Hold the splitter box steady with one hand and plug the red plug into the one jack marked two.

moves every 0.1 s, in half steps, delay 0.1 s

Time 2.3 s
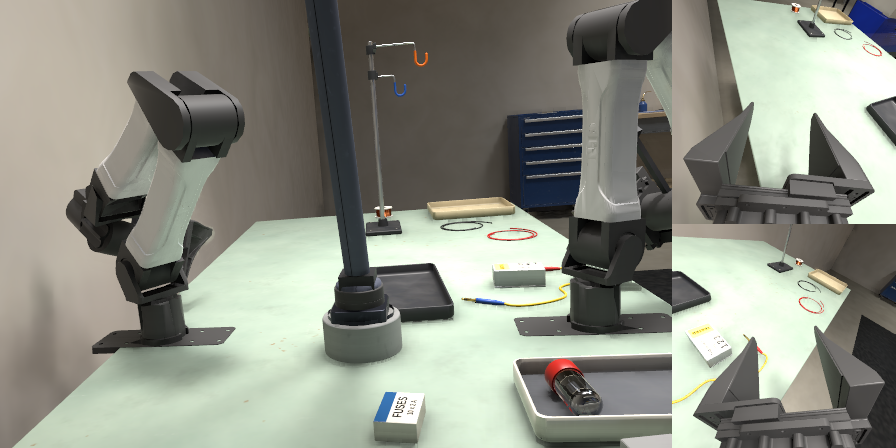C510 R607541495458525587574454549075 L434544519543541580587505451075

hold
R497502501497498497500 L509500499501506504500
R490506503490496492500 L521500495504514512500
R482514509478492484500 L542502489508528526500
R475520512467488474488 L563506484513546541500
R473526516458488464500 L582510482520560552500
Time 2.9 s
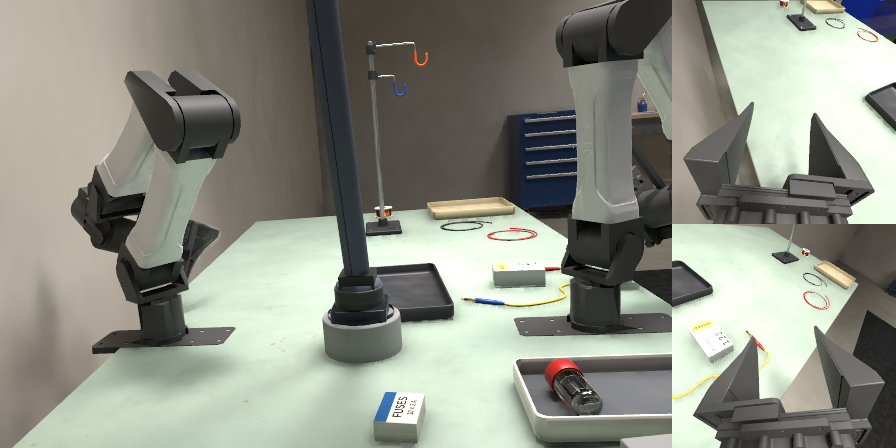C510 R605543496458535584569453555065 L440544518548543576579516441075

R473528518451488458488 L596510479527570556500
R471530517448486456500 L603512477531574557500
R467530516446486456488 L601512478533574556497
R465532515445486457500 L601512478537576553500
R468530514445486457491 L597512477540576550500
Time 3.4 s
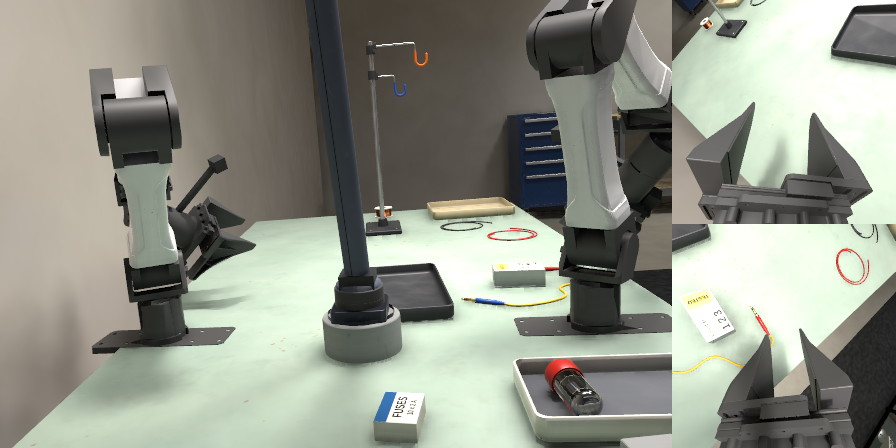C510 R598549501469576557547460578039 L462546513564553555522557421072

R466532513447486458500 L598512473546578546500
R466530513447484458500 L597512470546578544497
R466534512449484459500 L597512470547580540500
R469540510451484459500 L597510472550582539500
R475542506461488467500 L598510473553584536500
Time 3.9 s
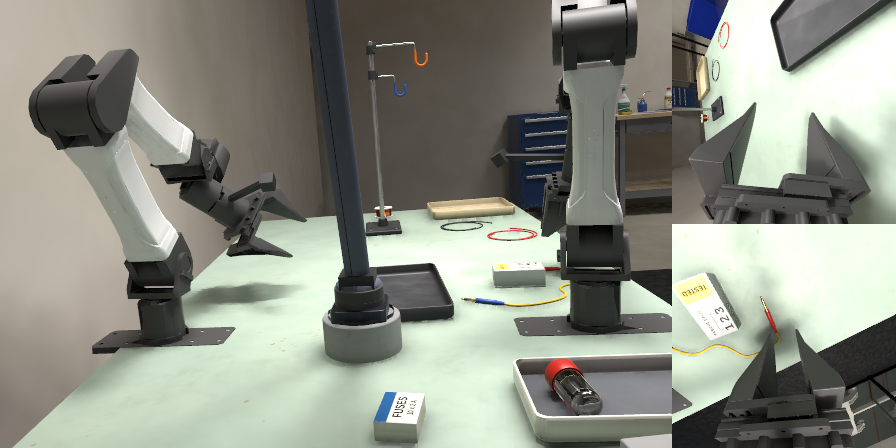C510 R590556505496598519528483595030 L485549508572561533455577455069

R482540502474492478500 L601510472555584532497
R491530497484494490500 L599512471554584527500
L597512470555584525500
L595512472556584522500
L596512474557584518500
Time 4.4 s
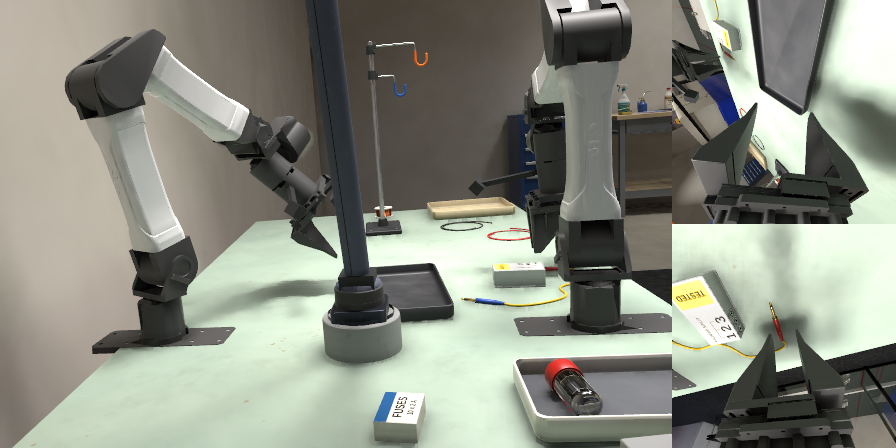C510 R588563508509599505523493597030 L509550502572568512432567529066

L596512474559586514500
L598512475560586510500
L598512475559588508500
L599510477557586505500
L599512477554582502500
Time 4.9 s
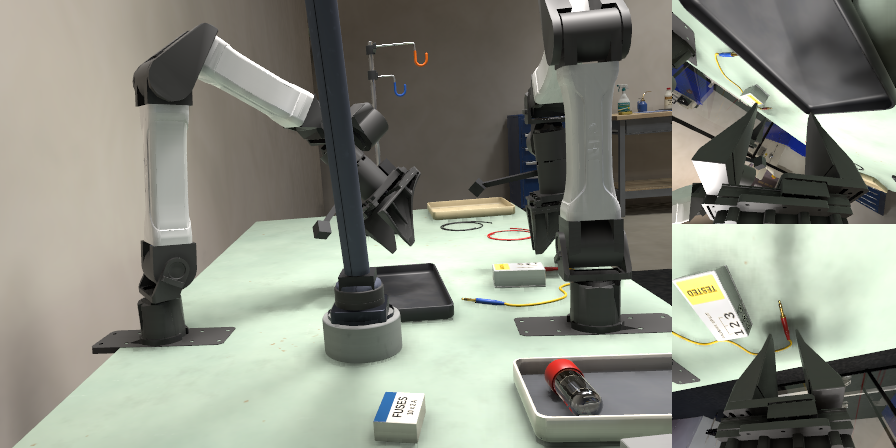C510 R587563507508600504522495597030 L532553496569572496472531591066

L601520478551574499500
L585524481539558499500
L562522488524536498500
L534516493511518500500
hold
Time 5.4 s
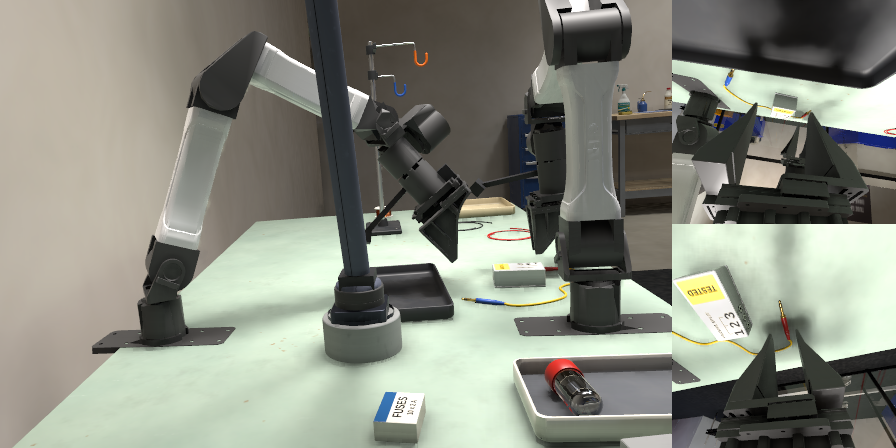C510 R587563507508600504522495597030 L551557492566574488518501598066

hold
hold
R501508496 L513500500501498498500
R503516497499496502500 L526500498501498498497
R504528499 L549500498499498496500
R504534501 L565504497500498494500
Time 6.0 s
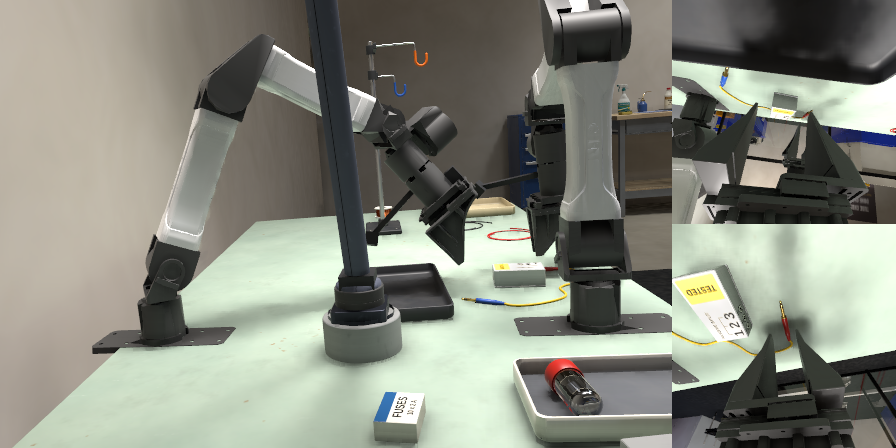C510 R588564506508600503521495598030 L554557492566574488519500598063

R504534501 L566514498500498494500
R502528501 L556524496499500496500
R500520500 L542534496
R500514500 L527538495499500497497
L517536495
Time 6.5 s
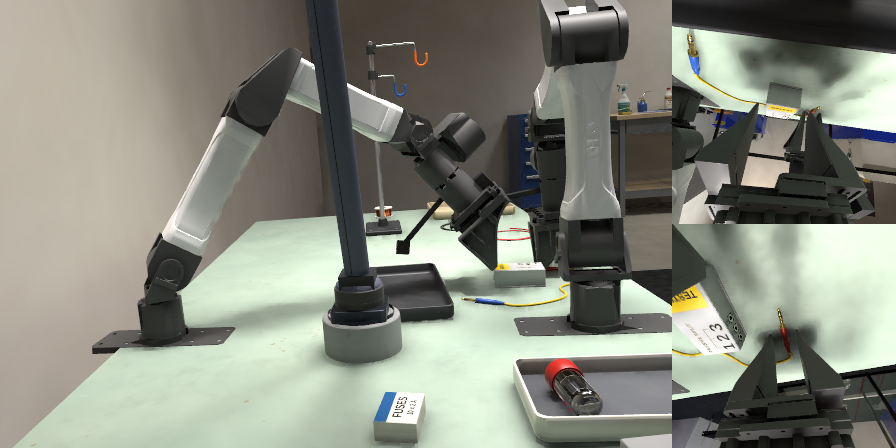C510 R588571507508600503521495598030 L567561491569571488519499598063

L512528496500500500500
L508520496
R500500500502500501470 L505514498500500500460
L504506499500498500460
L502504501500498500490
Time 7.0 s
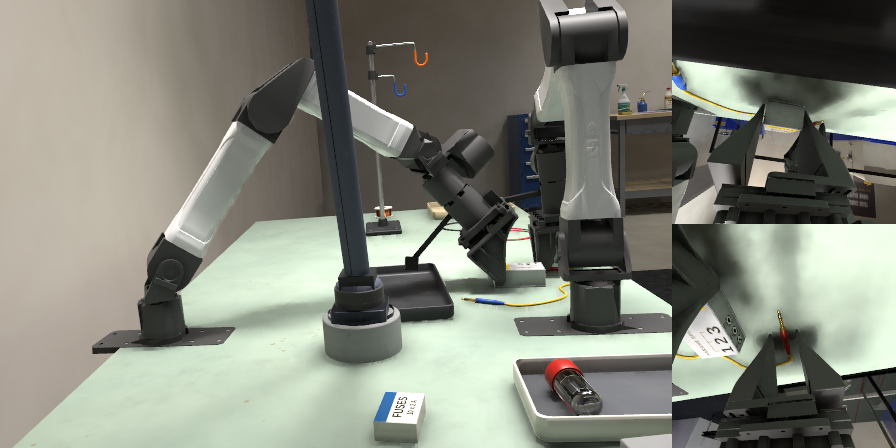C510 R588572507507600504521495598021 L570567490570571487519499598044

L502504501500500500490
R499498497 L500504500500500500490
R502486501499498502500
R505470504499492504500
R504446514499472515500
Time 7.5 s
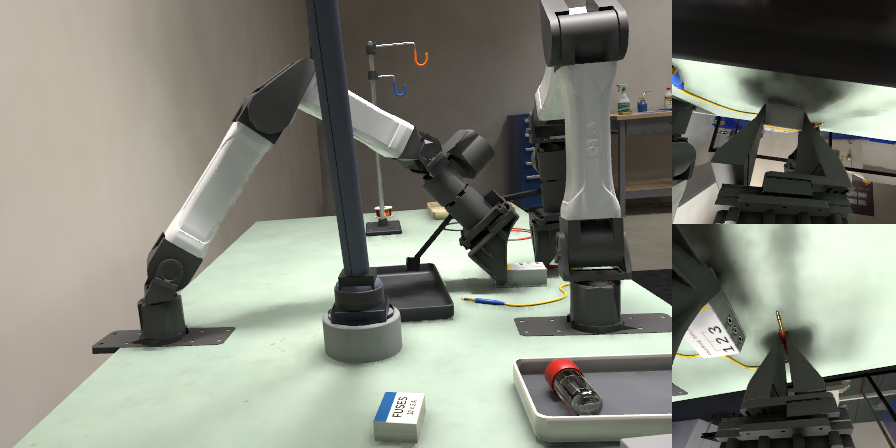C510 R589570507507600504520495598007 L570567490570570487518499598044

R502432520502452526500
R498436523506434536500
R495450521513422541500
R491466520524418540500
R488478517532418541500
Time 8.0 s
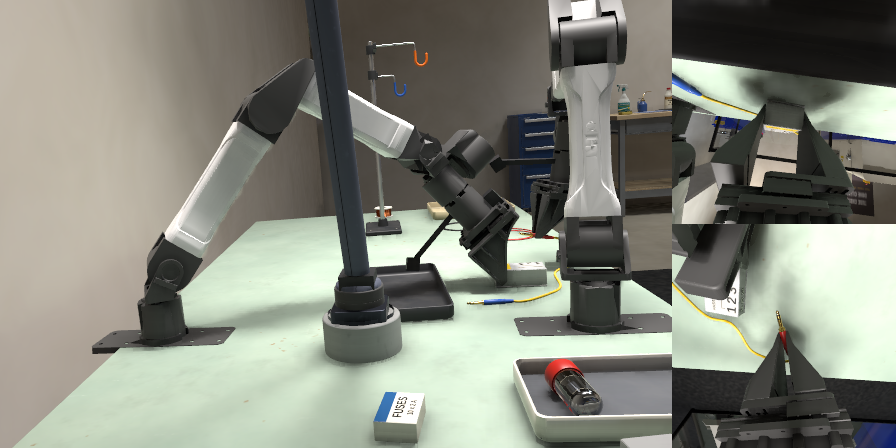C510 R588558512480598506476489596007 L570567490570570487518499598044

R485492512541422540500
R483506507550426539500
R481518500558430535500
R479528495563434531500
R479540486565444525500
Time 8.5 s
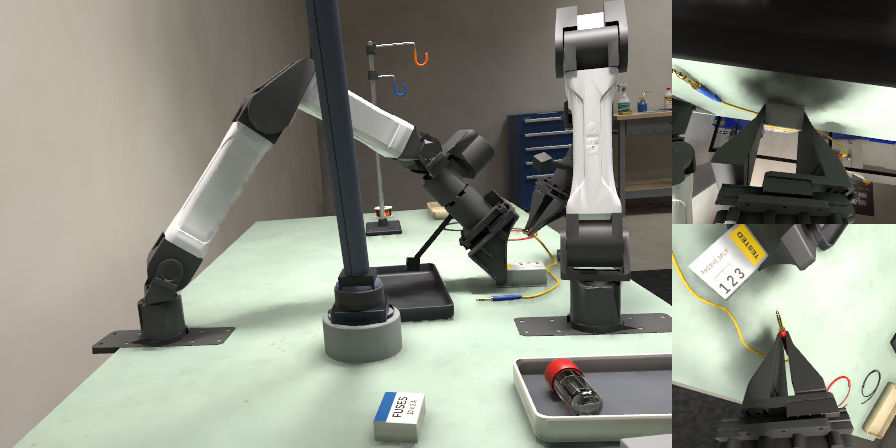C510 R585558513445582517436446555007 L570567490570570487518499598044

R482546479560456521500
R486544474542472513500
R489532477525484507500
R493522485
R496512492506498502500
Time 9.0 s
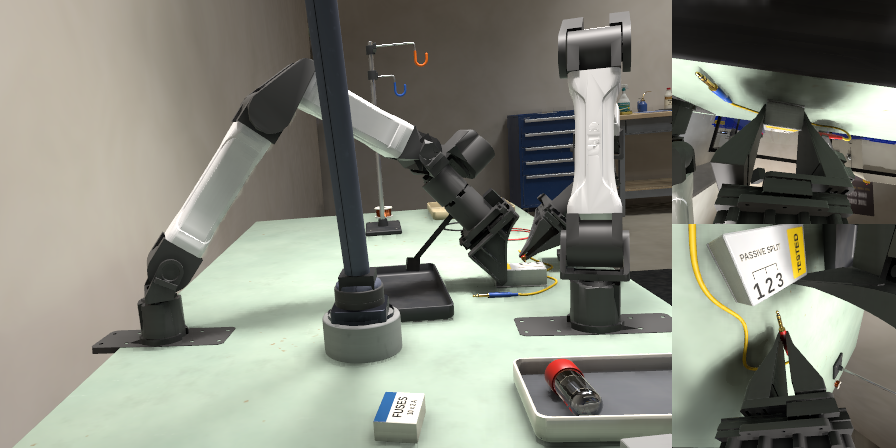C510 R581567508430567526435426514007 L570567490570570487518499598044

R499506497
hold
hold
hold
hold
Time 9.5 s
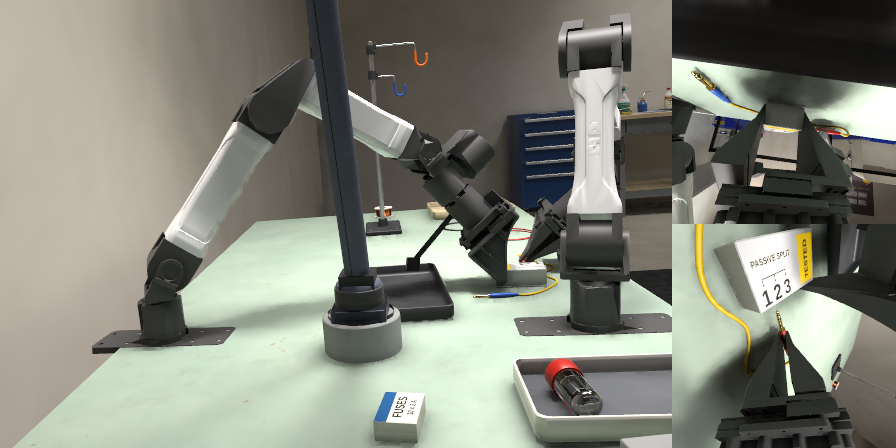C510 R581568507430566527435425513007 L570567490570570487518499598044

hold
hold
hold
hold
hold
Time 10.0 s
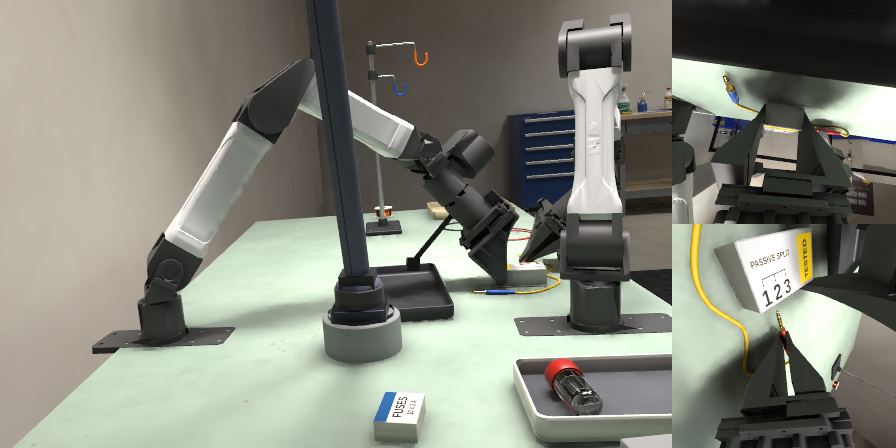C510 R581568507430566527435425513007 L570567490570570487518499598044

hold
hold
hold
hold
hold
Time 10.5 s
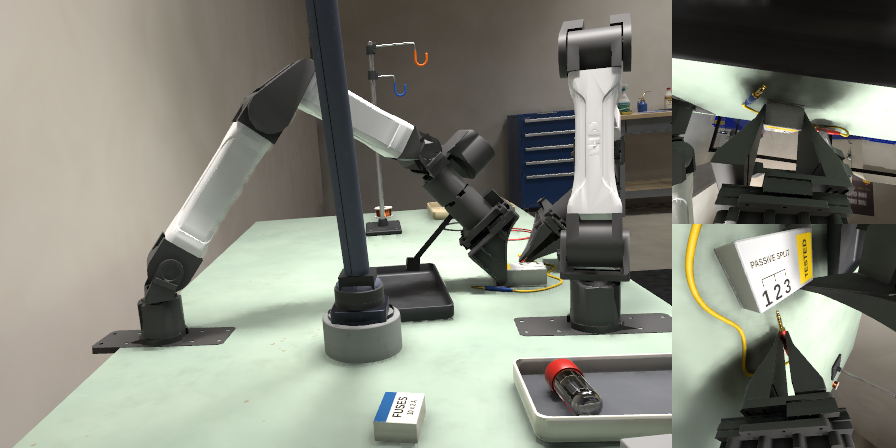C510 R581568507430566527435425513007 L570567490570570487518499598044

hold
hold
hold
hold
hold
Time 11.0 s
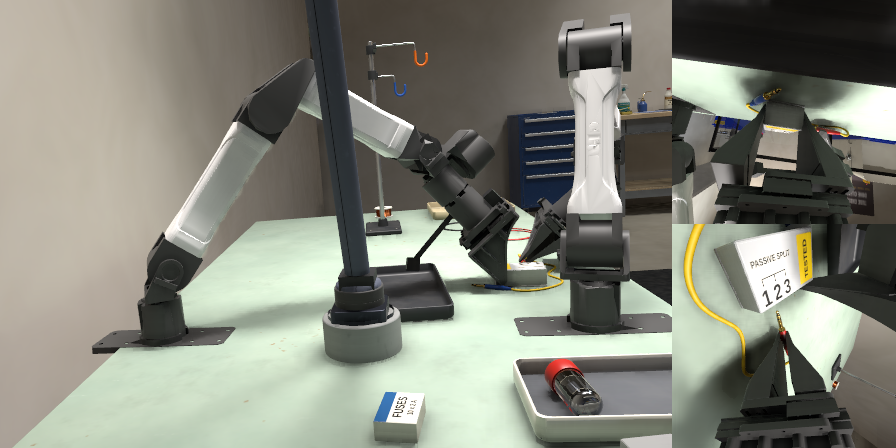C510 R581568507430566527435425513007 L570567490570570487518499598044

hold
hold
hold
hold
hold
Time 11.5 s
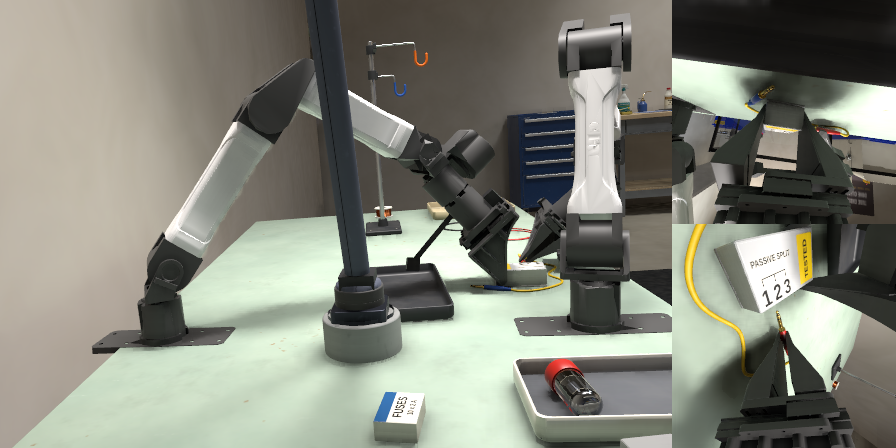C510 R581568507430566527435425513007 L570567490570570487518499598044

hold
hold
hold
hold
hold
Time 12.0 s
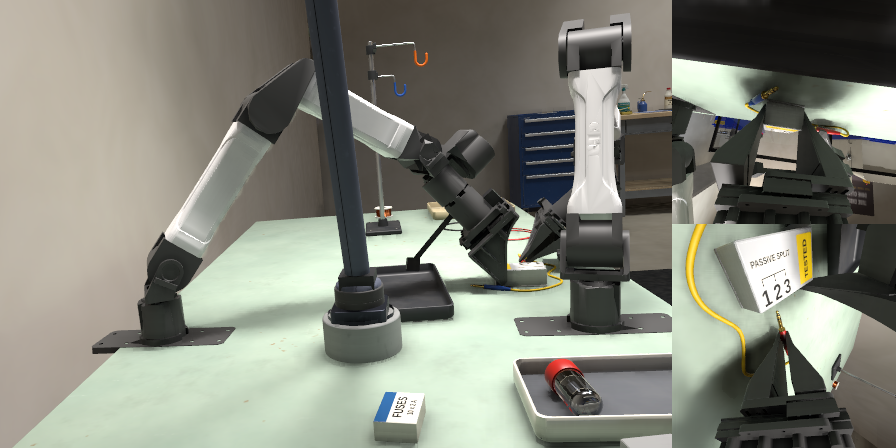C510 R581568507430566527435425513007 L570567490570570487518499598044

hold
hold
hold
hold
hold
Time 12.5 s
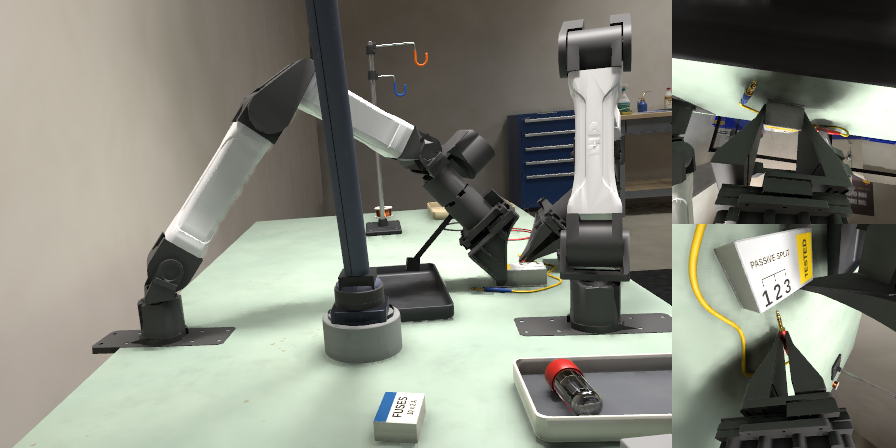C510 R581568507430566527435425513007 L570567490570570487518499598044

hold
hold
hold
hold
hold
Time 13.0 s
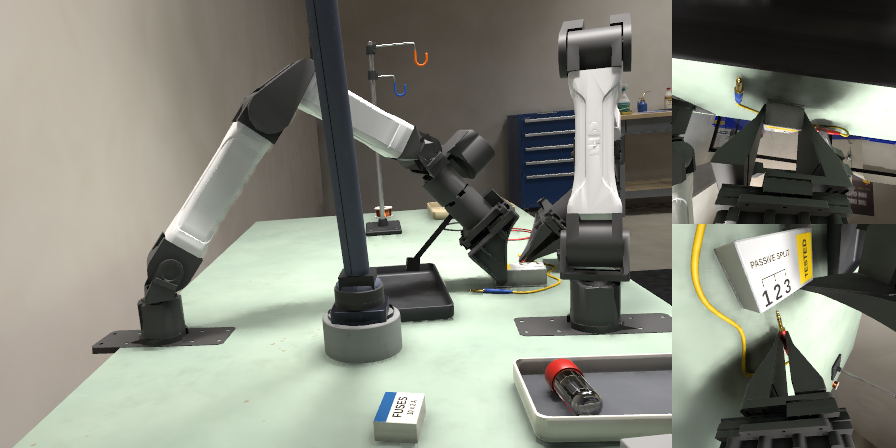C510 R581568507430566527435425513007 L570567490570570487518499598044

hold
hold
hold
hold
hold
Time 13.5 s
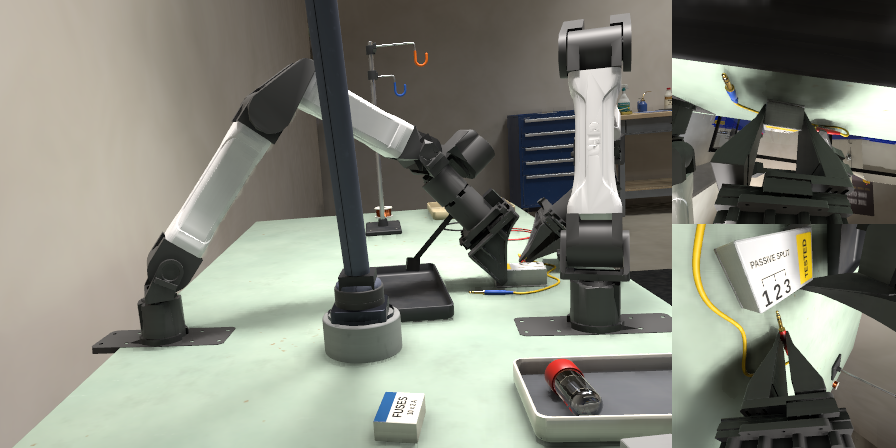C510 R581568507430566527435425513007 L570567490570570487518499598044

hold
hold
hold
hold
hold
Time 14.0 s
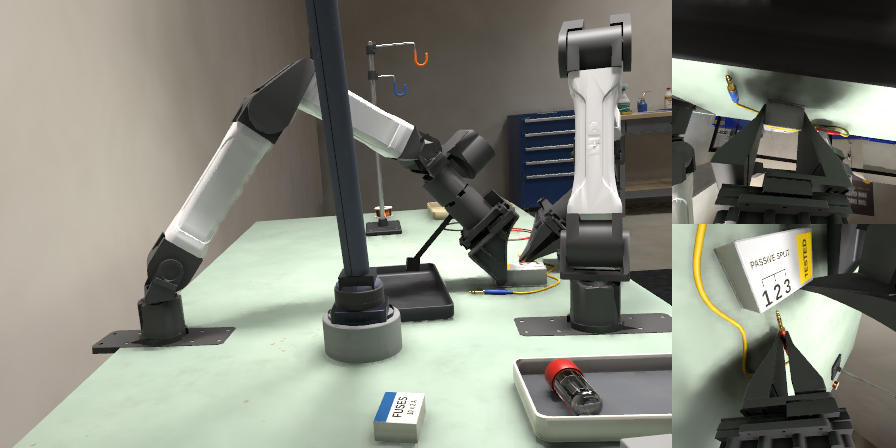C510 R581568507430566527435425513007 L570567490570570487518499598044

hold
hold
hold
hold
hold
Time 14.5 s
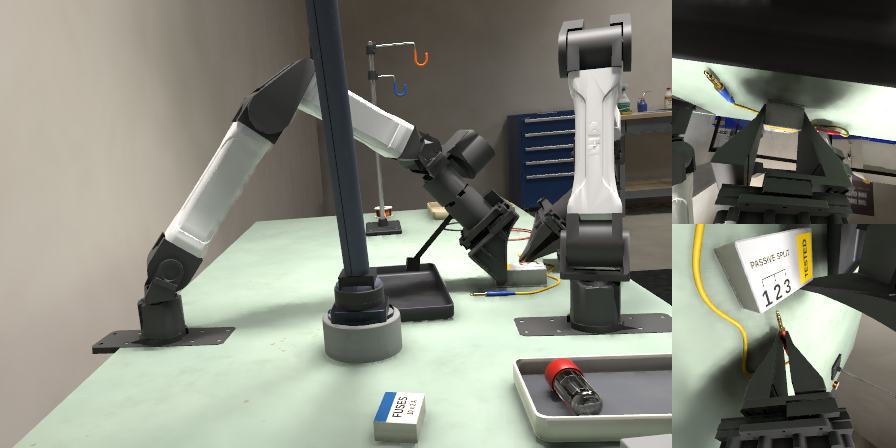C510 R581568507430566527435425513007 L570567490570570487518499598044

hold
hold
hold
hold
hold
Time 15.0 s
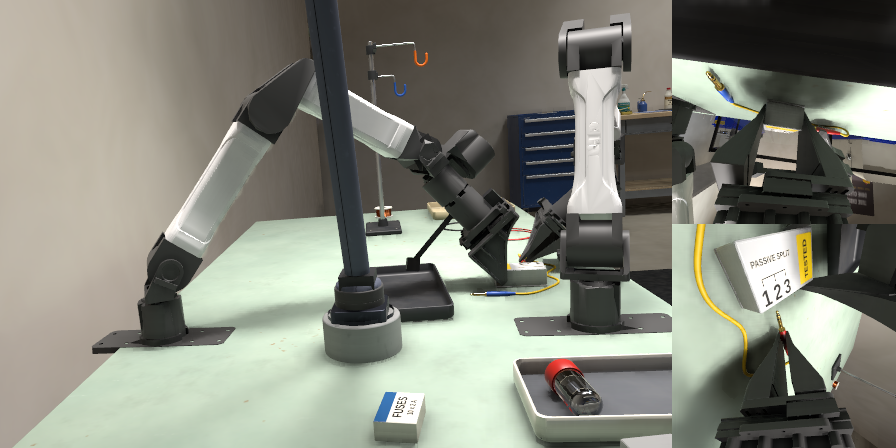C510 R581568507430566527435425513007 L570567490570570487518499598044

hold
hold
hold
hold
hold
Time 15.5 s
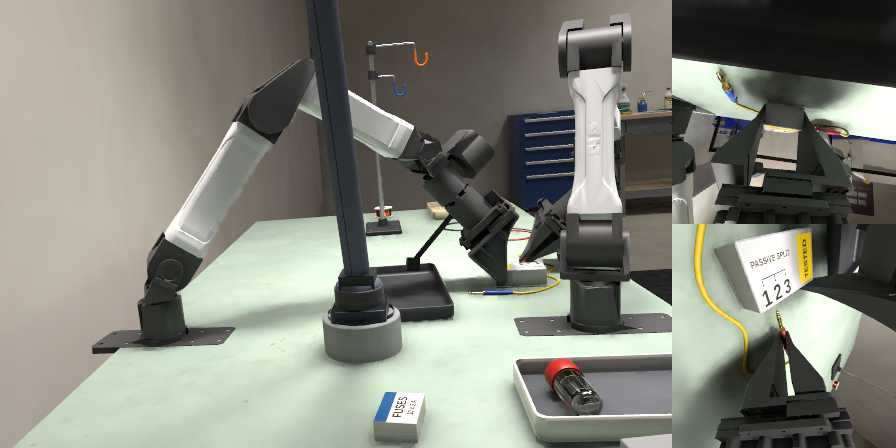C510 R581568507430566527435425513007 L570567490570570487518499598044

hold
hold
hold
hold
hold
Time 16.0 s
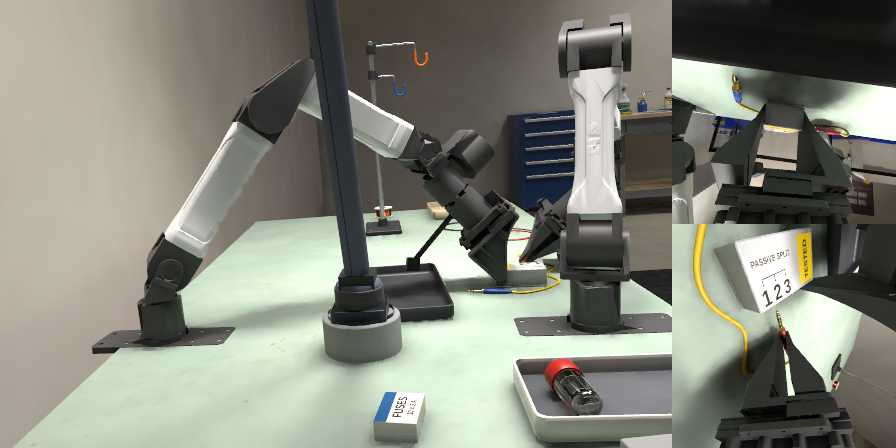C510 R581568507430566527435425513007 L570567490570570487518499598044

hold
hold
hold
hold
hold
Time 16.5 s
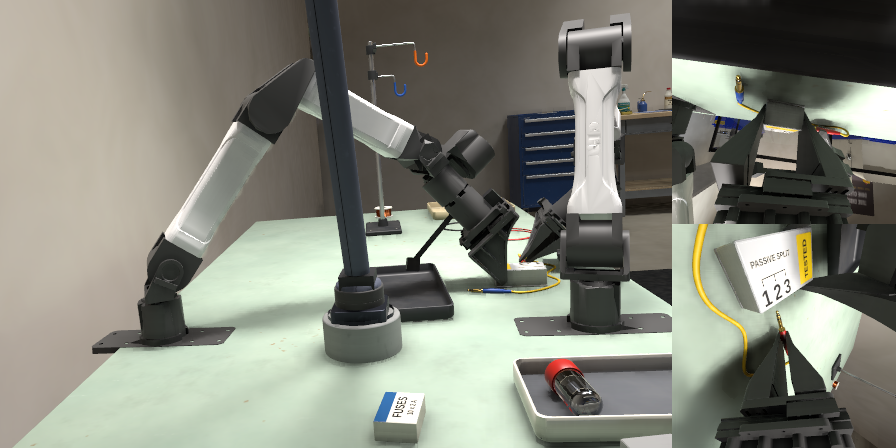C510 R581568507430566527435425513007 L570567490570570487518499598044

hold
hold
hold
hold
hold
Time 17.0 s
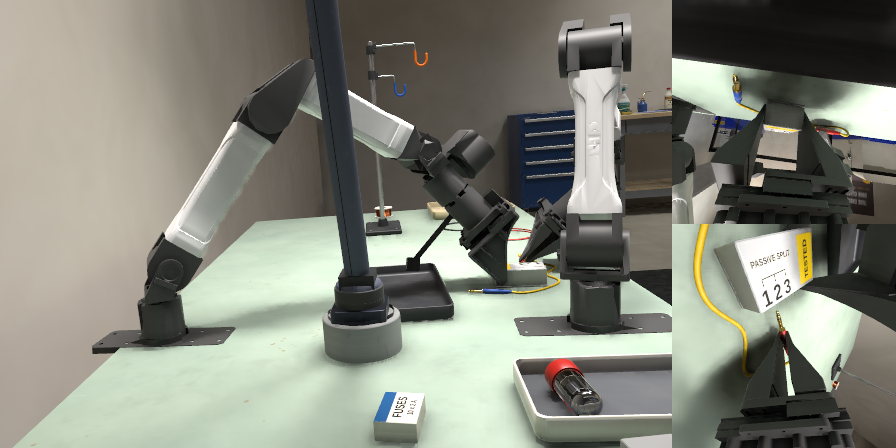C510 R581568507430566527435425513007 L570567490570570487518499598044

hold
hold
hold
hold
hold
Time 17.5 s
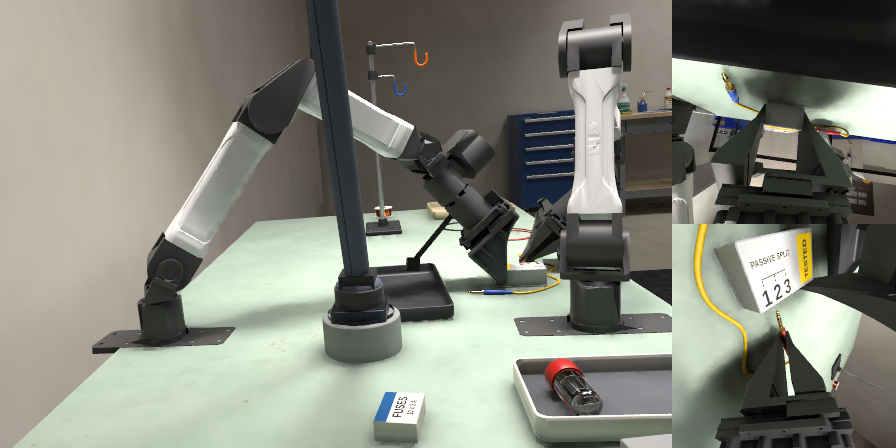C510 R581568507430566527435425513007 L570567490570570487518499598044

hold
hold
hold
hold
hold
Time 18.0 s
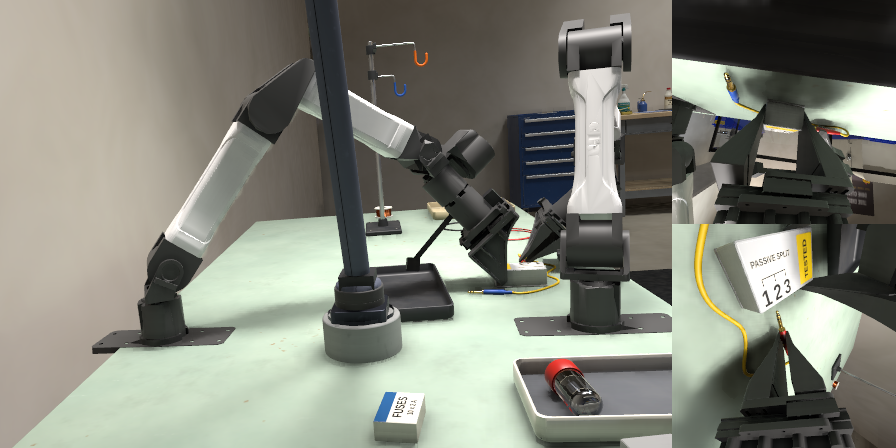C510 R581568507430566527435425513007 L570567490570570487518499598044

hold
hold
hold
hold
hold
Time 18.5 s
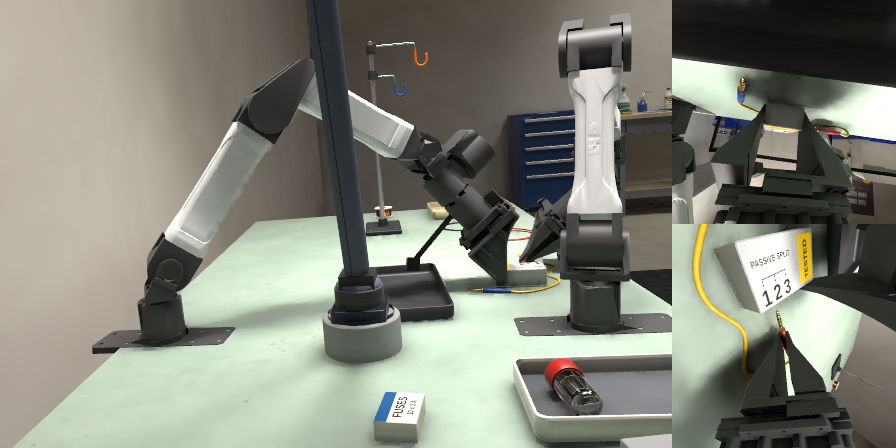C510 R581568507430566527435425513007 L570567490570570487518499598044

hold
hold
hold
hold
hold
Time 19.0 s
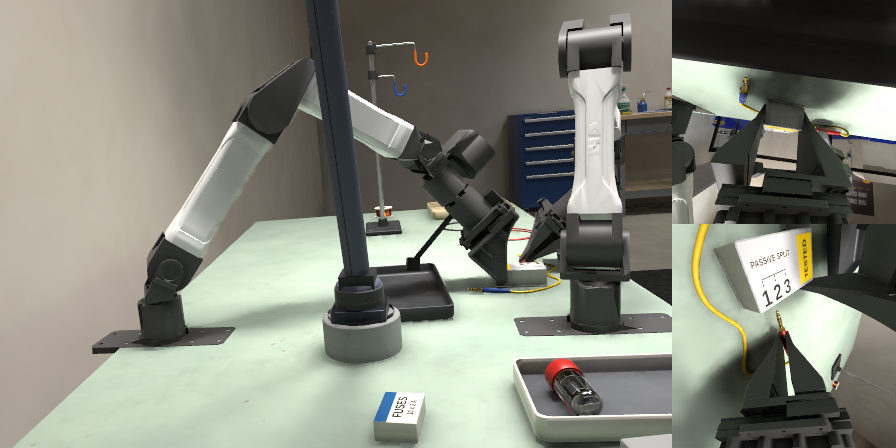C510 R581568507430566527435425513007 L570567490570570487518499598044

hold
hold
hold
R502500494500500500500
R504502489498498499500
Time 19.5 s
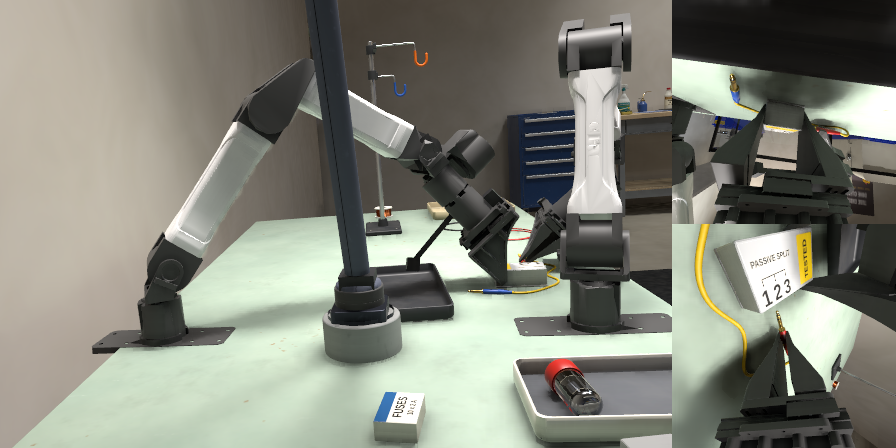C510 R581568507430566527435425513007 L570567490570570487518499598044

R505504487
R505504487
R503504491497500501500
hold
hold
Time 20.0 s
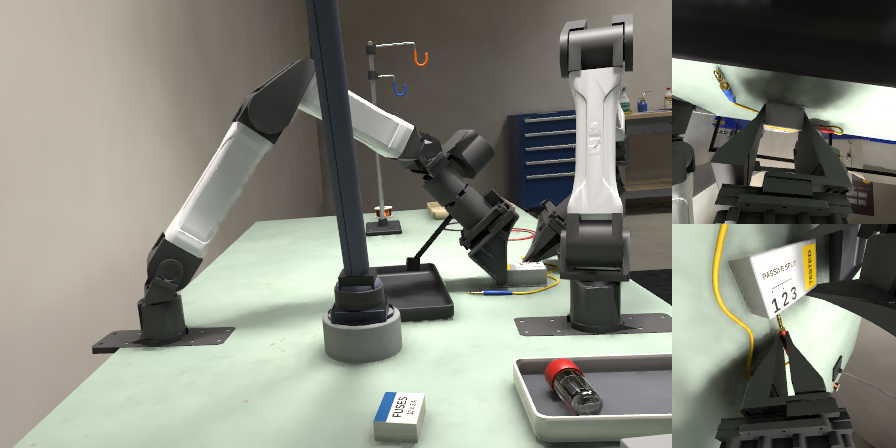C510 R582569504429566525435425514007 L570567490570570487518499598044

hold
hold
hold
hold
hold
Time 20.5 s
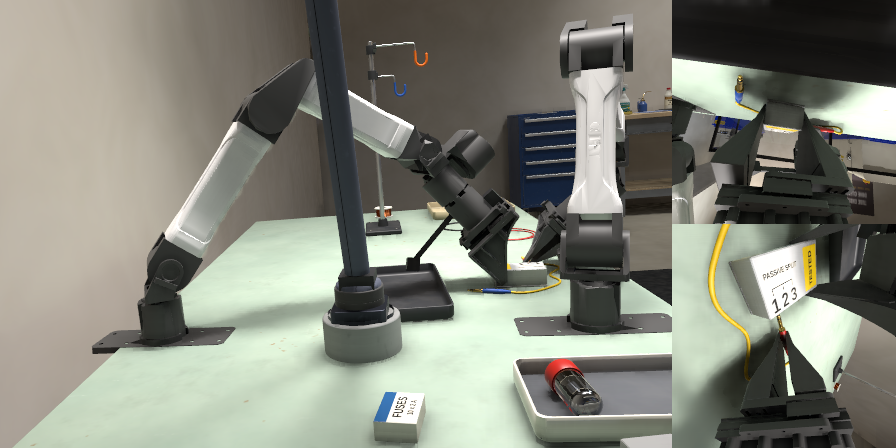C510 R582569504429566525435425514007 L570567490570570487518499598044

hold
hold
hold
hold
hold
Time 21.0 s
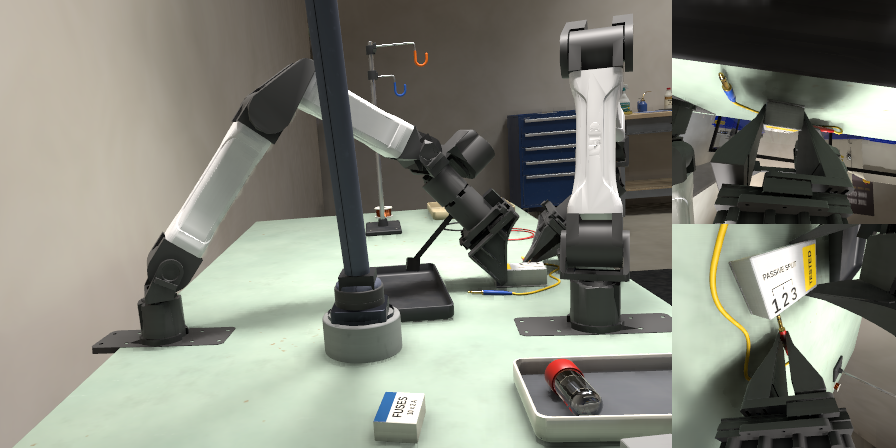C510 R582569504429566525435425514007 L570567490570570487518499598044

hold
hold
hold
hold
hold
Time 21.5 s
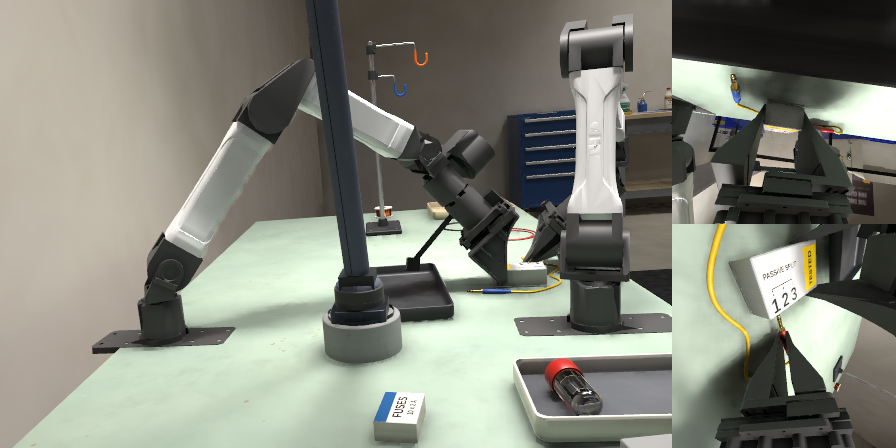C510 R582569504429566525435425514007 L570567490570570487518499598044

hold
hold
hold
hold
hold
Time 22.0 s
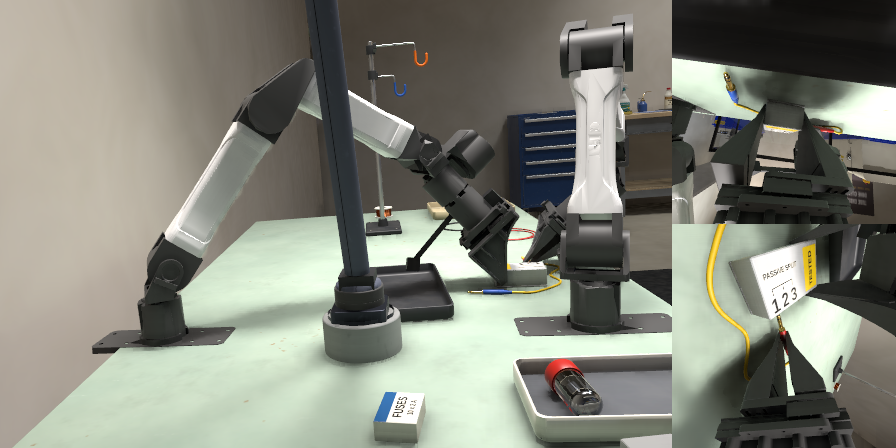C510 R582569504429566525435425514007 L570567490570570487518499598044

hold
hold
hold
hold
hold
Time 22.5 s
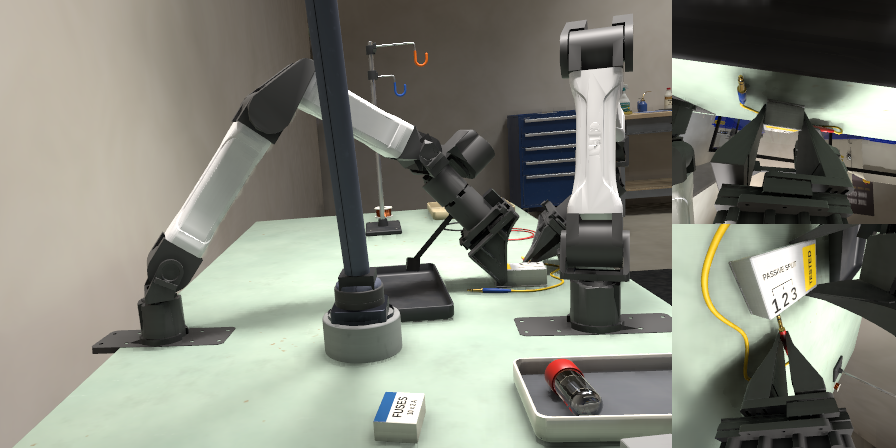C510 R582569504429566525435425514007 L570567490570570487518499598044

hold
hold
hold
hold
hold
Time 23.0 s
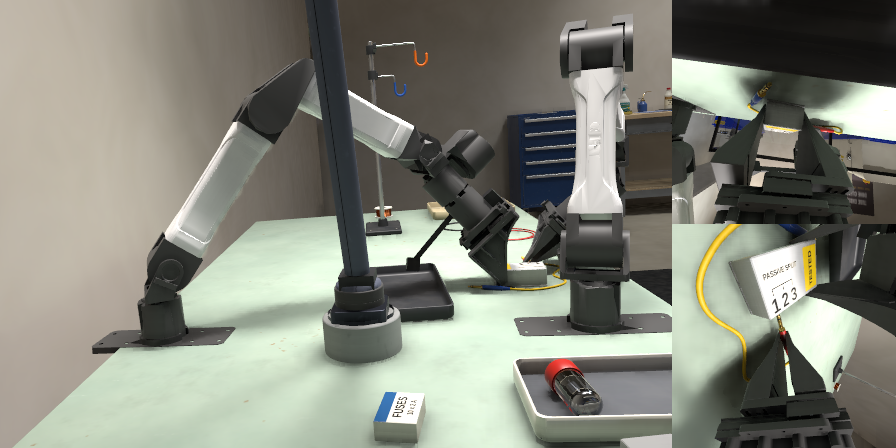C510 R582569504429566525435425514007 L570567490570570487518499598044

hold
hold
hold
hold
hold
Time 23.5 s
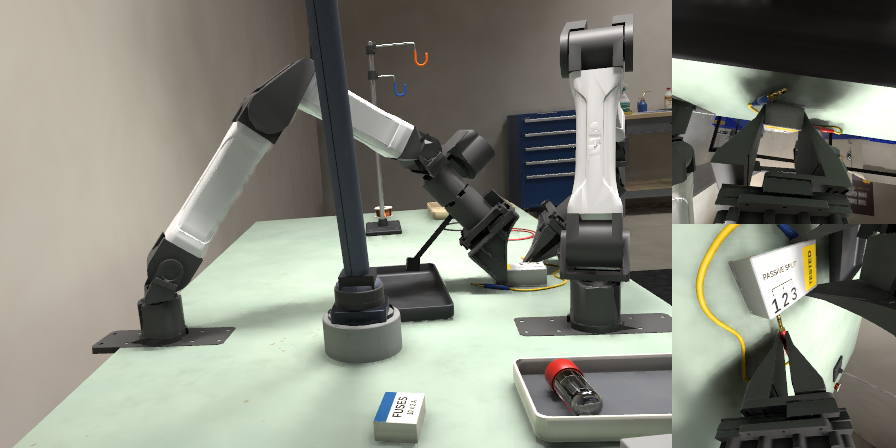C510 R582569504429566525435425514007 L570567490570570487518499598044

hold
hold
hold
hold
hold
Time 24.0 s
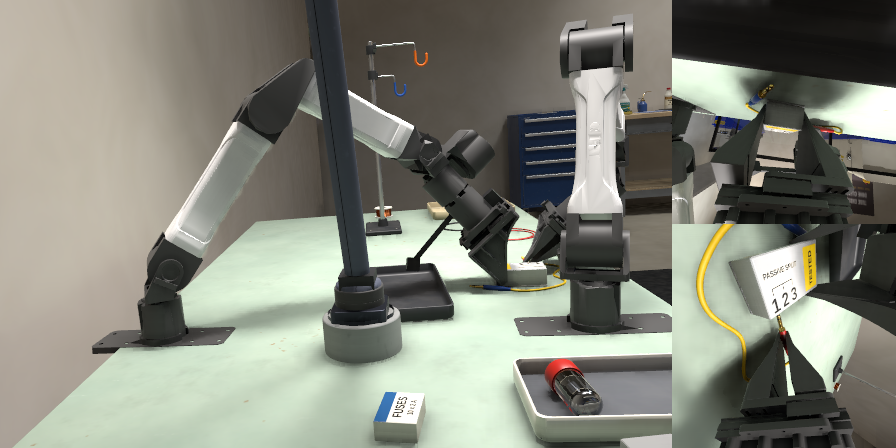C510 R582569504429566525435425514007 L570567490570570487518499598044

hold
hold
hold
R498500499500502500500
R497498497502502501500
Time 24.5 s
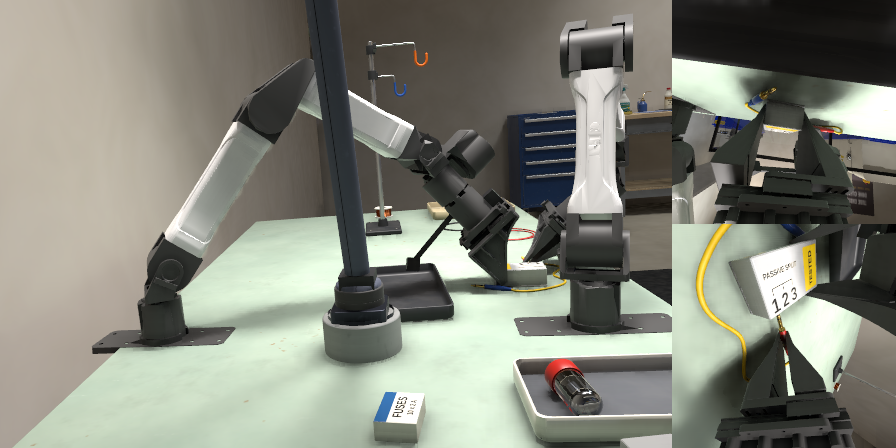C510 R582569504429566525435425514007 L570567490570570487518499598044

R498498493
R499500491503500499500
R499500491
R500500494
hold
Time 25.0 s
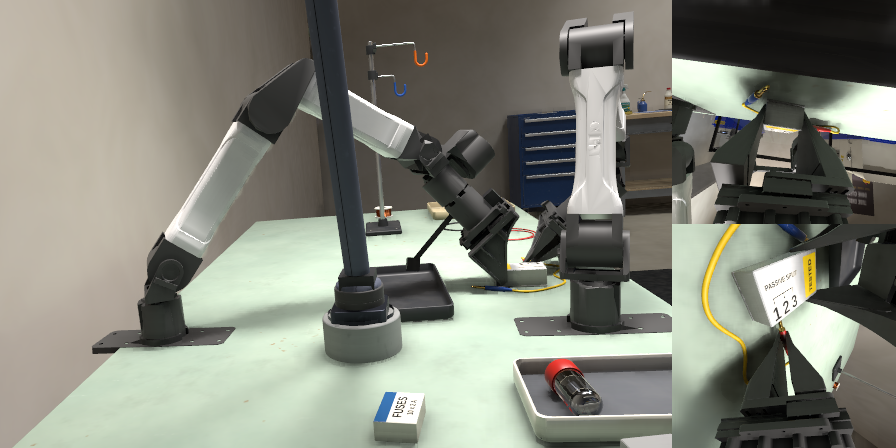C510 R581569503430566526435425513007 L570567490570570487518499598044

hold
hold
hold
hold
hold
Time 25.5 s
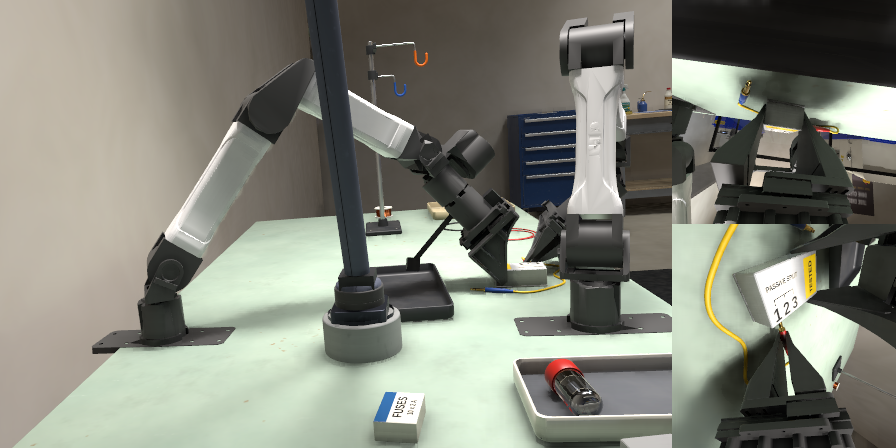C510 R581569503430566526435425513007 L570567490570570487518499598044

hold
hold
hold
hold
hold
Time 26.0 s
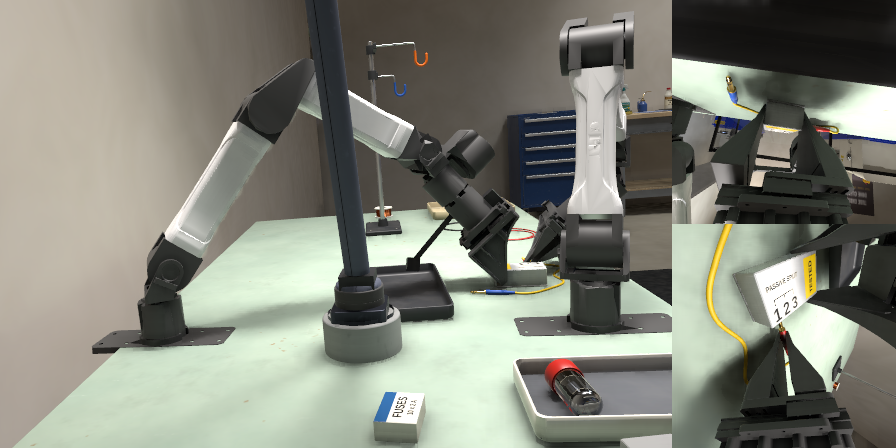C510 R581569503430566526435425513007 L570567490570570487518499598044

hold
hold
hold
hold
hold
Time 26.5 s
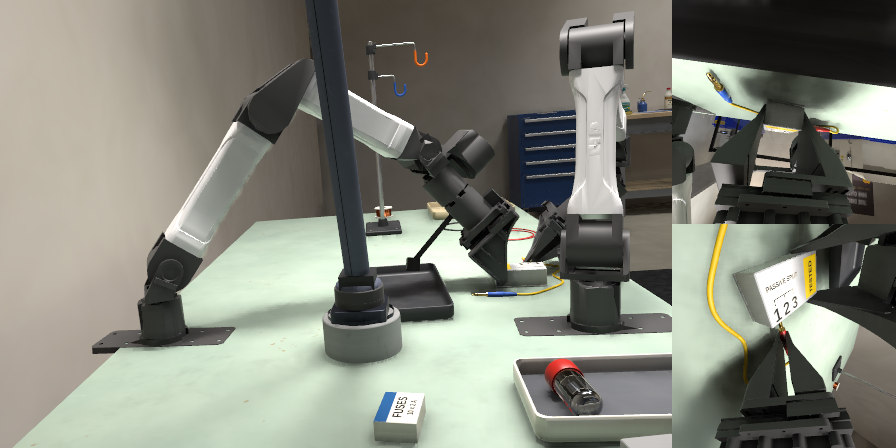C510 R581569503430566526435425513007 L570567490570570487518499598044

hold
hold
hold
hold
hold
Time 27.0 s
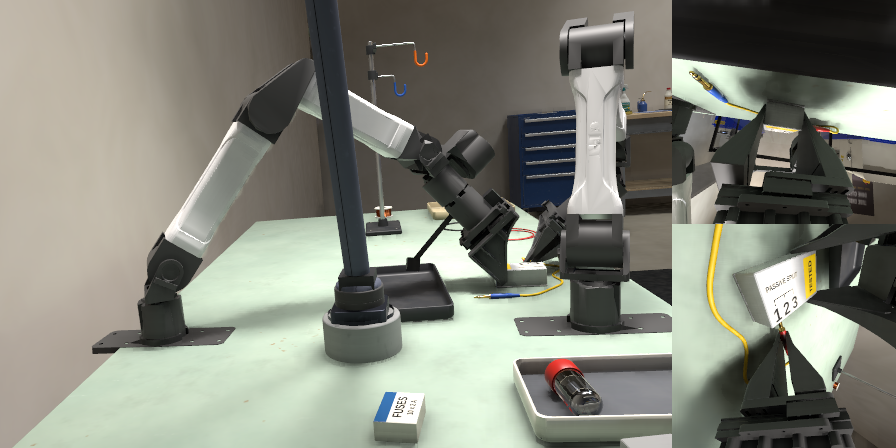C510 R581569503430566526435425513007 L570567490570570487518499598044

hold
hold
hold
hold
hold
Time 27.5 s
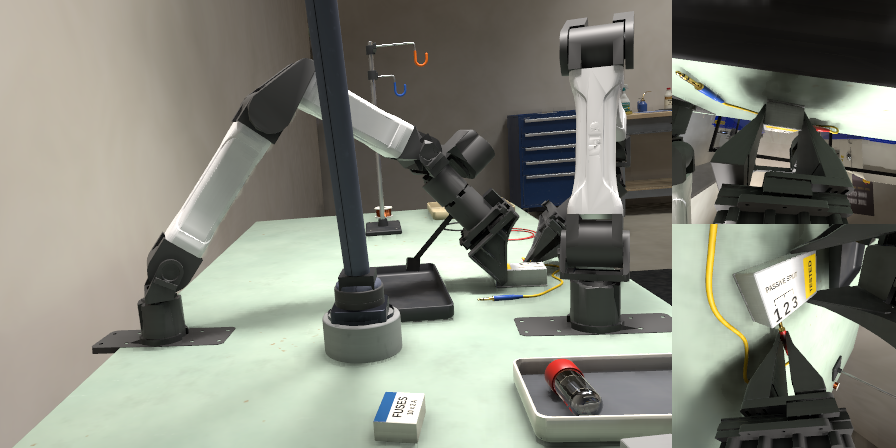C510 R581569503430566526435425513007 L570567490570570487518499598044

hold
hold
hold
hold
hold
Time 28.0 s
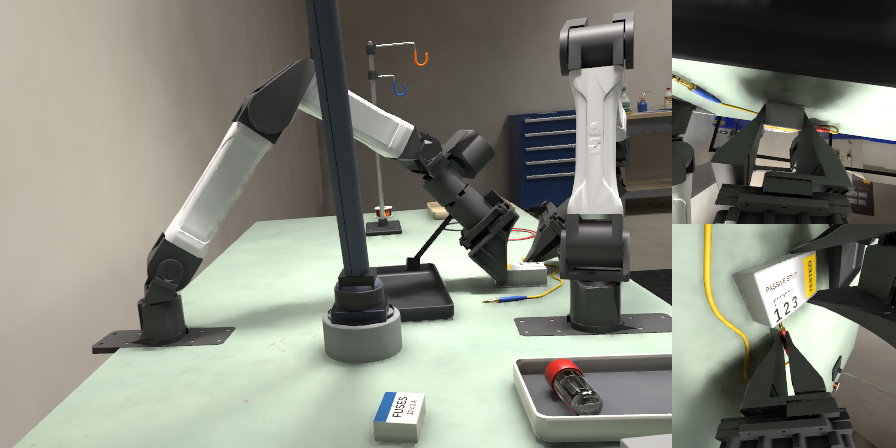C510 R581569503430566526435425514007 L570567490570570487518499598044

hold
hold
hold
hold
hold
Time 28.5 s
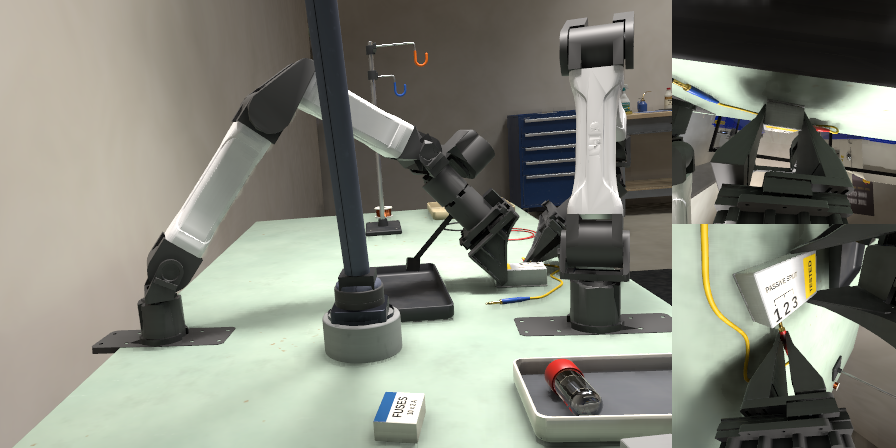C510 R581569503430566526435425514007 L570567490570570487518499598044

hold
hold
hold
hold
hold
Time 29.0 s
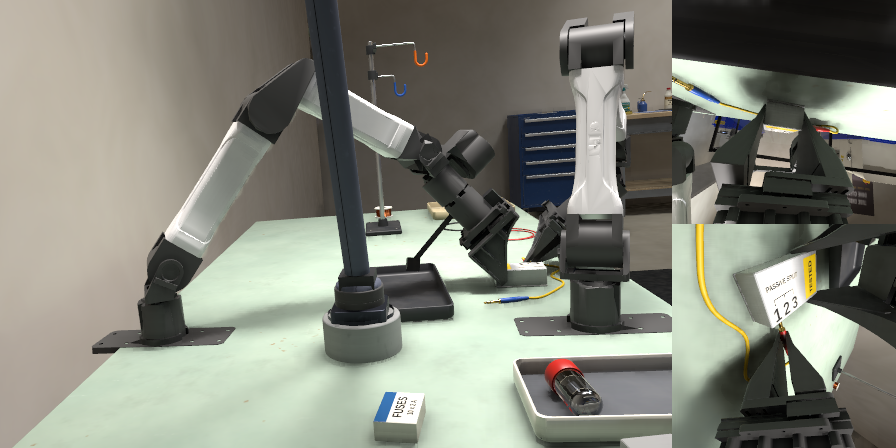C510 R581569503430566526435425514007 L570567490570570487518499598044

hold
hold
hold
hold
hold
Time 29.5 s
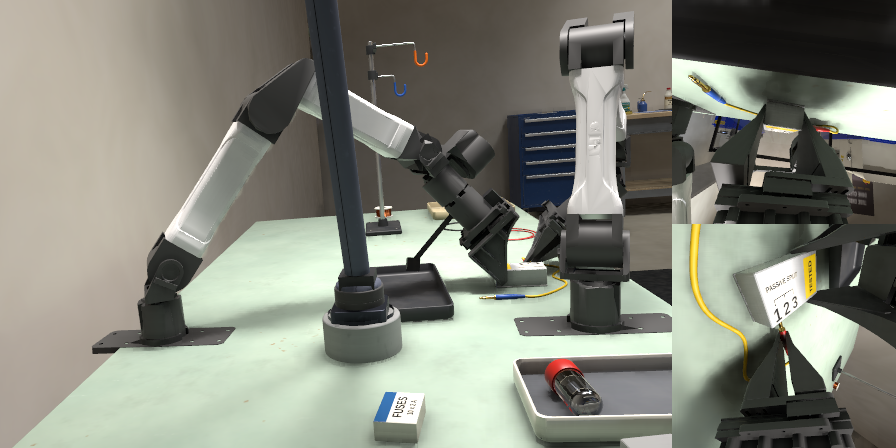C510 R581569503430566526435425514007 L570567490570570487518499598044

hold
hold
hold
hold
hold
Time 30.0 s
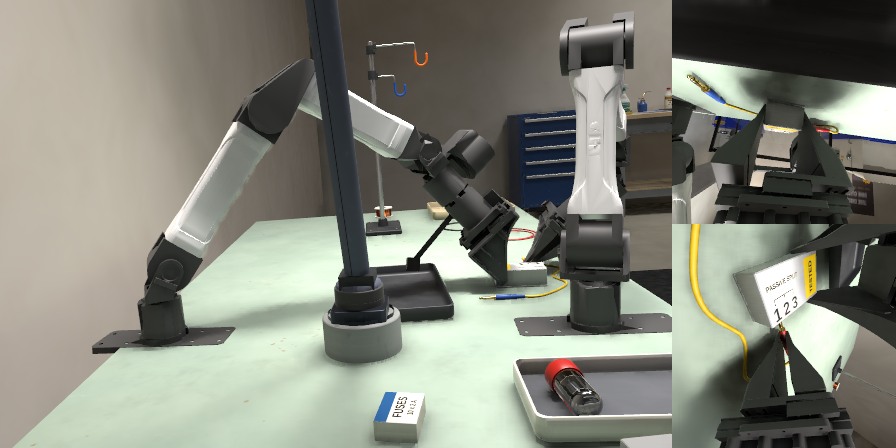C510 R581569503430566526435425514007 L570567490570570487518499598044

hold
hold
hold
hold
hold
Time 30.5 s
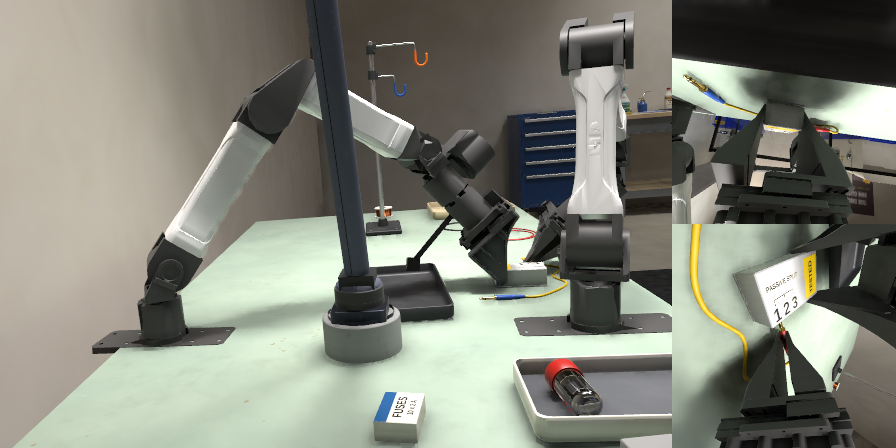C510 R581569503430566526435425514007 L570567490570570487518499598044

hold
hold
hold
hold
hold
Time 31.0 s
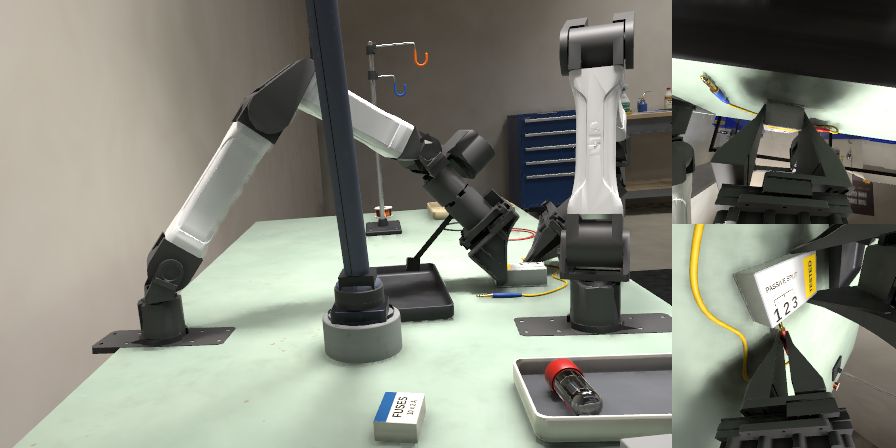C510 R581569503430566526435425514007 L570567490570570487518499598044

hold
hold
hold
hold
hold
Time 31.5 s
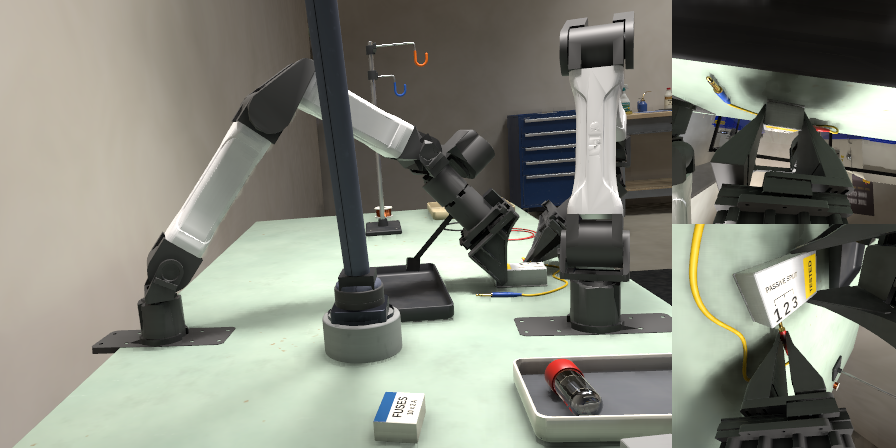C510 R581569503430566526435425514007 L570567490570570487518499598044

hold
hold
hold
hold
hold
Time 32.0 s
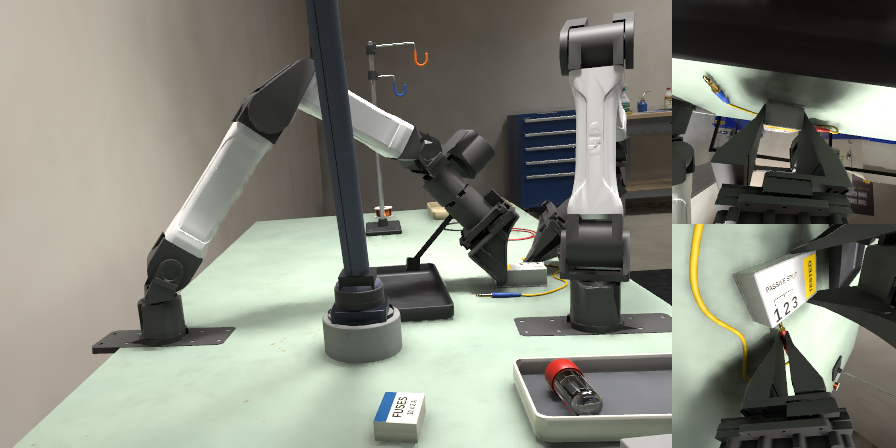C510 R581569503430566526435425514007 L570567490570570487518499598044

hold
hold
hold
hold
hold
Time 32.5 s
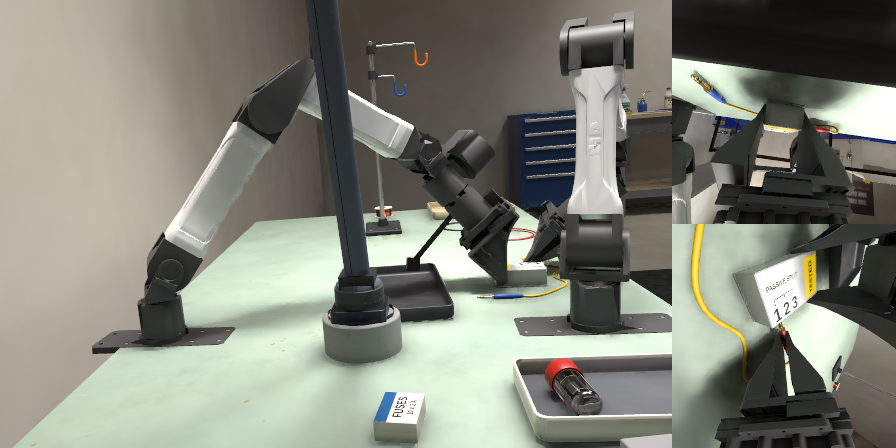C510 R581569503430566526435425514007 L570567490570570487518499598044

hold
hold
hold
hold
hold
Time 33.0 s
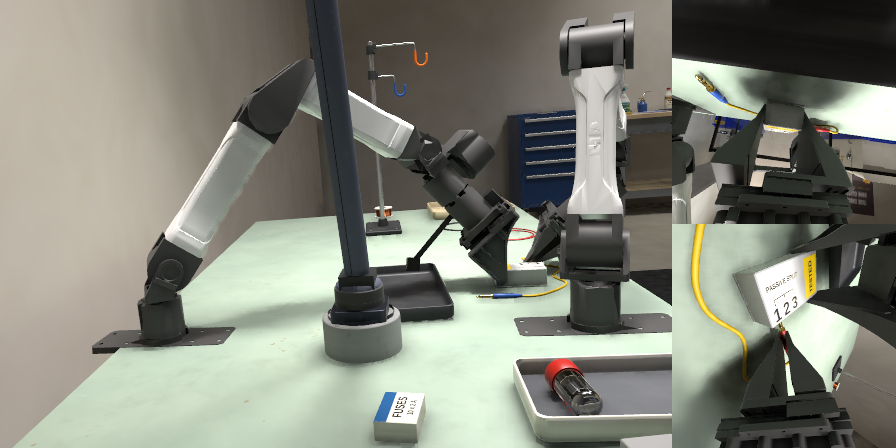C510 R581569503430566526435425514007 L570567490570570487518499598044

hold
R493498476491498501500 L501500522506494500500
R487498453482498504500 L503498546513486498500
R481496438475498506500 L505494559518482498500
R475492428468498508500 L505492578523476495500
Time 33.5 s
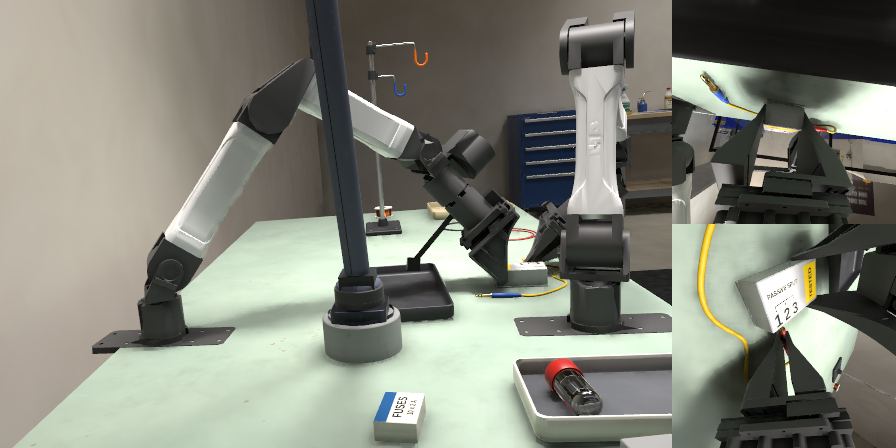C510 R581569500430566525435426515007 L570567492570570489517499599044

R471488420463496508500 L505486595528470493500
R467486406454496511500 L504480616535464491500
R462480391444494514500 L507472636542456489500
R458474377435492515500 L508464658547448487500
R455466361428490517500 L511454682554440485500
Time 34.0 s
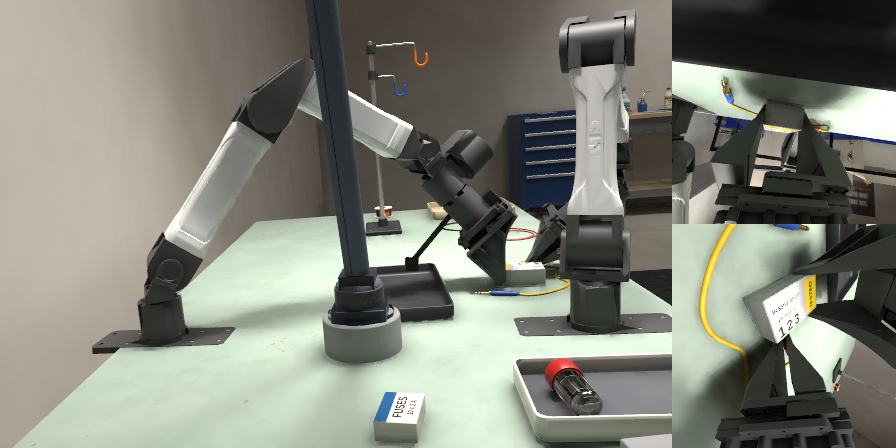C510 R580570497430567524435426516007 L569567494570571490516498599044

R450458345419488520500 L511444705562432481500
R451456343416486522500 L512440708564432480500
R451454343415484519500 L514440708567430479500
R451452343415484519500
R453454350418484518500 L517442699567432479500
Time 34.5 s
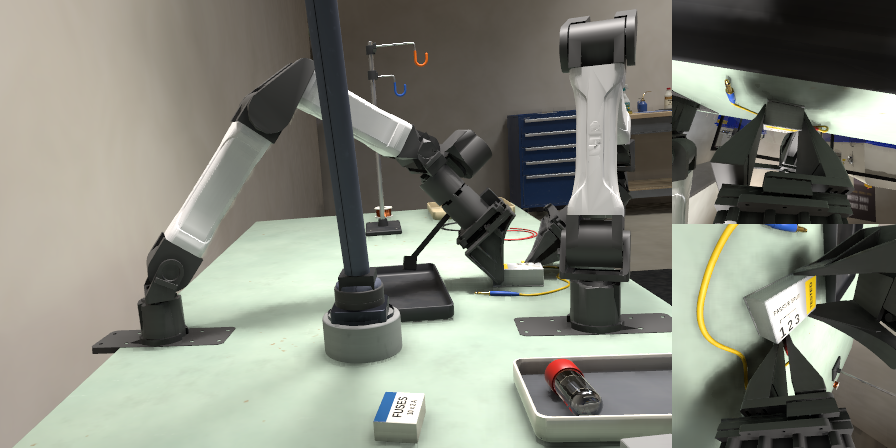C510 R579570496429566525436425518007 L568567495569571489515500599044

R463464377433484515500 L516456660555446483500
R475474409450488510500 L517472616544460488500
R487482440469490504500 L520486571533474490500
R500490470486492497500 L519498526518488496500
R508494496502494494500 L508506482506500502500
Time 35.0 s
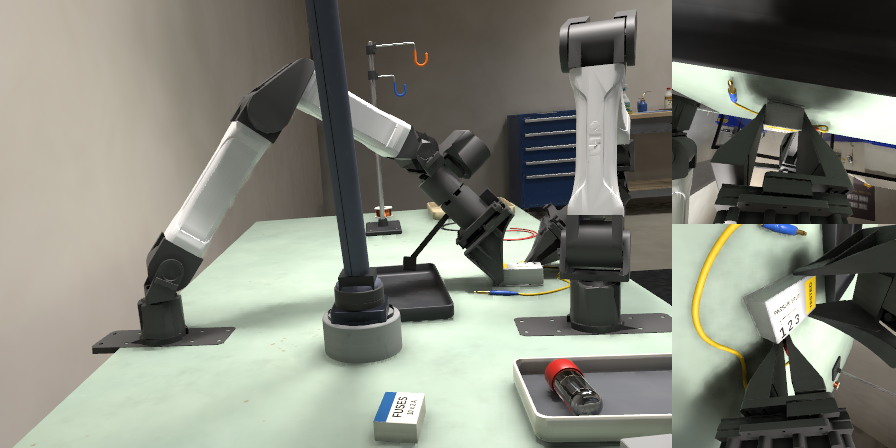C510 R579570497429565527437424516007 L568567493570570486518502598044

R512496519515496493500 L497512448494512506500
R513498524515496493500 L491514446491514507500
R510500520 L488514462491510507500
R506502508506498496500 L491508484496504505500
R499502496498498499500 L496504505501498503500
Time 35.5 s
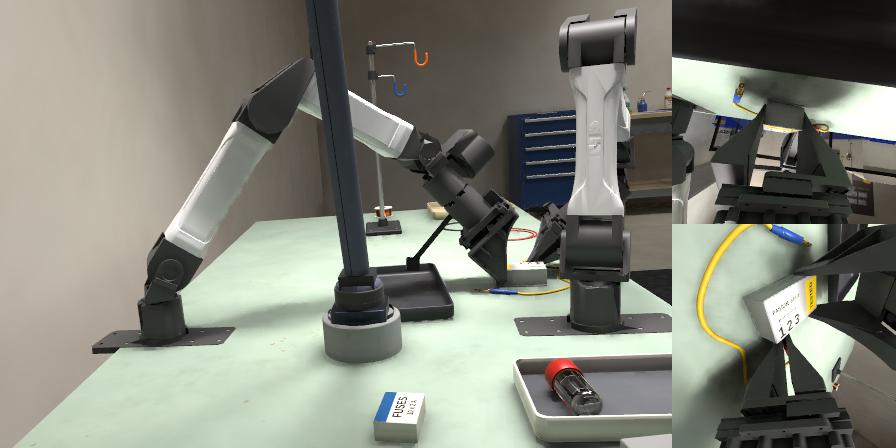C510 R580569498430566527435425513007 L570567489570570486519500598044

R499502496498498499500 L495502507
R501500498498500499500 L496502505501500503500
R501500498
hold
hold
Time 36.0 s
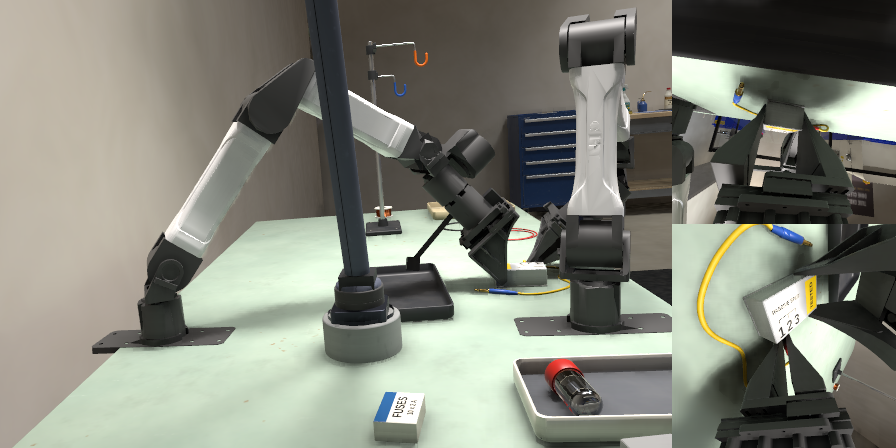C510 R580569498430566526435425514007 L570567490570570487518500598044

hold
hold
hold
hold
hold
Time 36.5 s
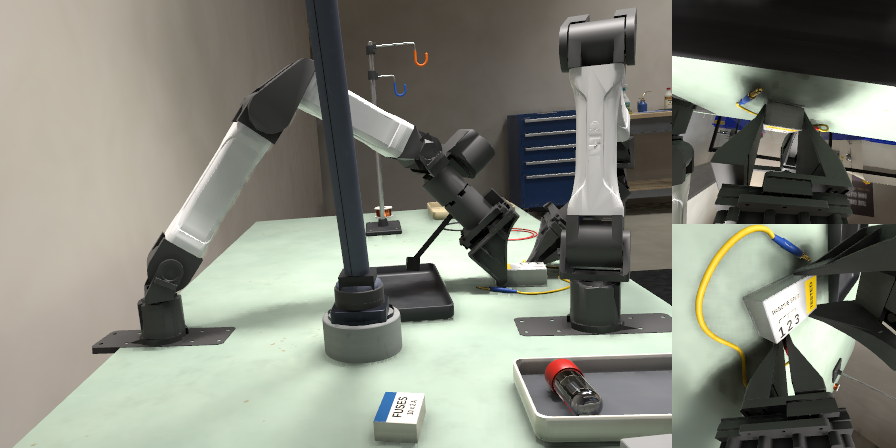C510 R580569498430566526435425514007 L570567490570570487518500598044

hold
hold
hold
hold
hold
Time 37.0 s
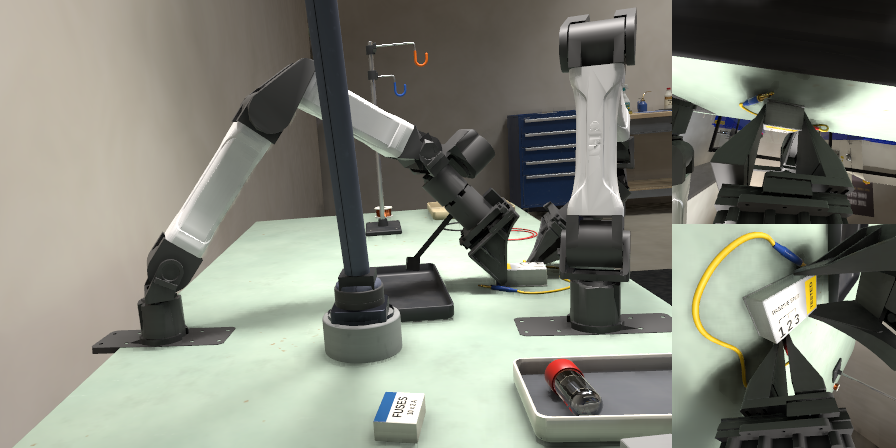C510 R580569498430566526435425514007 L570567490570570487518500598044

hold
hold
hold
hold
hold
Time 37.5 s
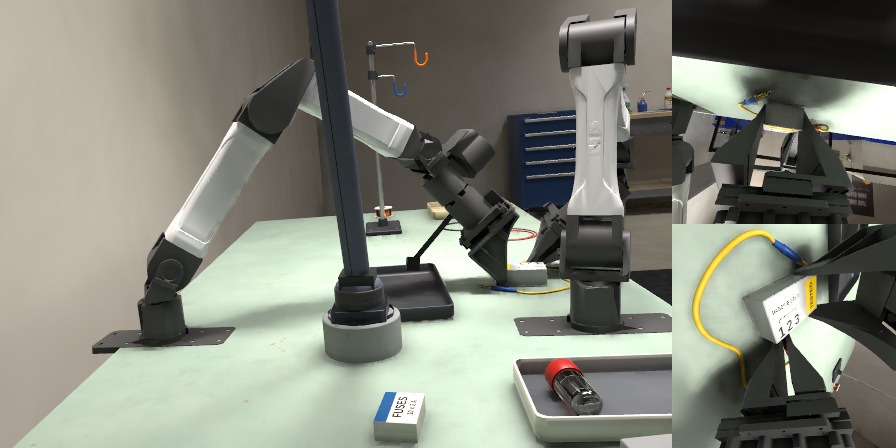C510 R580569498430566526435425514007 L570567490570570487518500598044

hold
hold
hold
hold
hold
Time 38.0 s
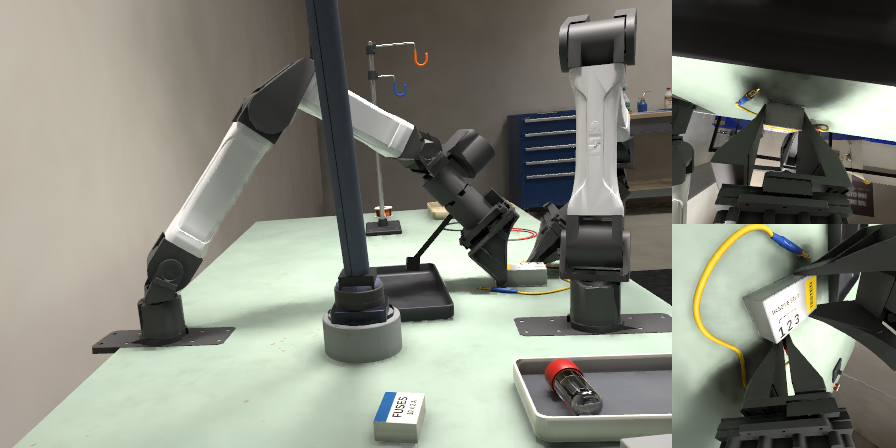C510 R580569498430566526435425514007 L570567490570570487518500598044

hold
hold
hold
hold
hold
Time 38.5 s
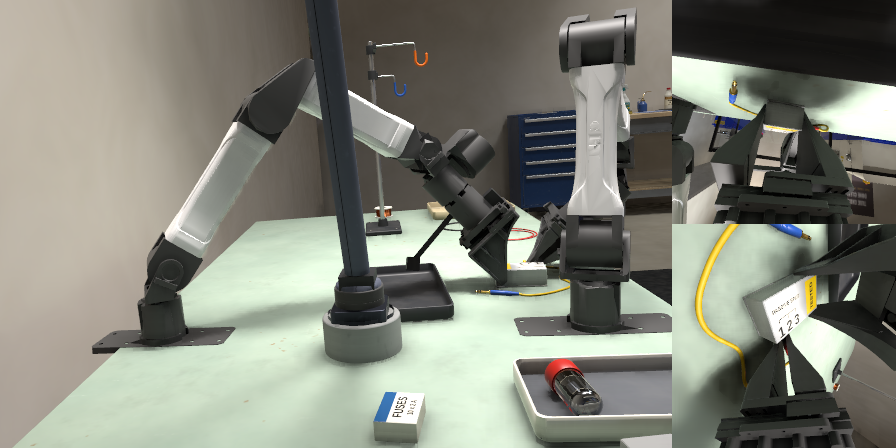C510 R580569498430566526435425514007 L570567490570570487518500598044

hold
hold
hold
hold
hold
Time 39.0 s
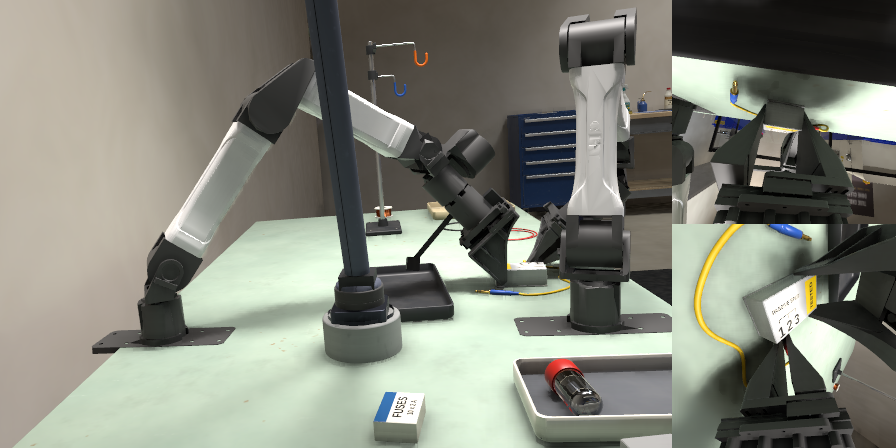C510 R580569498430566526435425514007 L570567490570570487518500598044

hold
hold
hold
hold
hold
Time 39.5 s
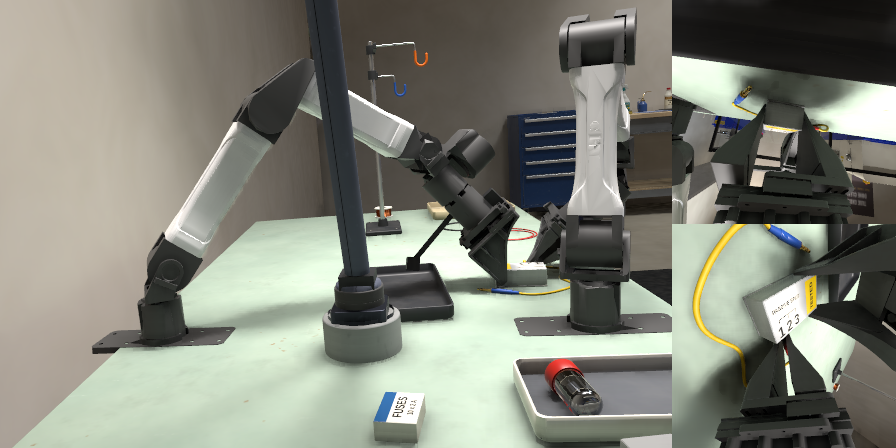C510 R580569498430566526435425514007 L570567490570570487518500598044

hold
hold
hold
hold
hold
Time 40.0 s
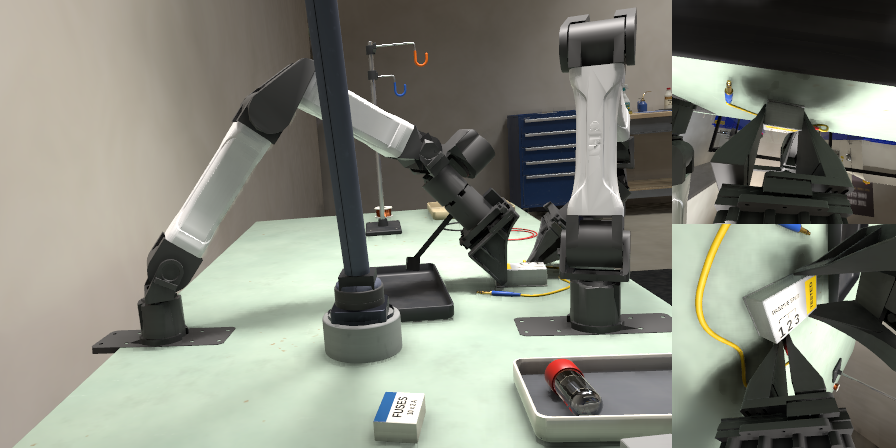C510 R580569498430566526435425514007 L570567490570570487518500598044

hold
hold
hold
hold
hold
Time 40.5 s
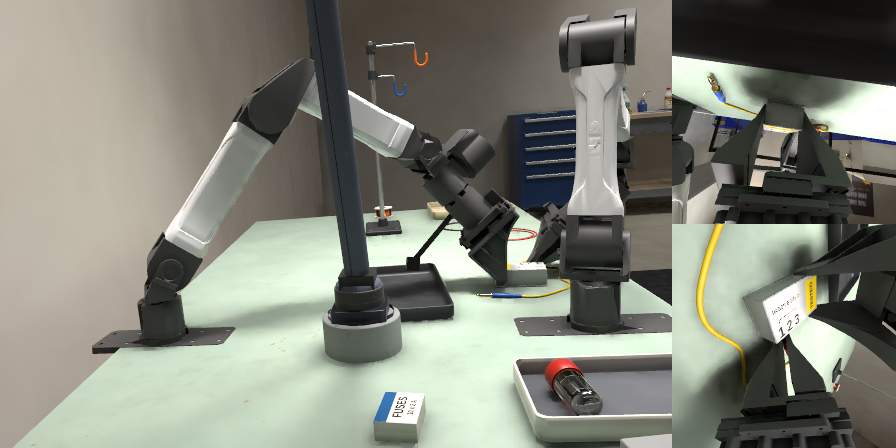C510 R580569498430566526435425514007 L570567490570570487518500598044

hold
hold
hold
hold
hold
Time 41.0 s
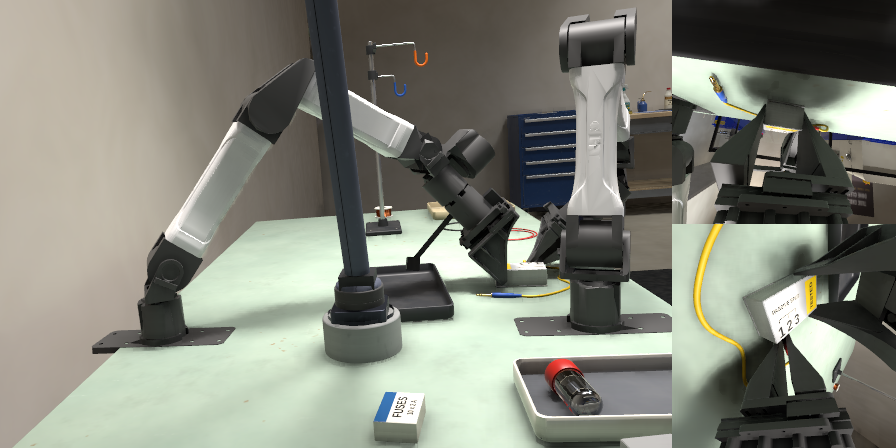C510 R580569498430566526435425514007 L570567490570570487518500598044

hold
hold
hold
hold
hold
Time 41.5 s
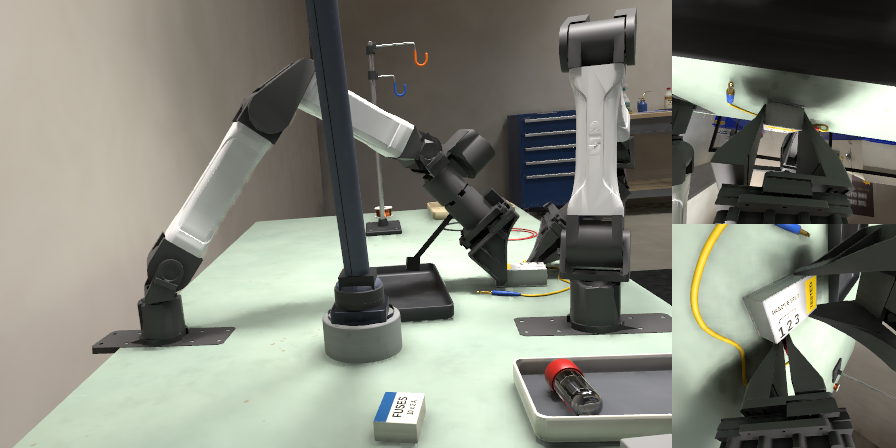C510 R580569498430566526435425514007 L570567490570570487518500598044

hold
hold
hold
hold
hold
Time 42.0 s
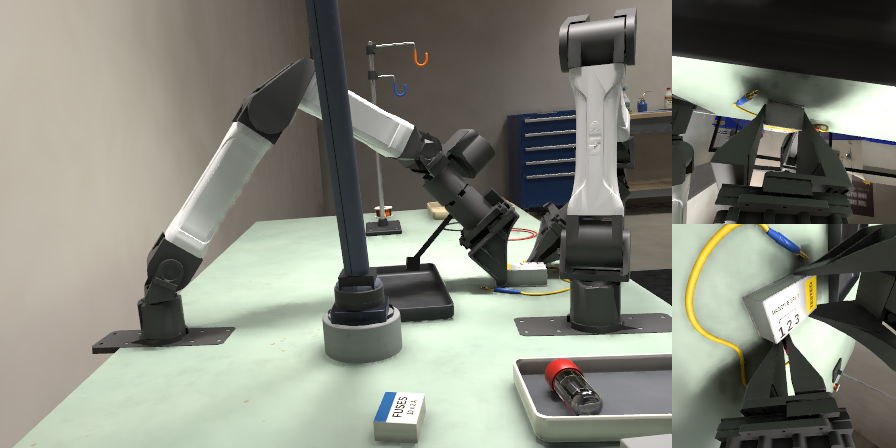C510 R580569498430566526435425514007 L570567490570570487518500598044

hold
hold
hold
hold
hold
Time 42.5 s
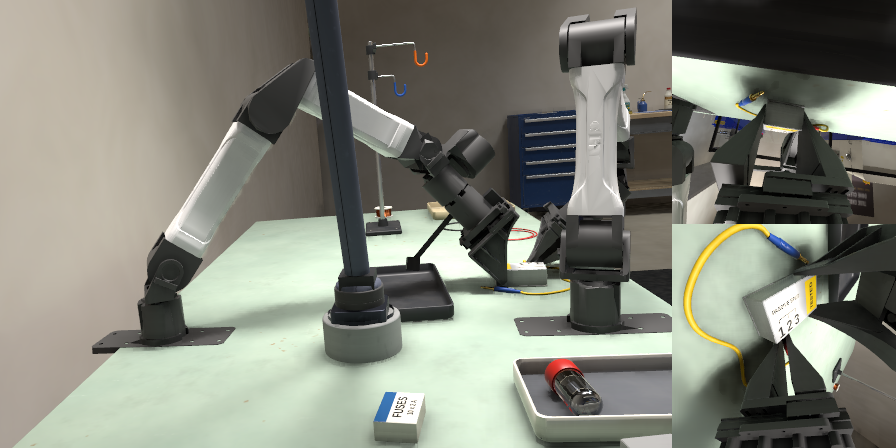C510 R580569498430566526435425514007 L570567490570570487518500598044

hold
hold
hold
hold
hold
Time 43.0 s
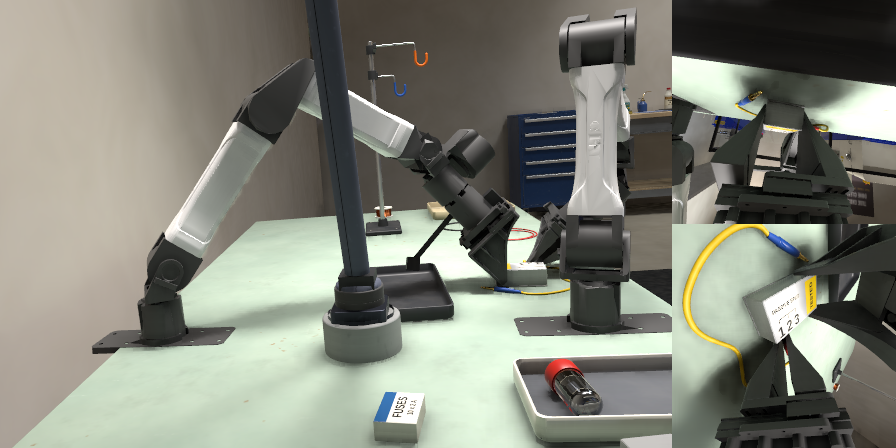C510 R580569498430566526435425514007 L570567490570570487518500598044

hold
hold
hold
hold
R501500498500498500517 L497502501502500501516
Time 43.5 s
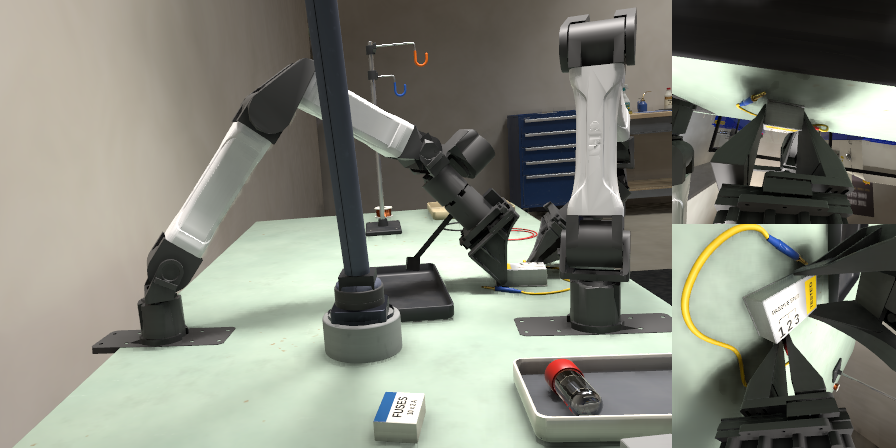C510 R580569498430566526435425514007 L570567490570570487518500598044

hold
R499500497
L499500502
R501500498 L499498502
R510492497 L492484504
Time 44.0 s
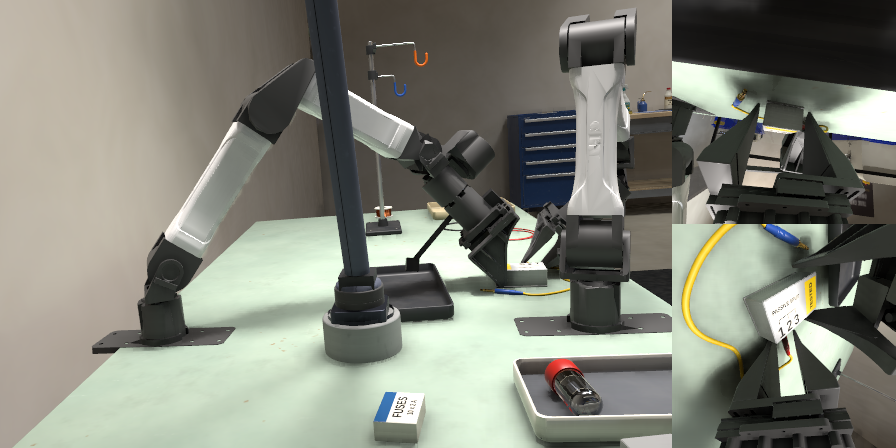C510 R580569497430566526435425513024 L570567490570571488518500598060

R523478495 L480466508500502500500
R539458490501500498500 L465438509
R553440487 L452418511
R555426483499500497500 L444404508
R548420483 L443404505
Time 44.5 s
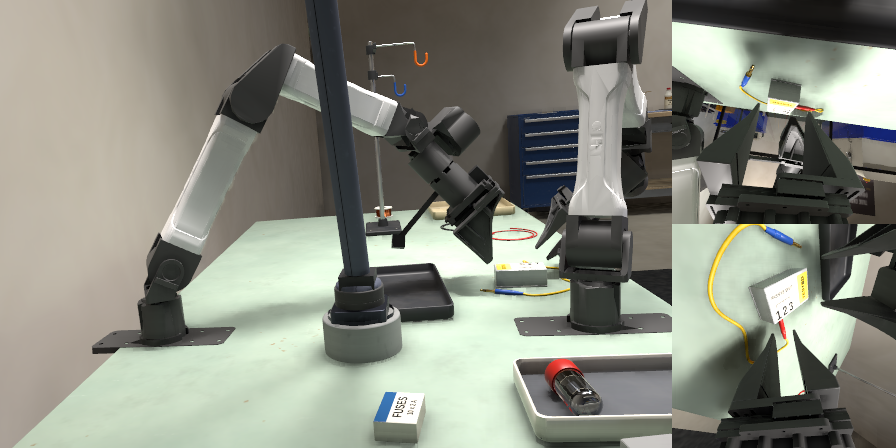C510 R588561496430567526434426513024 L563555492570571487519499598060

R534434487 L451424500
R522456491499500502500 L464448500502500501500
R512476496 L481472500
L492488499
R500498500
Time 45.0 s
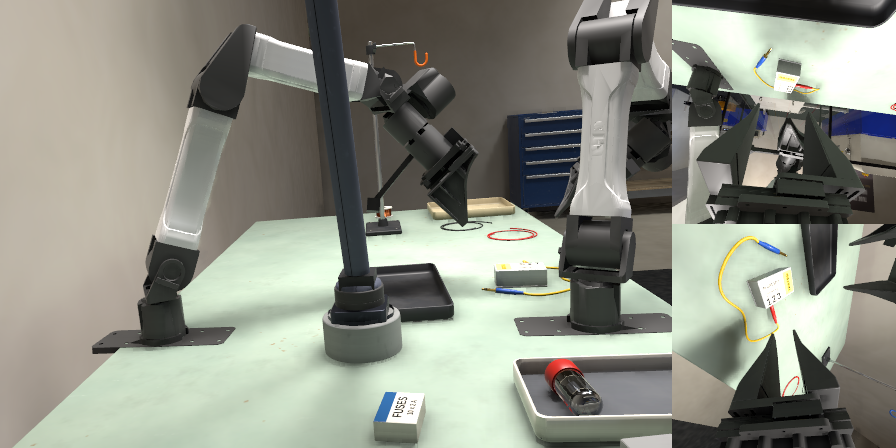C510 R594549494430567526434426514024 L555541493570571488519499598060

hold
hold
hold
hold
hold
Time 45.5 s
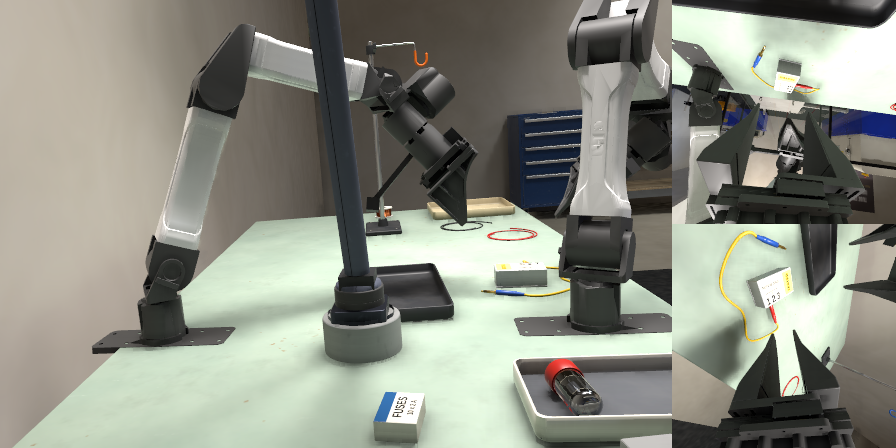C510 R594549494430567526434426514024 L555541493570571488519499598060

hold
hold
hold
hold
hold
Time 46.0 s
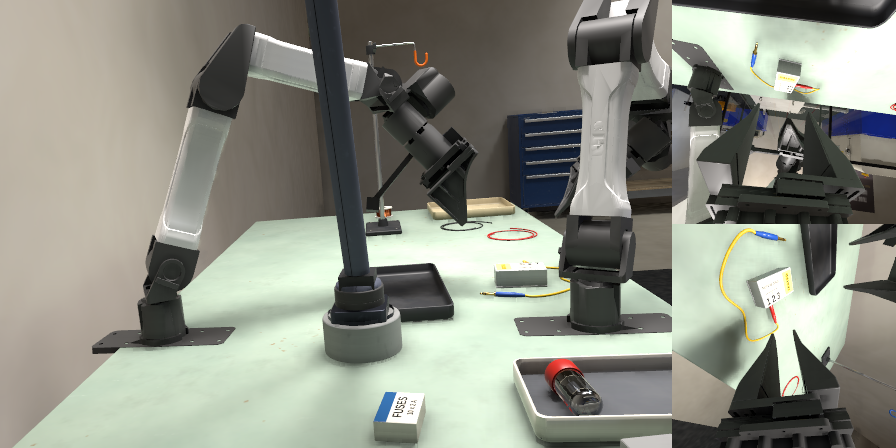C510 R594549494430567526434426514024 L555541493570571488519499598060

hold
hold
hold
hold
hold
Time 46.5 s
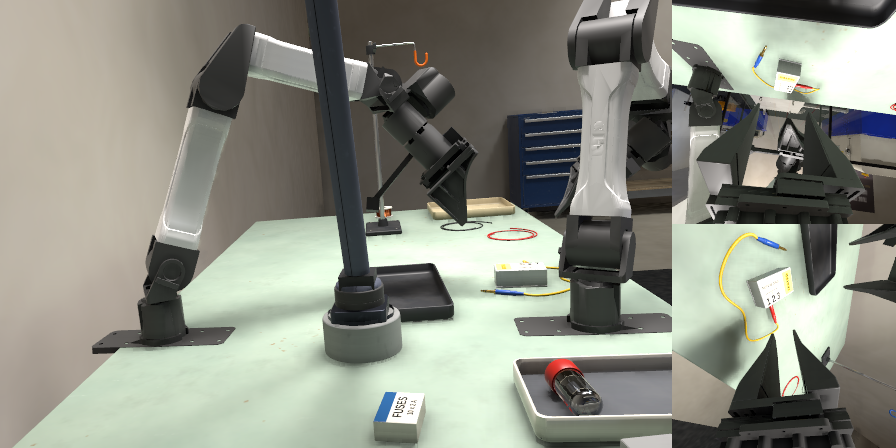C510 R594549494430567526434426514024 L555541493570571488519499598060

hold
hold
hold
hold
hold
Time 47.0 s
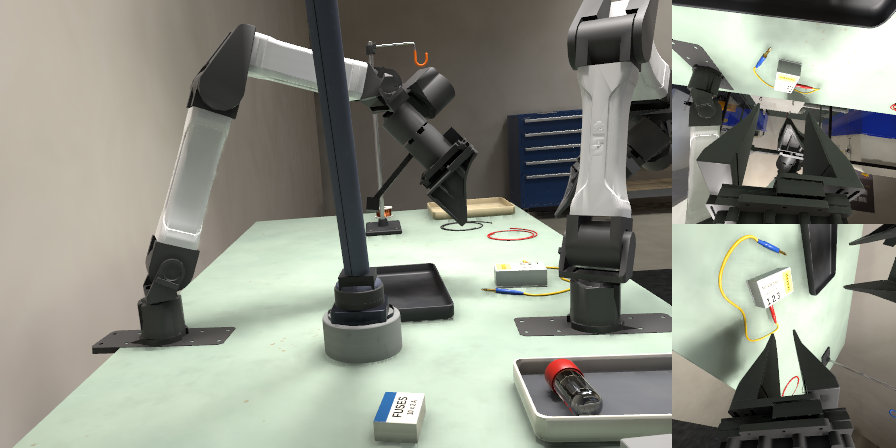C510 R594549494430567526434426514024 L555541493570571488519499598060

hold
hold
hold
hold
hold
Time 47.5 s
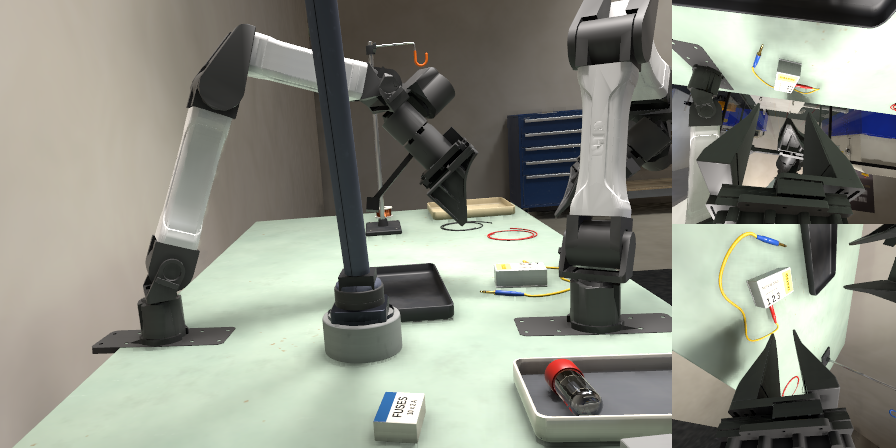C510 R594549494430567526434426514024 L555541493570571488519499598060

hold
hold
hold
hold
hold
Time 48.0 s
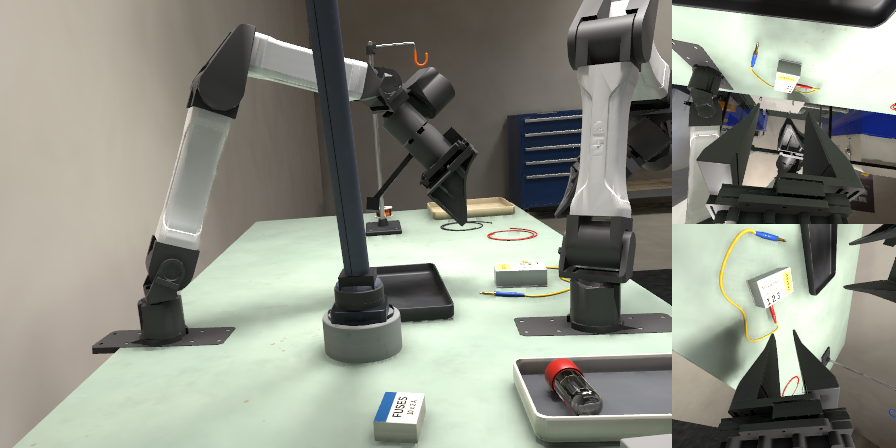C510 R594549494430567526434426514024 L555541493570571488519499598060

hold
hold
hold
hold
hold
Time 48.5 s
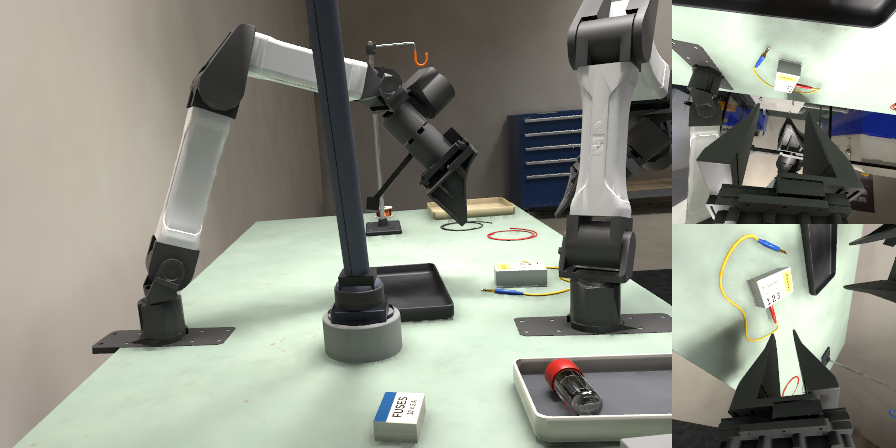C510 R594549494430567526434426514024 L555541493570571488519499598060

hold
hold
hold
hold
hold
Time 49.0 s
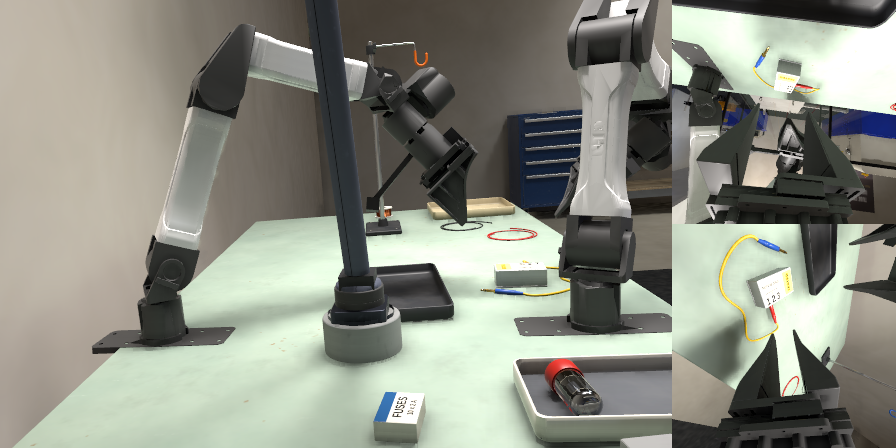C510 R594549494430567526434426514024 L555541493570571488519499598060

hold
hold
hold
hold
hold
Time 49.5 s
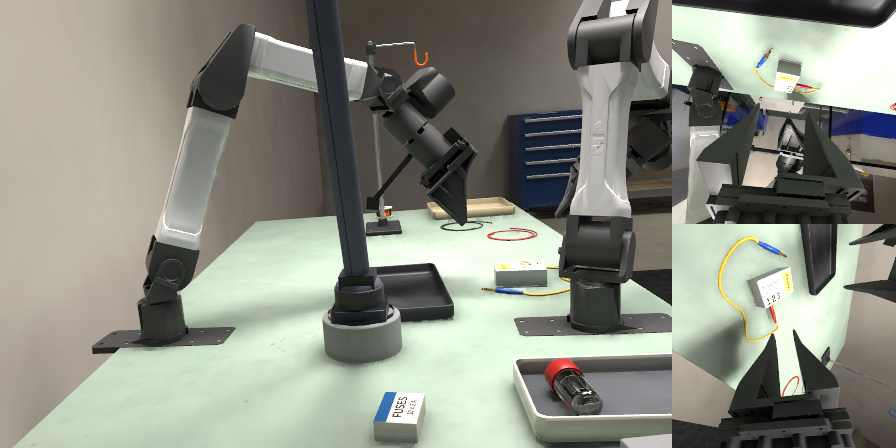C510 R594549494430567526434426514024 L555541493570571488519499598060

hold
hold
hold
hold
hold
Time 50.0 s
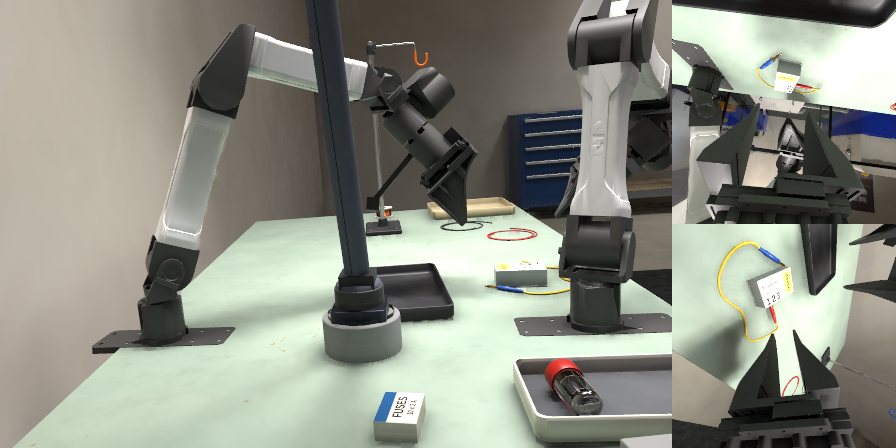C510 R594549494430567526434426514024 L555541493570571488519499598060

hold
hold
hold
hold
hold
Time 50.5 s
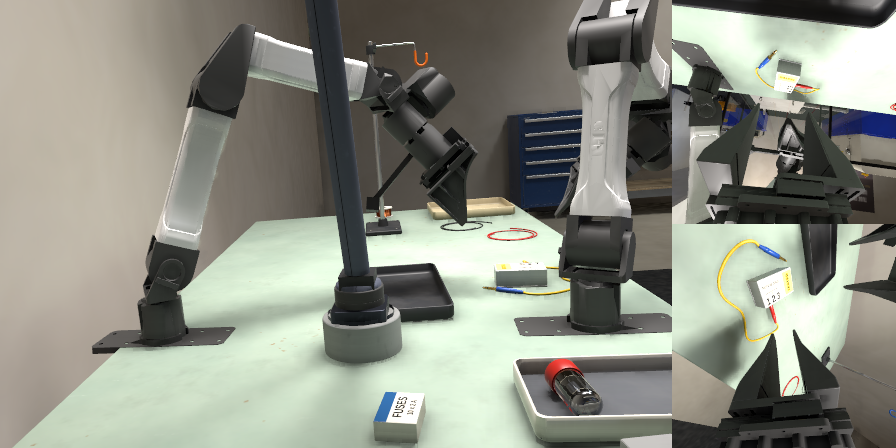C510 R594549494430567526434426514024 L555541493570571488519499598060

hold
hold
hold
hold
hold
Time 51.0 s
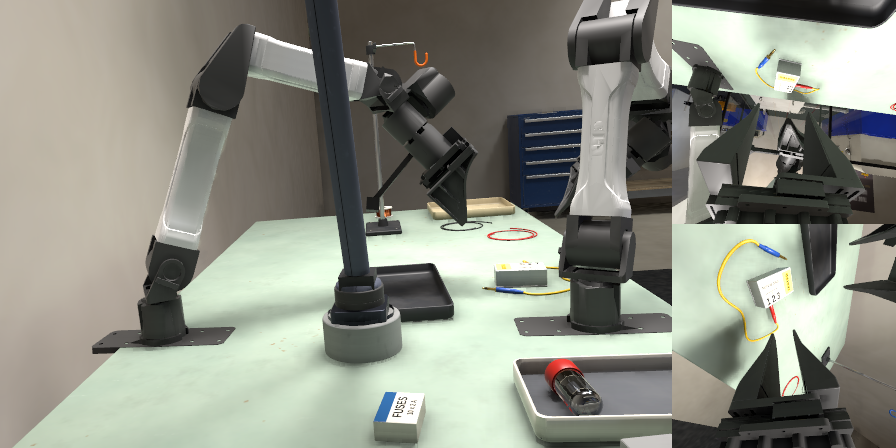C510 R594549494430567526434426514024 L555541493570571488519499598060

hold
hold
hold
hold
hold
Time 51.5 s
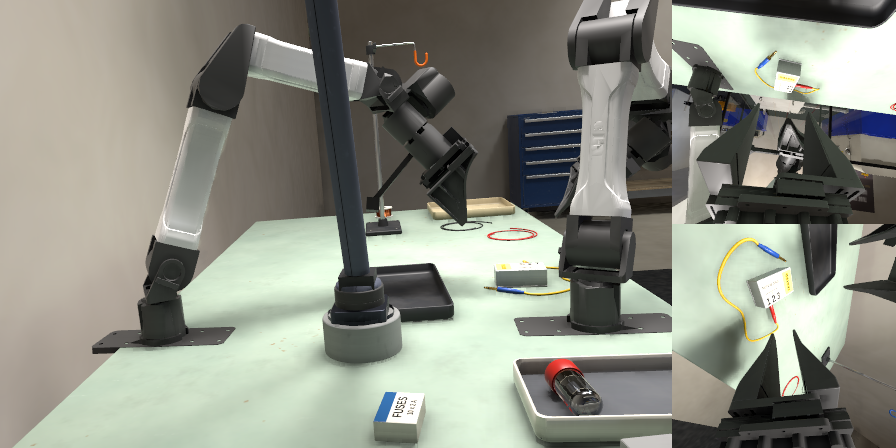C510 R594549494430567526434426514024 L555541493570571488519499598060

hold
hold
hold
hold
hold
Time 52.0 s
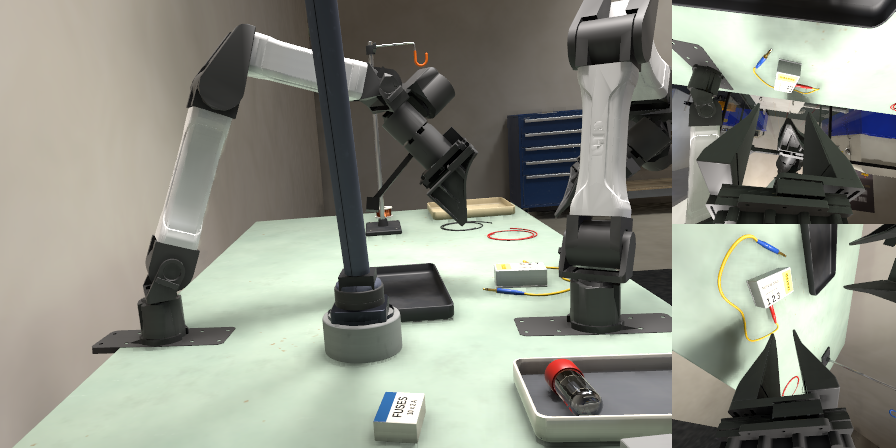C510 R594549494430567526434426514024 L555541493570571488519499598060

hold
hold
hold
hold
hold
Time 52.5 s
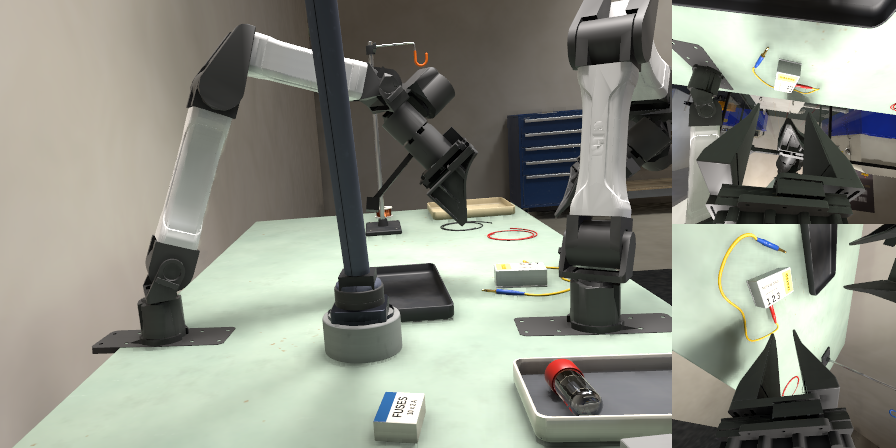C510 R594549494430567526434426514024 L555541493570571488519499598060

hold
hold
hold
hold
hold
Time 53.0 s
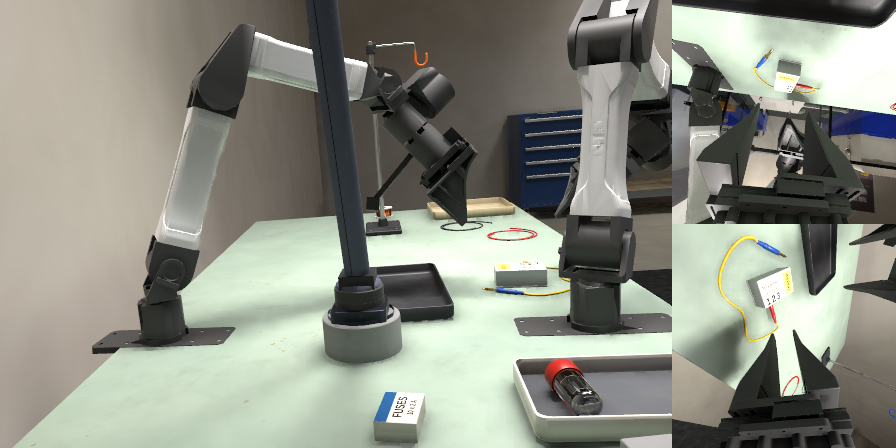C510 R594549494430567526434426514024 L555541493570571488519499598060

done
